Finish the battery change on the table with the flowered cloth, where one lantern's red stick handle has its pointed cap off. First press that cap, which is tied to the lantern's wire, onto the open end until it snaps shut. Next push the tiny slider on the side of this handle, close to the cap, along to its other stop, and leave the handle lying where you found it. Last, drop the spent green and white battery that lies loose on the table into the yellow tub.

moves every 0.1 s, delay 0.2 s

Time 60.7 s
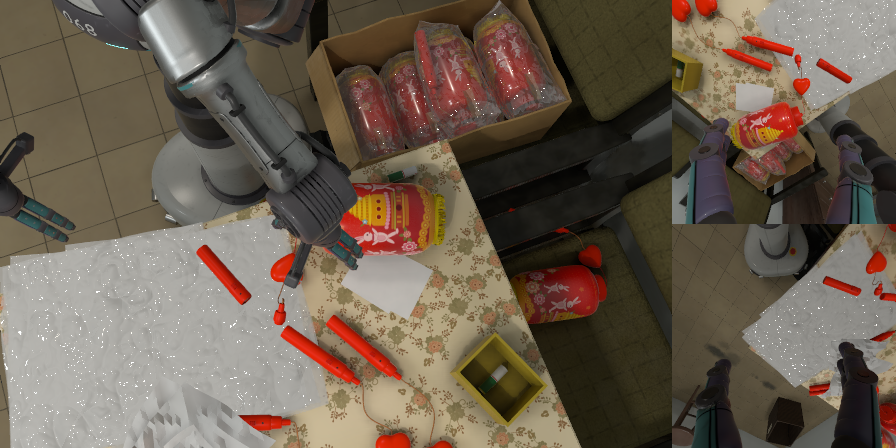C576 R415678297500600500590500457083t500450596i508549597m492549597e397620348 L497681289500600500410500543083t500550596i508451597m492451597e468608326

hold
R502503500500503499500t500504500i500496500m500496500 L500502500t500496500i500504500m500504500
R505507500501507496500t500507500i500493500m500493500 L499504499t500493500i500507500m500507500
R510516501501514492500t500510500i500490500m500490500 L497510497500499500500t500490500i500510500m500510500
R515525501502523487500t500511500i500490500m500490500 L494518496500498500500t500489500i500511500m500511500
R520532501503529484500t500509500i500489500m500489500 L492526494500497500500t500491500i500511500m500511500
R522534501503532482500t500507500i500489500m500489500 L491532492500496500500t500493500i500511500m500511500
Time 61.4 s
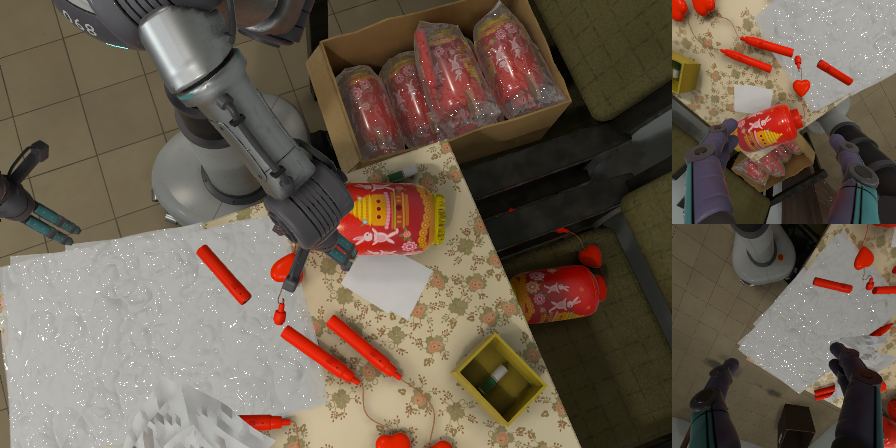C576 R418683297508600500582493443071t500458596i508541597m492541597e397621347 L496684288500600500409500542071t500542596i508459597m492459597e468609325

R522535502502532482500t500505500i500489500m500489500 L490535491500496500500t500494500i500511500m500511500
R522535502502532482500t500505500i500489500m500489500 L490536491500496500500t500495500i500511500m500511500
R523536502503533482500t500506500i500496500m500496500 L490537491499495500500t500494500i500510500m500510500
R523536502503533482500t500507500i500495500m500495500 L489537491499495500500t500493500i500505500m500505500
R523535502503532482500t500508500 L489536491500496500500t500492500i500504500m500504500
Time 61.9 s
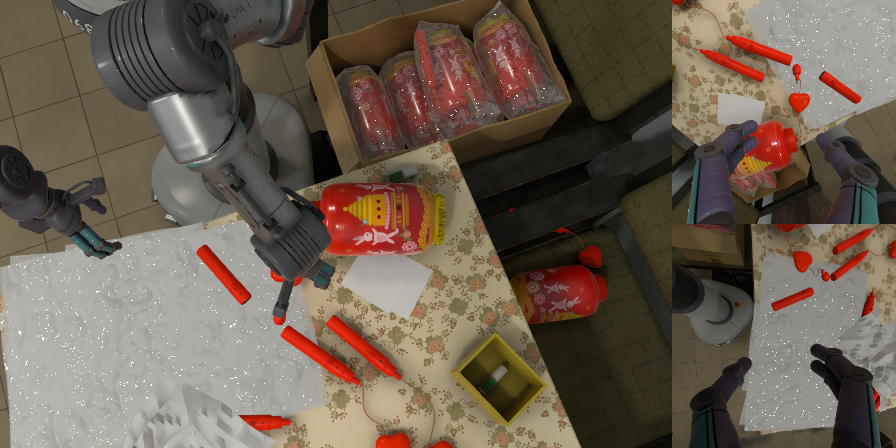C576 R431702298539592490531477408046t500468597i508525597m492525597e394628342 L491702284500600500406500535046t500532596i508475597m492475597e468617314

R522535502502532482500t500501500i500495499m500495499 L489536491500496500500t500492500
R523536502502532482500t500514496i500486496m500486496 L490536491500496500500t500497499i500506499m500506499
R523536503502532482500t500502500i500499500m500499500 L490536491500496500500t500487496i500513496m500513496
R523534503502532483500t500502500i500503501m500503501 L491532492500496500500t500498500i500501500m500501500
R522533502502531483500 L492527493499497500500i500496501m500496501
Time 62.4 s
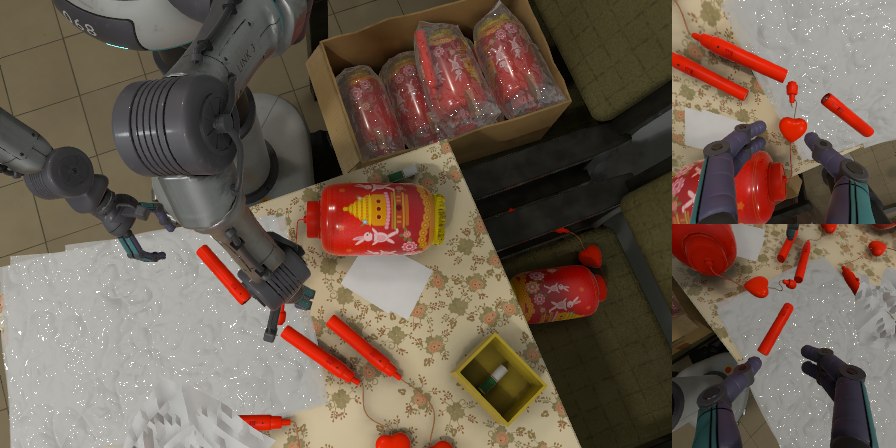C576 R444721298555576465465483408026t500479595i508516595m492516595e391645336 L485723279500600501404500528029t500522596i508482597m492482597e469630303

R517527501502525486500 L494519495
R511518501501516491500t500499500 L497511498500499500500
R506509501500508496500 L498505499
R503503500500503499500
R501500500 L500500500
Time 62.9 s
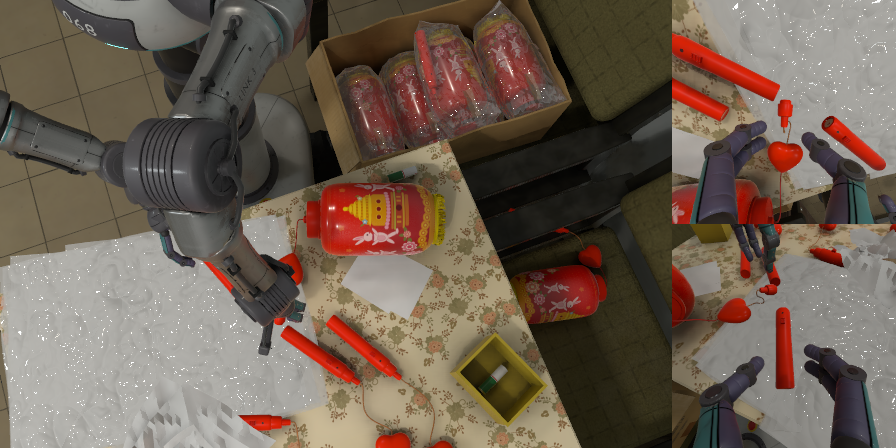C576 R453735299552565444427500432033t500478596i508522597m492522597e389671336 L482734276500600500403500523029t500520596i508480597m492480597e468642299

hold
hold
R500500500 L500500500
R500504499 L500504500
R502509499 L500510501501499500500e498510498
R503516498 L500517501e500516496
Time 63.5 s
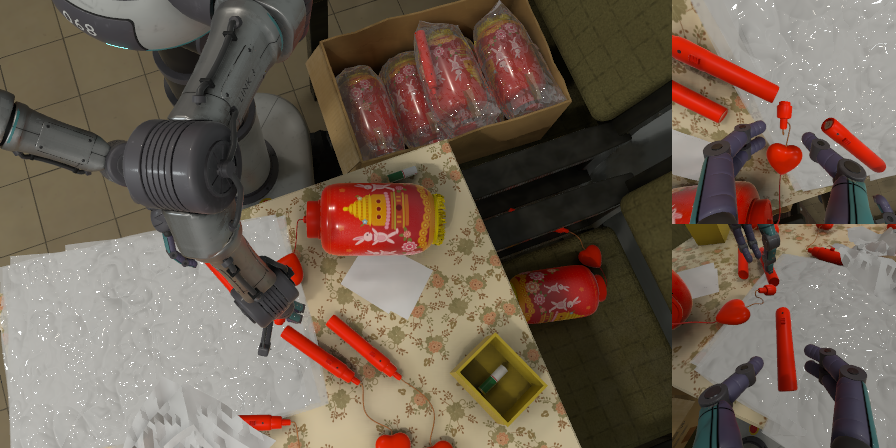C576 R453736298551564443426500433033t500477596i508522597m492522597e390673336 L482734276500600500403500524029t500520596i508480597m492480597e468642299

R504520497 L500521500501499500500e502520495
R503518498 L500519500e501519496
R502514500 L500515501
R500509500 L500509501
R500504500 L500505500
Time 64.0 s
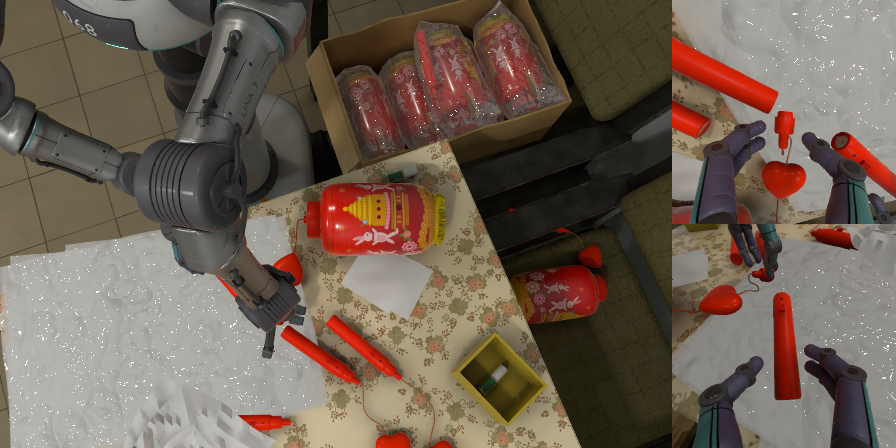C576 R454745297551565443426500433033t500477596i508522597m492522597e393680338 L482744276500600502402500522029t500520596i508480597m492480597e468650297

hold
R500500500 L500501500
hold
hold
Rm500500499
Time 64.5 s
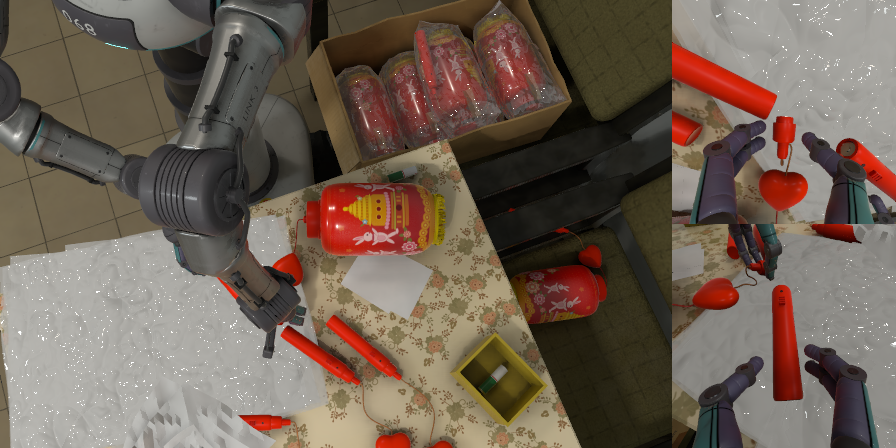C576 R455746297551564443426500433033t500477596i508522597m492522597e394683339 L482746276500600502402500522029t500520596i508480597m492480597e468653296

hold
hold
hold
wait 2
Rm500500501
R500500500
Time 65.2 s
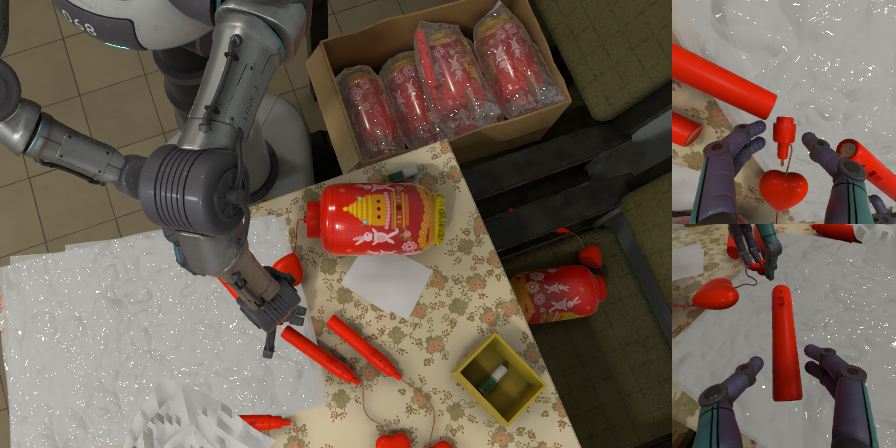C576 R455747297551564443426500433033t500477596i508522597m492522596e394683339 L482746276500600502402500522029t500520596i508480597m492480597e468653296

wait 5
Rt500503500i500497500m500497500 Lt500497500i500503500m500503500
Rt500505500i500494500m500495500 L500499500t500494500i500506500m500506500
Rt500505500m500495500
Rt500505500i500494500m500495500 Lt500494500i500506500m500506500
Rt500505500i500494500m500494500 Lt500494500i500506500m500506500
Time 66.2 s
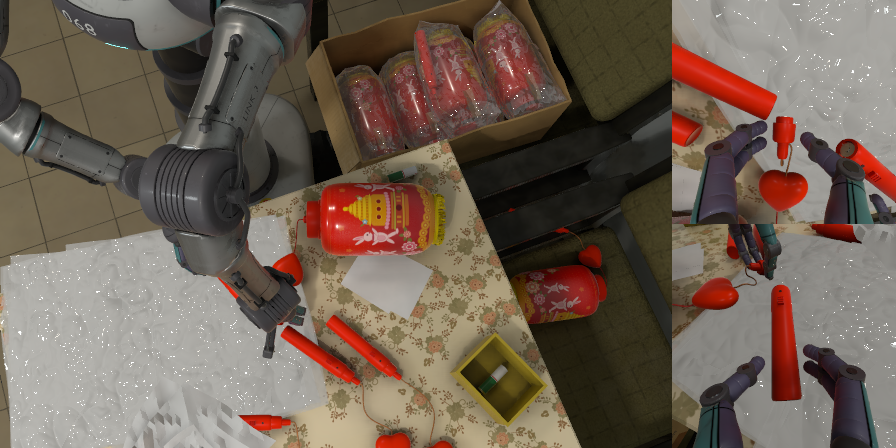C576 R454747297551564443426500433029t500479596i508520597m492520597e394683339 L482746276500600502402500522025t500518596i508482597m492482597e468653296

Rt500505500i500494500m500494500 Lt500494500i500506500m500506500
Ri500494500m500494500 Lt500499500i500501500m500506500
Rt500500499i500499499m500494499 Lt500500499i500501499m500506499
Rt500504499i500495499m500497499 Lm500507499
Rt500518493i500485494m500487495 Lm500505499
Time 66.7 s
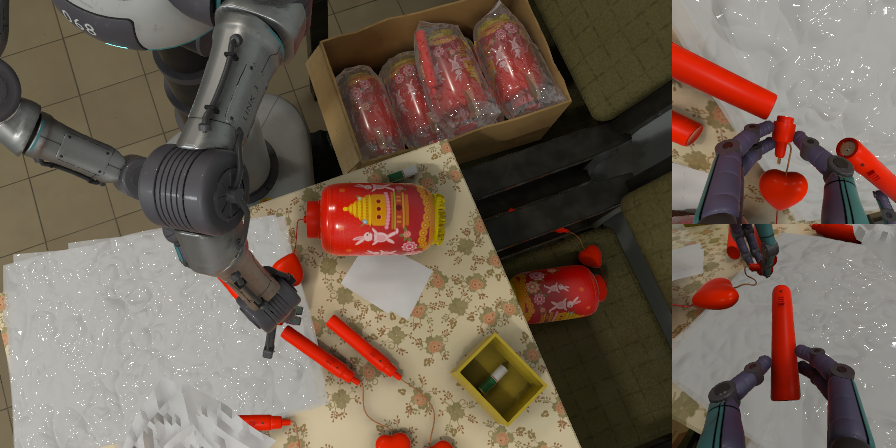C576 R454746297551564443426500433019t500484597i508514598m492514597e394683339 L482746276500600502402500522013t500513597i508487598m492489597e468653296

Rt500529483i500477488m500479489 Lt500487495i500510497m500507497
Rt500532477i500473484m500474485 Lt500475487i500518492m500516491
Lt500468477i500525486m500523485
Rt500530478 Lt500473482i500523488m500521487
Lt500478487i500520491m500518490
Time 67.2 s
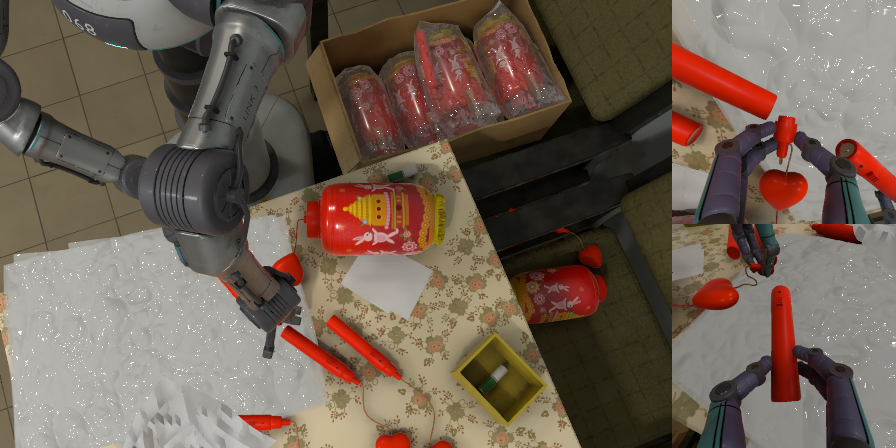C576 R455746297551564443426500433015t500487596i508512597m492513597e394683339 L482746276500600502402500522010t500512596i508489597m492492597e468653296

Rt500529479
Li500520490
hold
hold
hold
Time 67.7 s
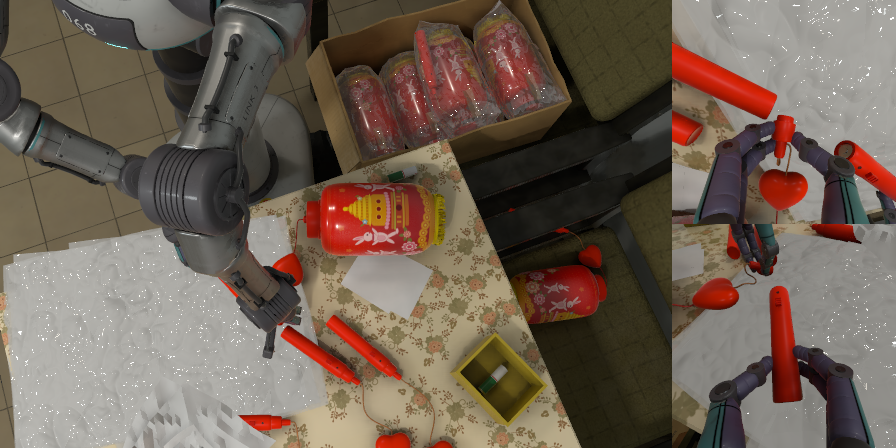C576 R454746297551564443426500433014t500487595i508512597m492513597e394683339 L482746276500600502402500522009t500510595i508488597m492492597e468653296

hold
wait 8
Lt500479488i500521489
hold
hold
hold
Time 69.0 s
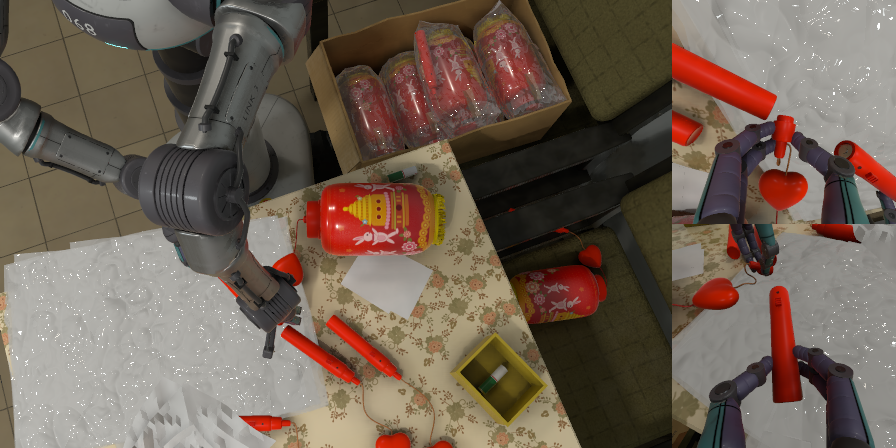C576 R454746297551564443426500433014t500487595i508512597m492513597e394683339 L482746276500600502402500522009t500510595i508488597m492492597e468653296

hold
hold
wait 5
L500498500500503501500
L499496500500508502500
L498494501499516505500
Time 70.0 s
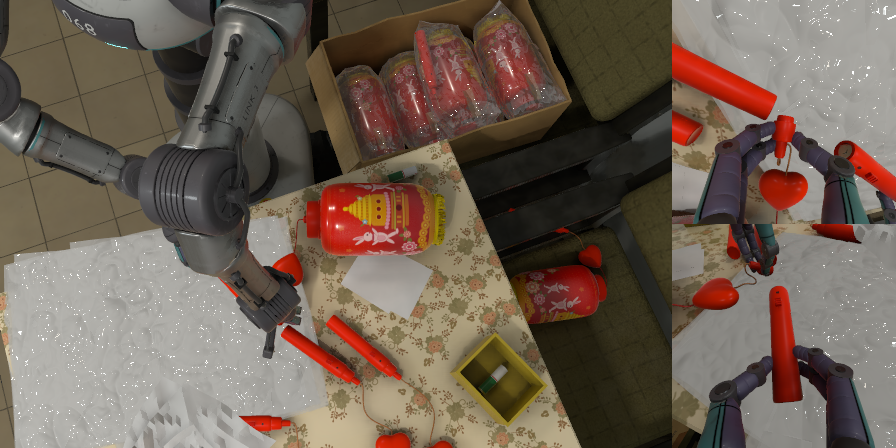C576 R454746297551564443426500433014t500487595i508512597m492513597e394683339 L482746276500600502403500523009t500511596i508488597m492493597e468653296

L497493501498523507500
L496496501498528509500
L496498501498532510500
L497499501498533511500
L497500501498533511500
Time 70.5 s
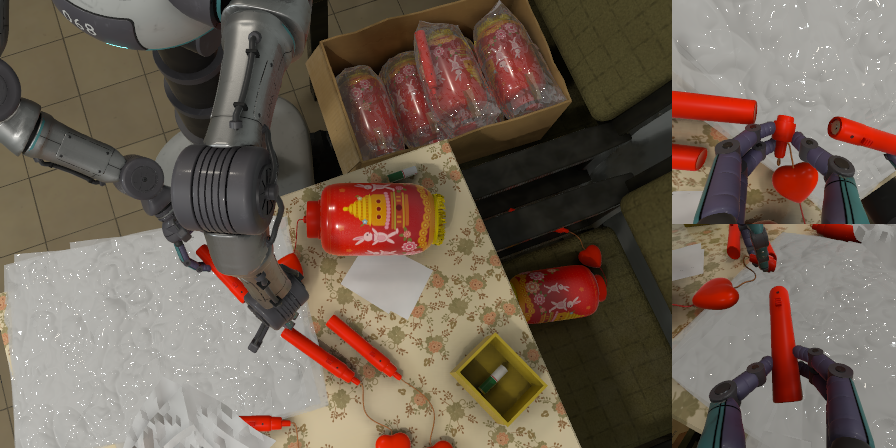C576 R454746297551564443426500433014t500487595i508512597m492513597e394683339 L480743276489599501419490558009t500511596i508488597m492493597e476649295

L496501500497533510500t500480489m500519489
L496501501497533510500
L496501501498533511500
L495501500498533511500
L495502500498533510500
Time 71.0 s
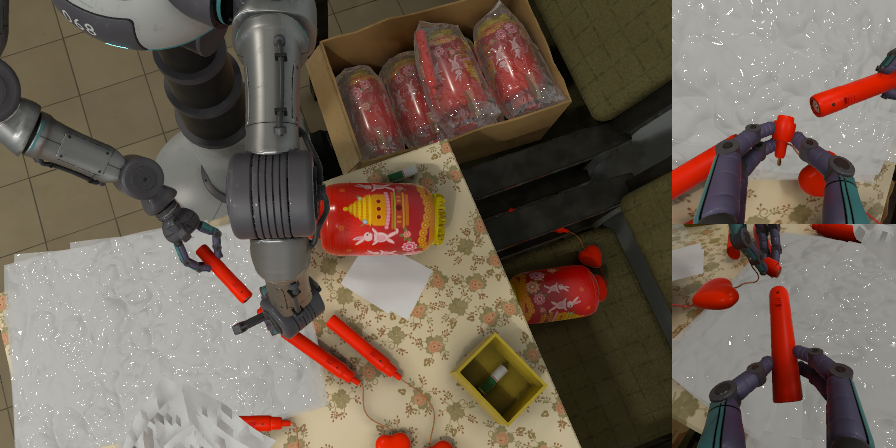C576 R454746297551564443426500433014t500487595i508512597m492513597e394683339 L478743277472596510472482594009t500511596i508489597m492493597e488650294

L495503501497532510500
L495503501497532511500e500514499
L495503501498532510500
L495503501498529509500
L497504501498525508500
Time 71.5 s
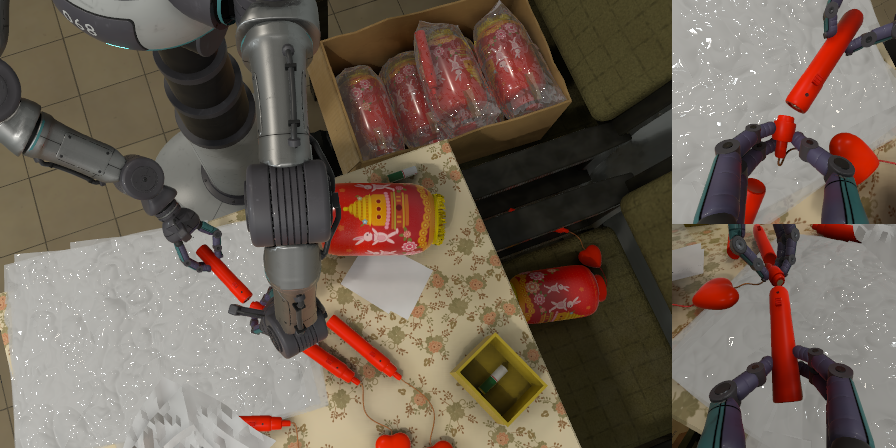C576 R455746297551564443426500433014t500487595i508512597m492513597e394683339 L475745277465590526535487593009t500511596i508489597m492493597e491657294

L499503500499517505500
L499502500499509503500t500477486i500519491m500518490
L499501500500504501500
hold
L500500500500500500500
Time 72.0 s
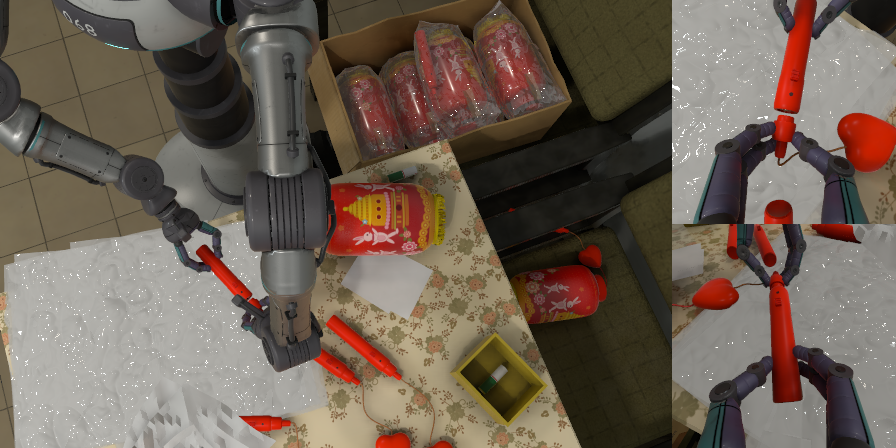C576 R454746297551564443426500433014t500487595i508512597m492513597e394683338 L474746278466587536565494576009t500511596i508489597m492493597e490663294

hold
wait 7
L499500501
L498500502500501500500
L497500502
L496500503
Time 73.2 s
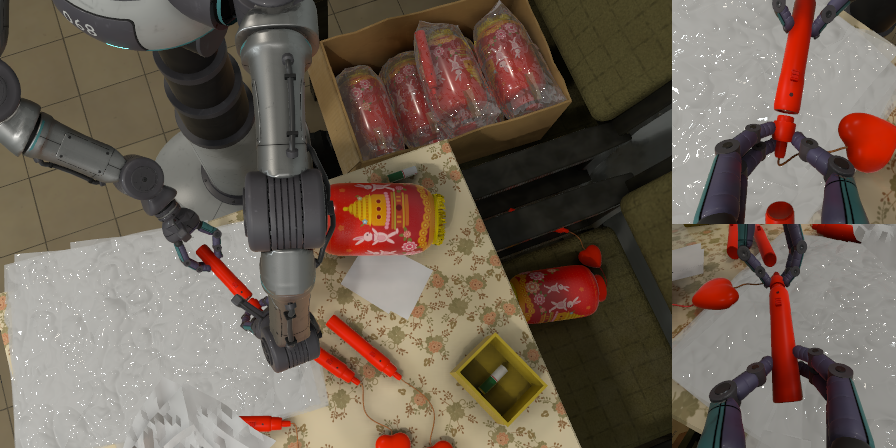C576 R454746297551564443426500433014t500487595i508512597m492513597e394683338 L473746278466587536565494576009t500511596i508488597m492493597e489663294

L495499505
L495499505
L495500505500501501500t500475484i500521489m500520488
L495500505t500473481i500523488m500522486
L497500504500500500500t500471478i500525486m500524484
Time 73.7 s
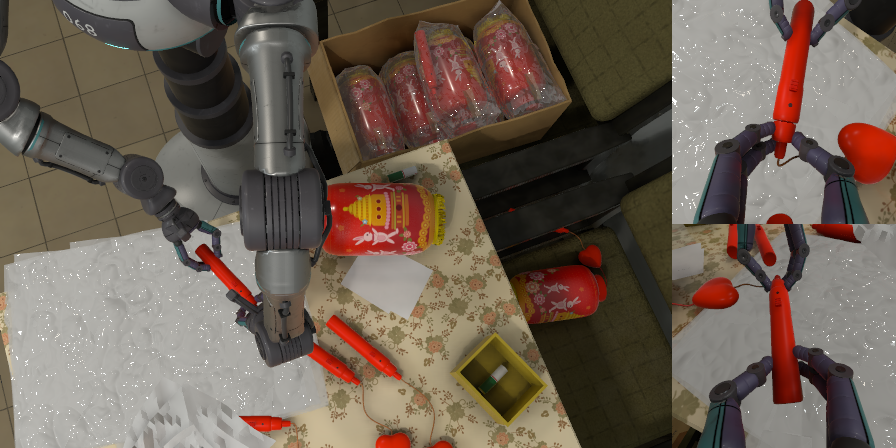C576 R454747297551565443426500433014t500487595i508512597m492513597e394683338 L471746280466587536566494575009t500511596i508488597m492493597e489662293

L499500502
L500500500
L501501499
L501500499
hold
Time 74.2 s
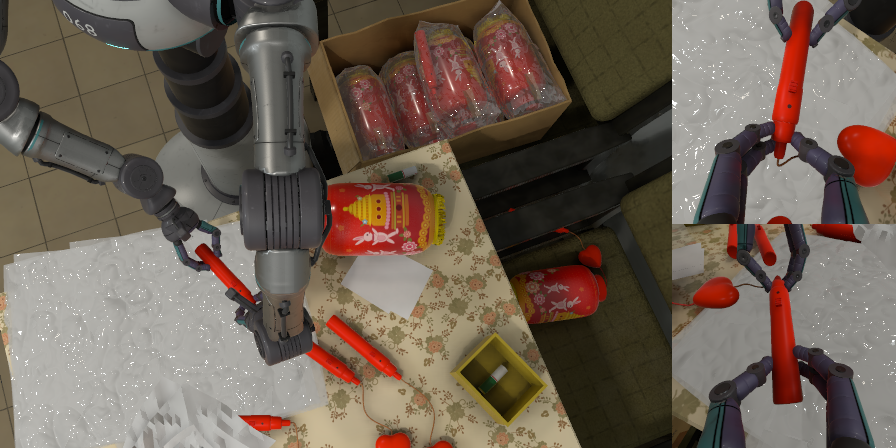C576 R454746298551565443426500433014t500487595i508512597m492513597e393683338 L471746280466587536566495575008t500510595i508488597m492493597e489661293

L500500500
hold
Lt500474482i500523488m500522486
Lt500478487i500519491m500518490
Lt500481489i500517492m500515491
Lt500491496i500507497m500505497
Lt500505500i500496499m500493499
Lt500510501i500493500m500488500
Lt500511501i500492500m500488500
Lm500488500
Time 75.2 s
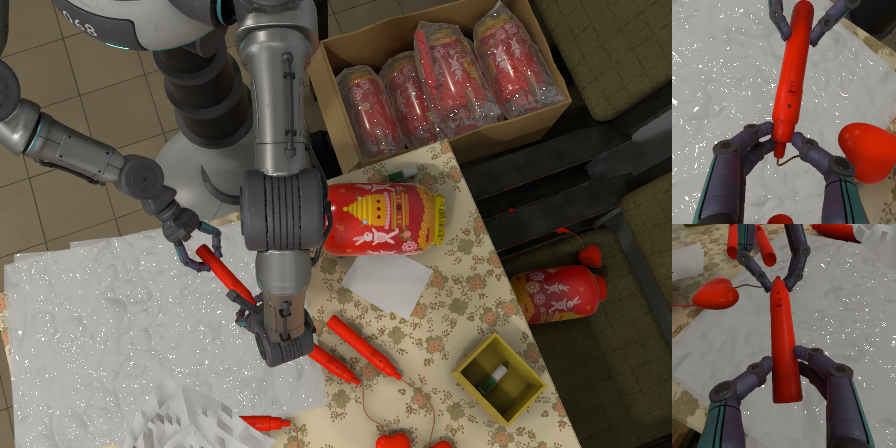C576 R454746297551564443426500433014t500487595i508512597m492513597e394683338 L472746279466587536566495575011t500511595i508487596m492491597e489662293

Lt500503500i500497500m500495500
hold
Li500501500
hold
L500498501
L499495501m500500501
L498489503m500501500
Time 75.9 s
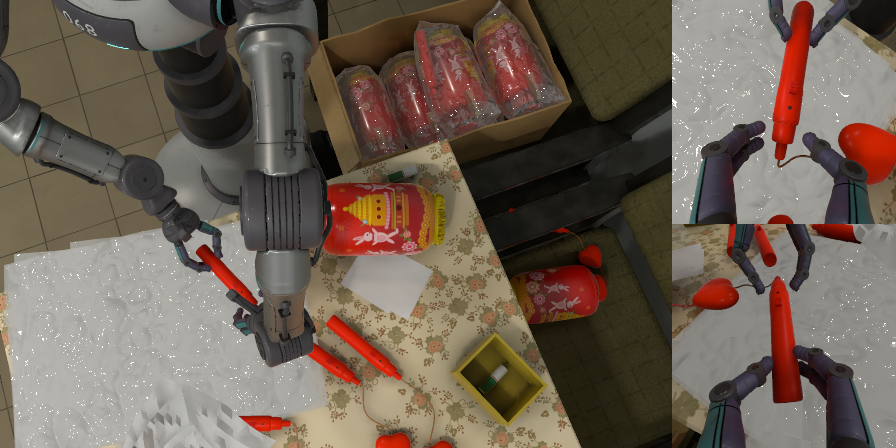C576 R454746297551564443426500433014t500487595i508512597m492513597e394683338 L471746279466587536566495575030t500521596i508480596m492479596e489662293

L497484506499501500500
L494484514496503498500
L490488523492506496500m500501500
L488493528491507496500
L488498526494505497500
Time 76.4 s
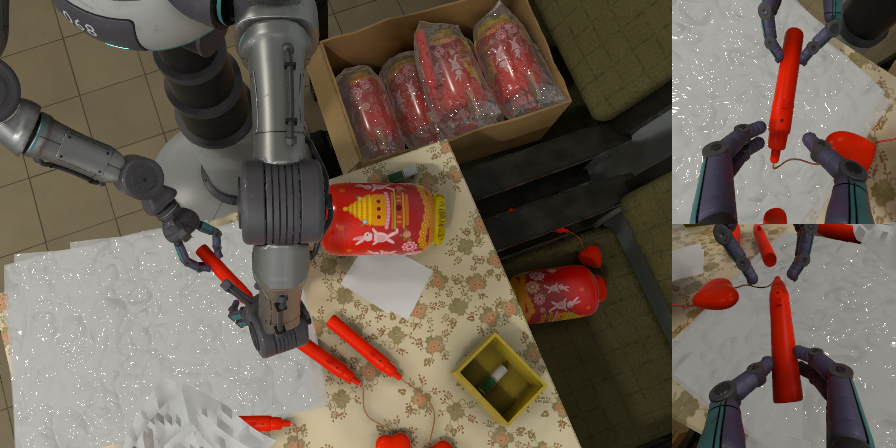C576 R455746297551564443426500433014t500487595i508512597m492513597e394683338 L470741283468588534567496574030t500521596i508480596m492480597e489654294

L490502518497503498500
L495506508
L499506501
L502504497
L503502497
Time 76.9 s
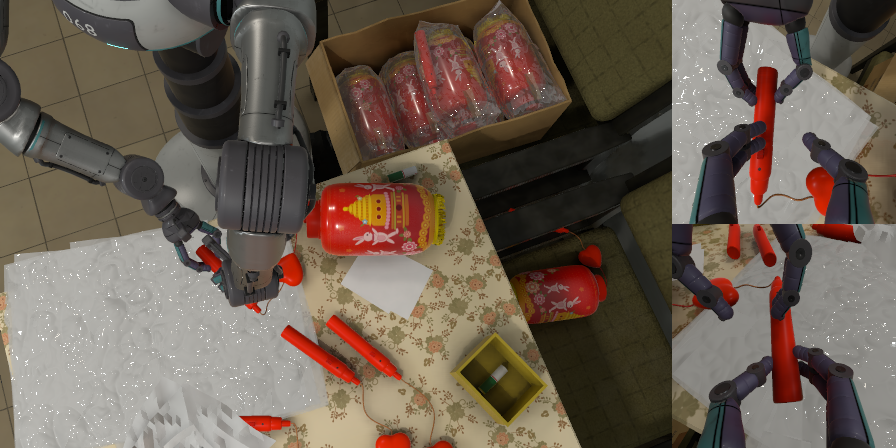C576 R454746297551564443426500433014t500487595i508512597m492513597e394683338 L465740293475593528573500568029t500521596i508480596m492480597e485647294

L504500497
L504500496
L503500496
L502498499
L499495502
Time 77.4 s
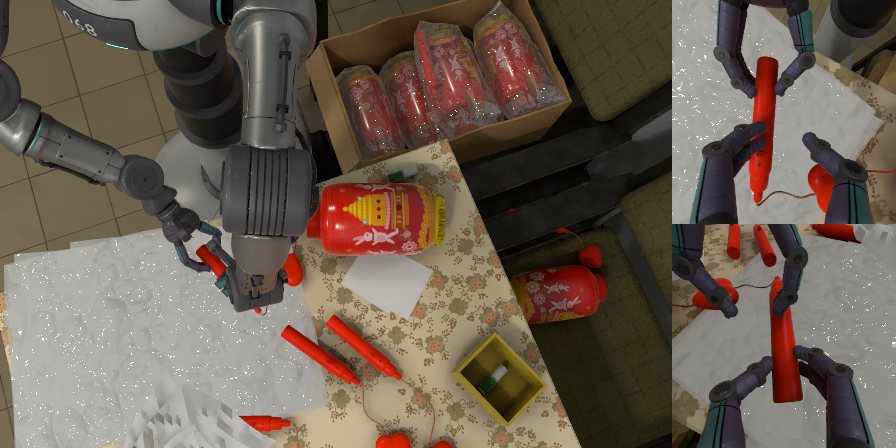C576 R455746297551564443426500433014t500487595i508512597m492513597e394683338 L466741292475593528573500568029t500521596i508480596m492480597e486648294

L498494503
L497494502
L498496502
L499498501
hold
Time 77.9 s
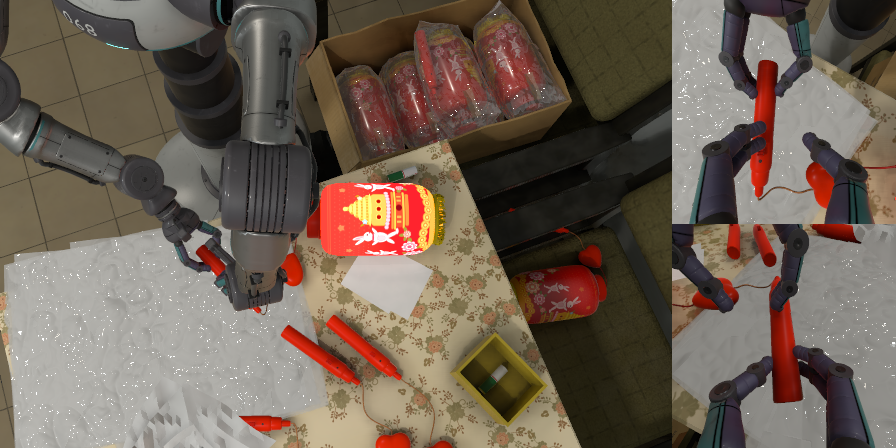C576 R454746297551564443426500433014t500487595i508512597m492513597e394683338 L466739292475593528573500569029t500521596i508480596m492480597e486646295

L500499500
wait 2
Rt500529480i500474485m500475486 L504494499499501500500t500498500i500501500m500502500
Rt500521488i500482491m500482492 L510486498499504500500t500497500i500502500
Rt500503498i500499498m500499498 L520476499499511500500t500489497i500508498m500508498
Rt500489501i500511500m500511500 L530467500498518501500t500499500i500500501m500501500
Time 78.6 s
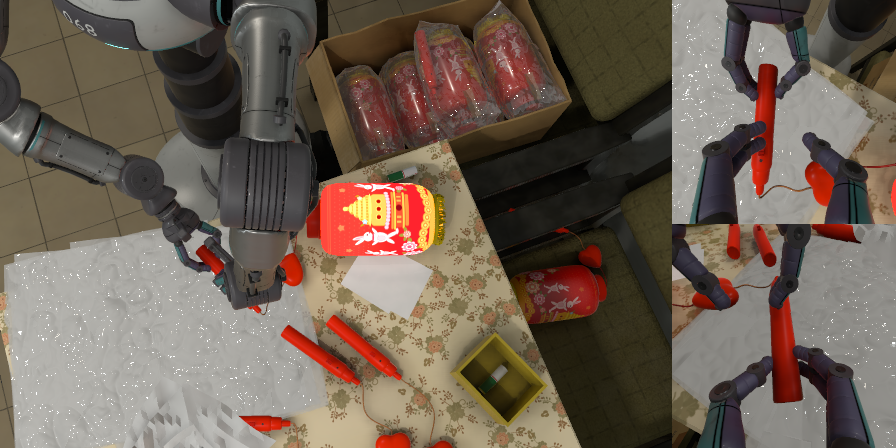C576 R454746297551564443426500433014t500487595i508512597m492513597e394683338 L466738292475593527573500568029t500521596i508481596m492481597e486645295

Rt500486501i500513500m500513500 L539465506498525502500t500501500i500500501
R500498501t500486501i500514500m500513500 L544468513498529502500i500498501
R499492502t500493500i500507500m500511500 L547473519498531503500
R497486503t500498500i500502500m500505500 L548478524498531505500e527478521
R493479507t500501500m500499500 L549483528497531507500
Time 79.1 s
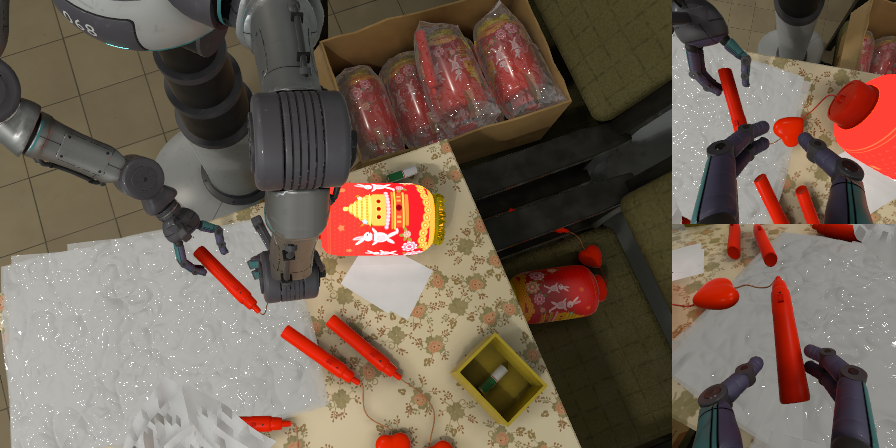C576 R455746297551564443426500433037t500475596i508523597m492523597e394682338 L484722294483593532593504537023t500517596i508483597m492483596e496630302

R489474511 L548488532494531507500
R486472515 L547494535490531507500
R484474518 L546499537487531506500e526489531
R487481515 L544505539485531503500e519493526
R492488509 L542510539484531500500e521500524
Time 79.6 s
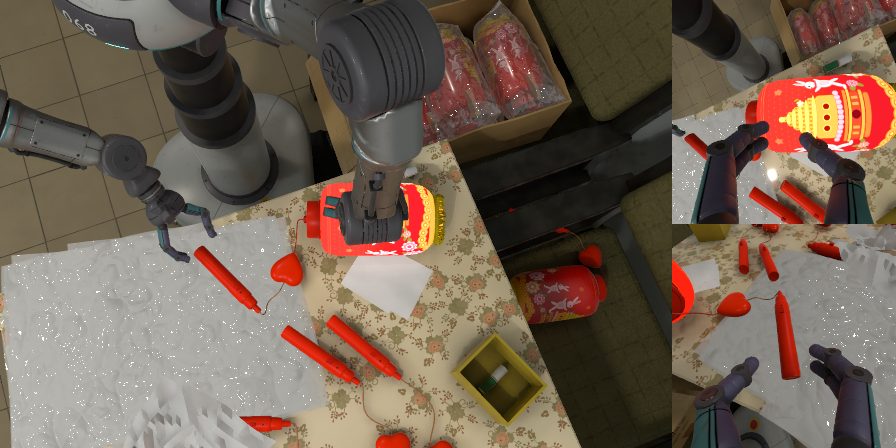C576 R450735302551564443426500433041t500474596i508526597m492526597e386672337 L511714309490595529596516479024t500518596i508483597m492483597e514621316

L536520539485531497500
R499498501 L529530537487531496500
L516537529489529496500e516540478
L505539521491524497500e508551465
L499530513495516498500e504543474
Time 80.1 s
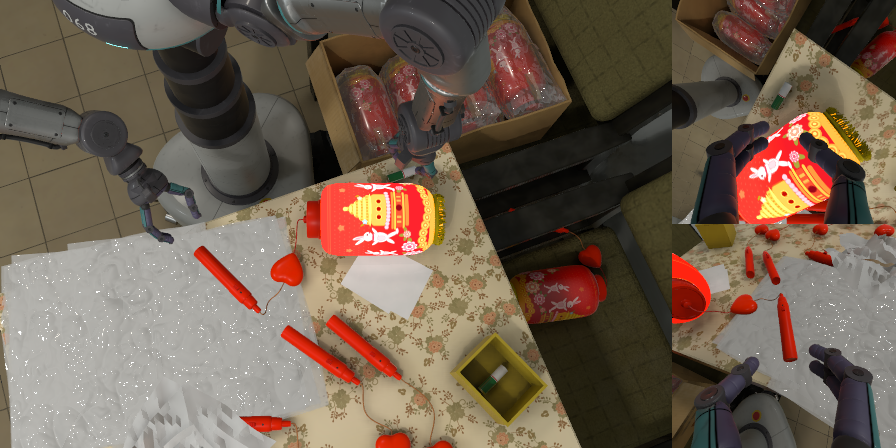C576 R446729307551564443426500433041t500474596i508525597m492526597e381667338 L531723329499600505568504426024t500518596i508483597m492483597e527624326

L498519506497508499500e502527487
L498509502498503500500e500513493
R500500500 Le498505496
L500500499
hold
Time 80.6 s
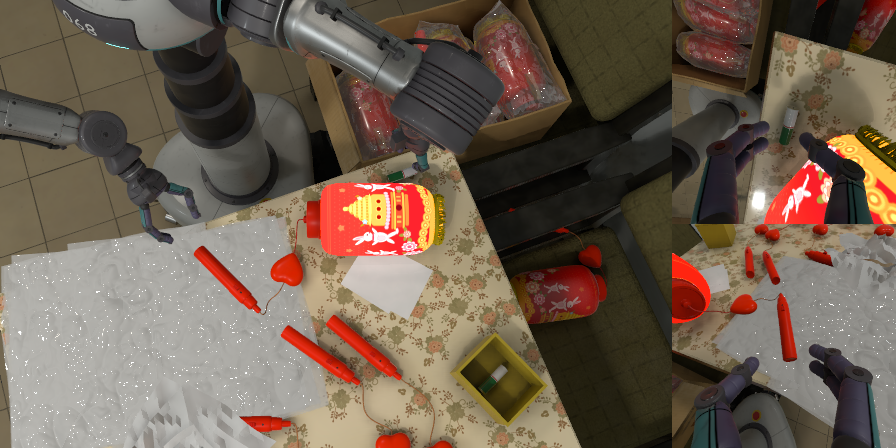C576 R446729307551564443426500433041t500474596i508525597m492526597e381667338 L532736336502600495546495411024t500518596i508483597m492483597e529643315

hold
hold
L500505499e499506496
L500510497e500511496
L501516495e502515497
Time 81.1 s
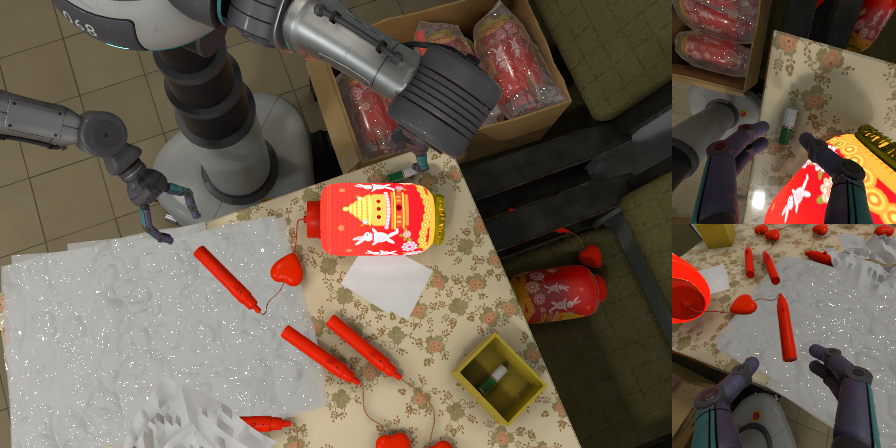C576 R446729307551564443426500433041t500474596i508525597m492526597e381667338 L532737335502600495546495411024t500518596i508483597m492483597e529643314

L501520495e504518499
L501518496e504517501
L500514497e503512501
L500508499e501508500
L500504500e499505498
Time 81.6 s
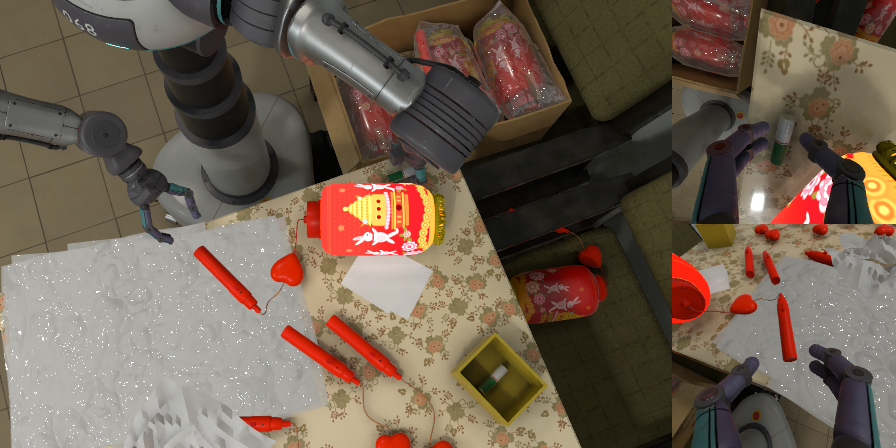C576 R446729307551565443426500433041t500474596i508525597m492526597e381667338 L532746333502600495546495411024t500518596i508483597m492483597e530651313

L500502500
L500501500
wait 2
Lt500497500i500503500m500503500
Lt500496500i500505500m500505500
Lt500496500
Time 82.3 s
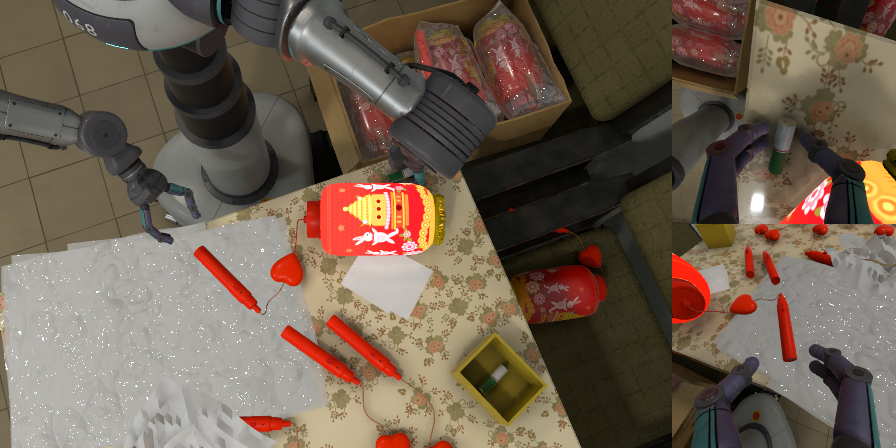C576 R446729307551564443426500433041t500474596i508525597m492526597e381667338 L532748333502600495546495411024t500518596i508483597m492483597e530654313

Lt500496500i500505500m500505500
L500500500t500496500i500505500m500505500
Lt500496500i500505500m500505500
Lt500496500i500505500m500505500
Lt500499500i500501500m500501500
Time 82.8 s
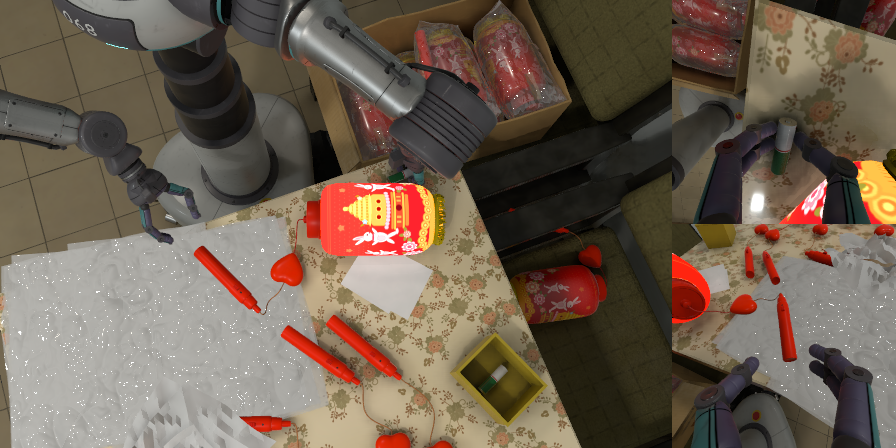C576 R446729307551564443426500433041t500474596i508525597m492526597e381667338 L532748333502600495546495411013t500513596i508489597m492489597e530654313

Lt500492497i500506498m500506498
Lt500484492i500511494m500512494
Lt500480488i500515492m500516492
Lt500481489i500515492
Li500516493m500516493
Lt500482490
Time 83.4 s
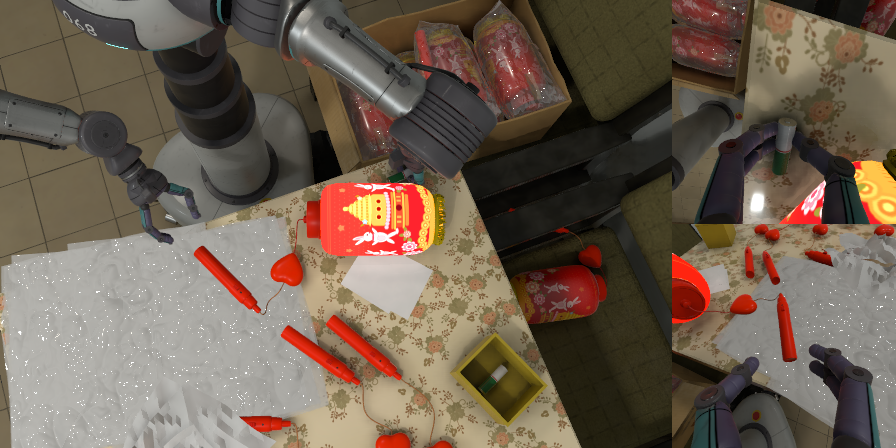C576 R446729307551564443426500433041t500474596i508525597m492526597e381667338 L532748333502600495546495411009t500511595i508491596m492490596e530654313

hold
hold
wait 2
L502496501500501499500e496499496
L505492501500502499500e492497492
L511483501500504498500e489490490
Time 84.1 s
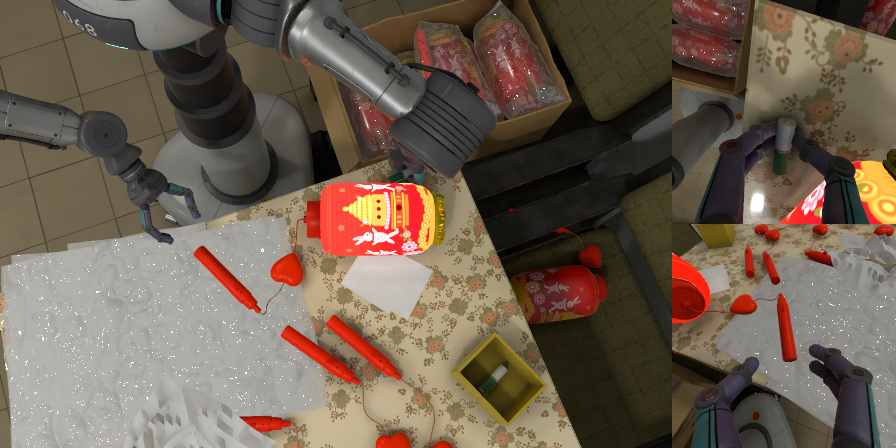C576 R446729307551564443426500433041t500474596i508525597m492526597e381667338 L532748333502600495546495411009t500510595i508491597m492490597e530654313

L517474500499506496500e486485489
L523465495499511493500e482479489
L527460488498516491500e477476487
L528459477498519489500e474476489
L527462467498520488500e473478490
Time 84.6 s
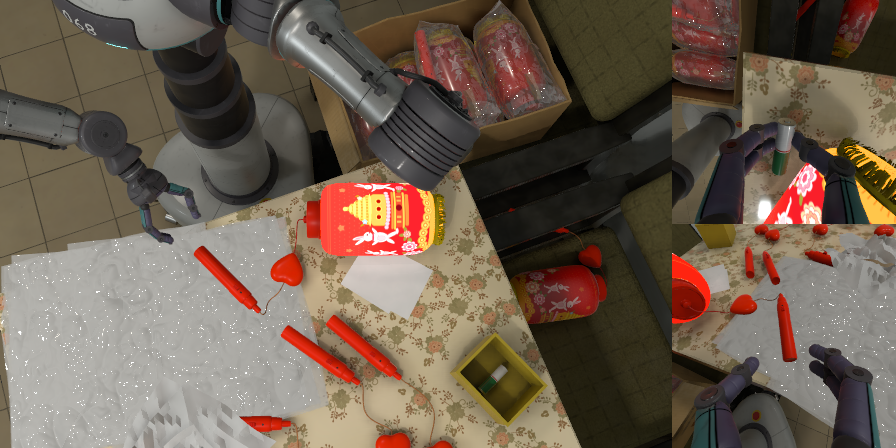C576 R446729307551564443426500433041t500474596i508525597m492526597e381667338 L540737332508599494535491407009t500510595i508491597m492490597e523647308

L524469457497520488500
L520477450497520488500
L516484446498520488500
L513490443498521488500t500482491i500517491m500516492
L511496441498521488500
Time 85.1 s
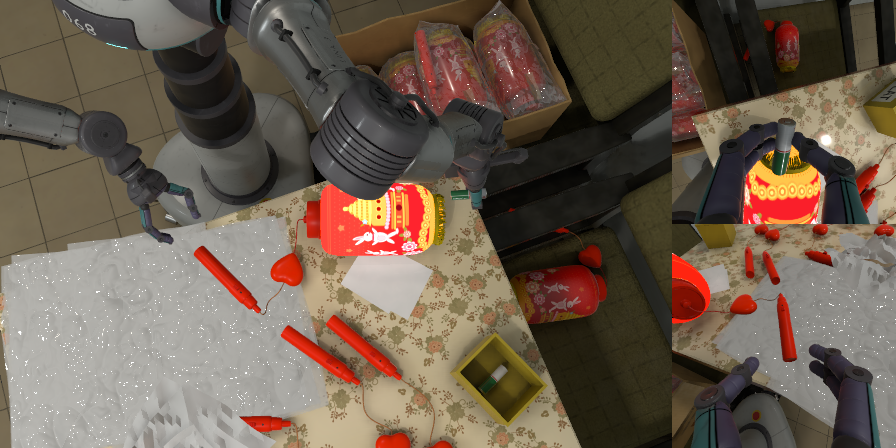C576 R446729307551564443426500433041t500474596i508525597m492526597e381667338 L553718312525595483497483402009t500510595i508491597m492490597e509637302

L509500440497520488500e491512493
L507505441497520488500e495518493
L506510442497520488500e499526492
L506516443497520488500e503533493
L506521446498520488500e506538496
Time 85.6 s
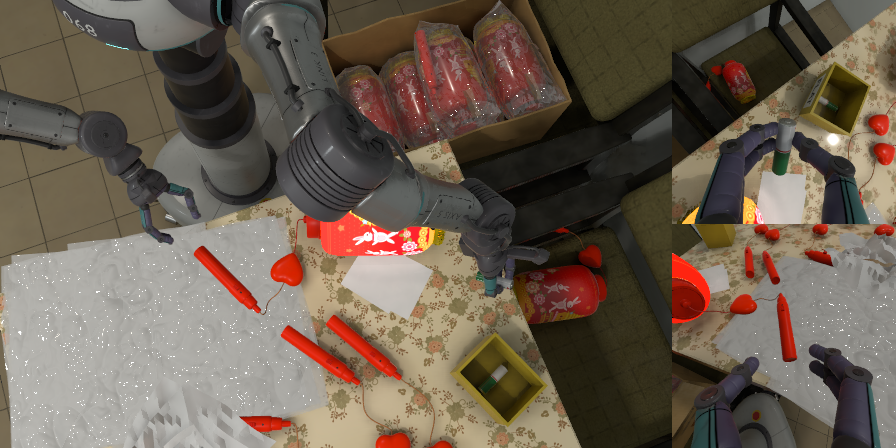C576 R446729307551565443426500433041t500474596i508525597m492526597e381667337 L559717280536587467456484412009t500511595i508491597m492490597e502642298

L506525454498518489500
L506527464498515492500
L505520477499509495500
L503511489499504497500
L501505496
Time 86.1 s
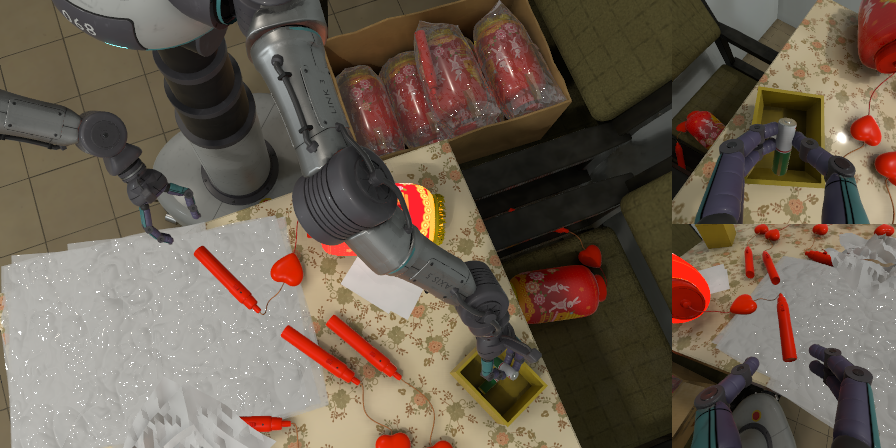C576 R446729307551564443426500433041t500474596i508525597m492526597e381667338 L561729253538578450426493433009t500511595i508491597m492490597e506663297

L501502499
hold
hold
hold
Lt500490496i500508497m500508497
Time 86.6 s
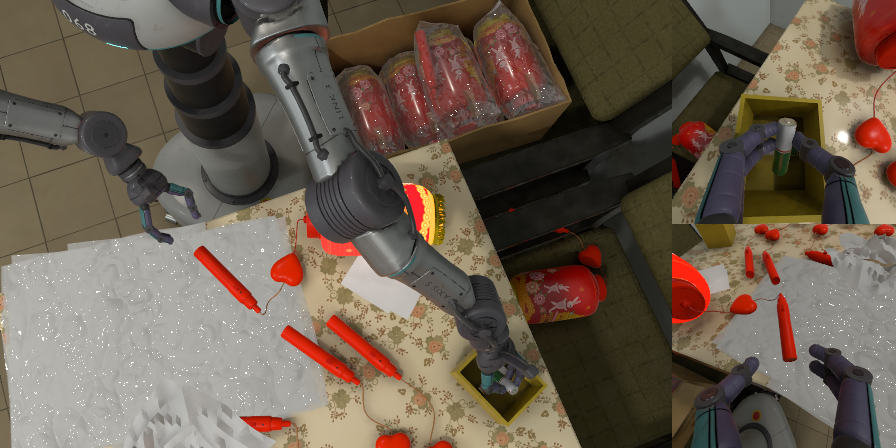C576 R446729307551564443426500433041t500474596i508525597m492526597e381667338 L562732250538577448424495435009t500511595i508491597m492490597e508668298

Lt500499500i500501500m500501500
Lt500501500i500499500m500499500
hold
Lt500500499i500499499m500499499
Lt500501500
Lt500505500i500495500m500495500
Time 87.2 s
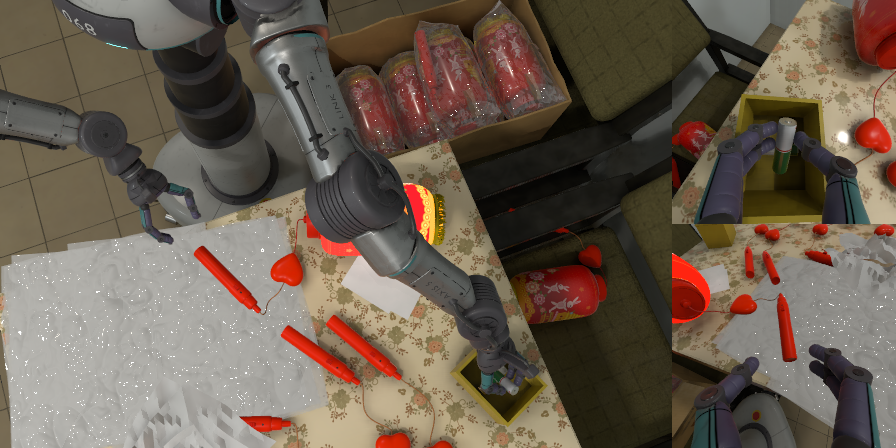C576 R446729307551564443426500433041t500474596i508525597m492526597e381667338 L562732250538577448424494435013t500513596i508490597m492489597e508668298

Lt500507500i500492500m500494500
Lt500505500i500493500
Lm500496500
Li500498500
hold
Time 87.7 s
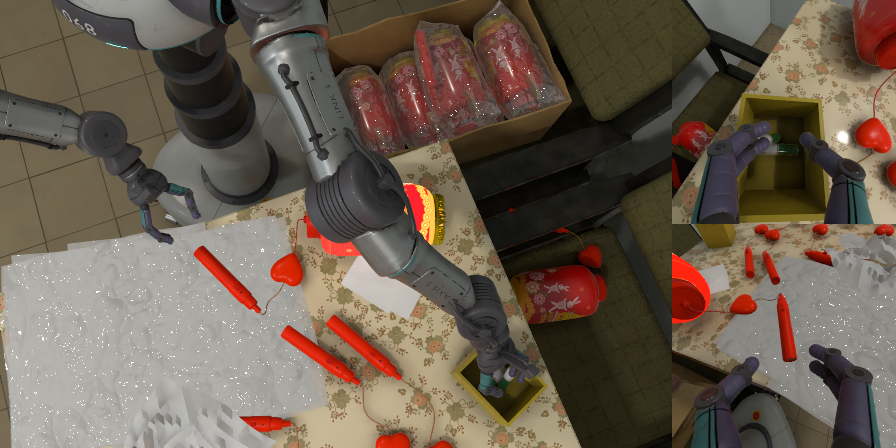C576 R446729307551564443426500433041t500474596i508525597m492526597e381667338 L562732250538577448424494435025t500519596i508483597m492483596e508668298

hold
hold
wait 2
L500498501
L499496501
L498490502
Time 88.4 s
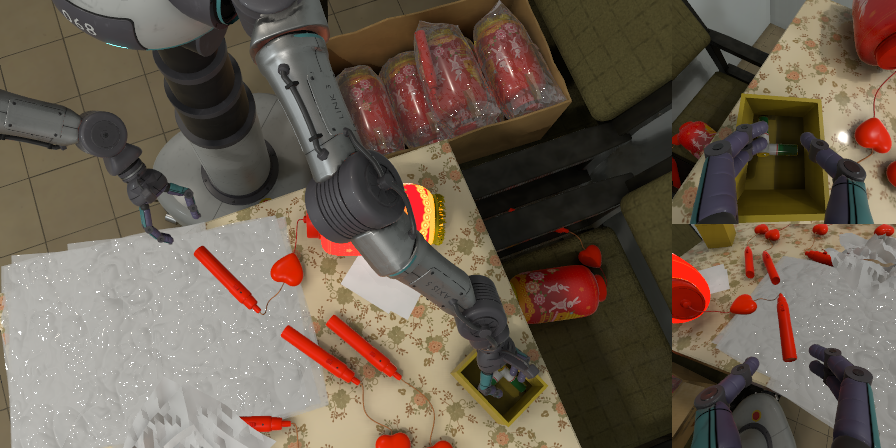C576 R446729307551564443426500433041t500474596i508525597m492526597e381667338 L562732250538577448424494435026t500519596i508482597m492482597e508668298

L497482503
L496475505
L495470507
L495466508e484472496
L494464508e483474497
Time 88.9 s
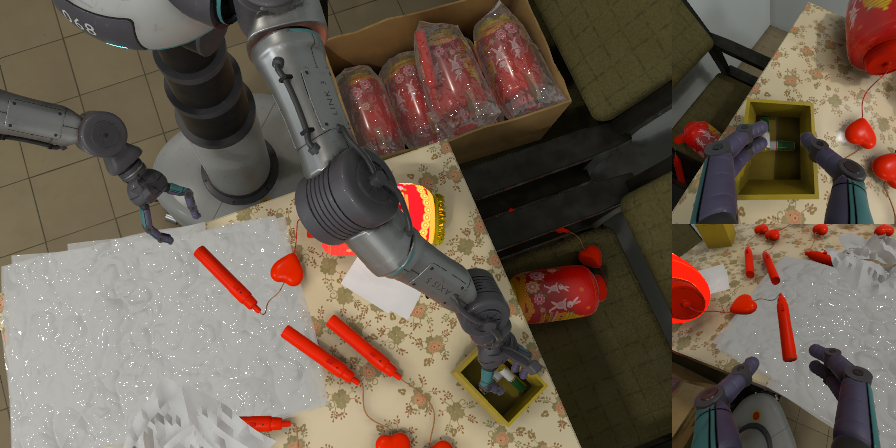C576 R446729307551564443426500433041t500474596i508525597m492526597e381667338 L561725251538577448424494435026t500519596i508482597m492482597e505661296

L495470507
L497481505
L499491502
L499496501
hold
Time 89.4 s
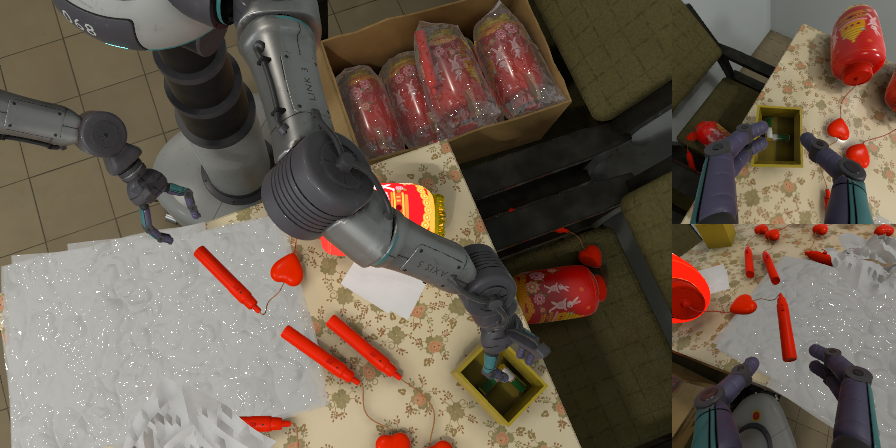C576 R446729307551564443426500433041t500474596i508525597m492526597e381667338 L559709255538577448424494435026t500519596i508482597m492482597e498648296

hold
hold
hold
hold
hold
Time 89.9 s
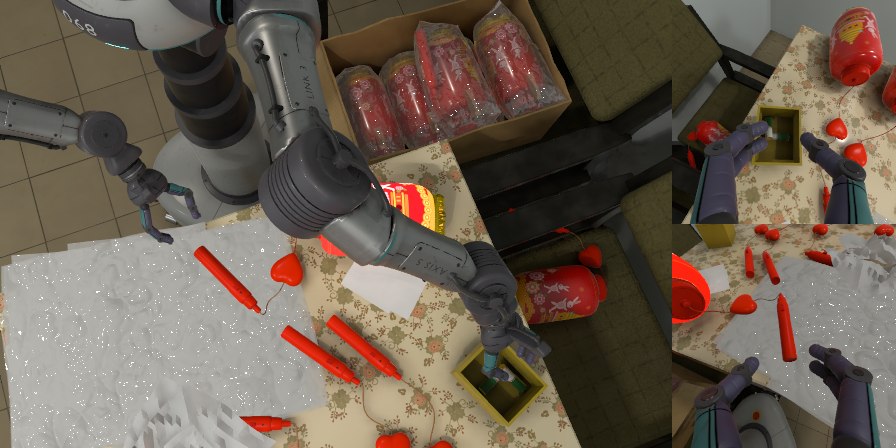C576 R446729307551564443426500433041t500474596i508525597m492526597e381667338 L559708255538577448424494435026t500519596i508482597m492482597e497647296

hold
hold
hold
hold
hold
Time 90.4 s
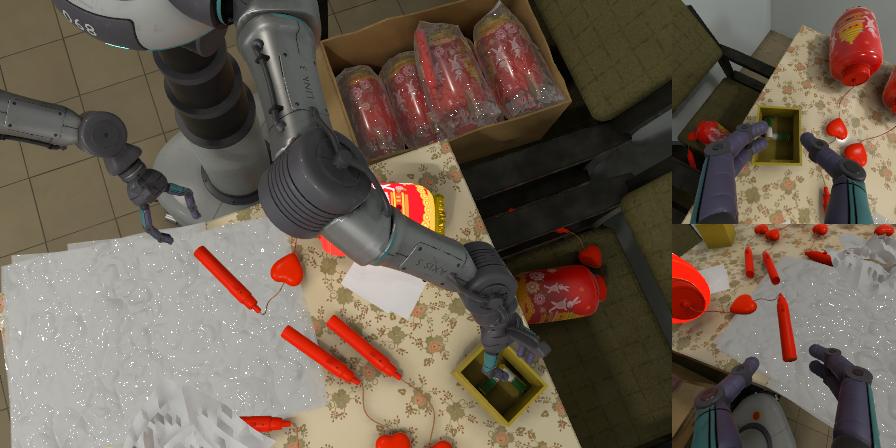C576 R446729307551564443426500433041t500474596i508525597m492526597e381667338 L559708255538577448424494435026t500519596i508482597m492482597e497647296

done
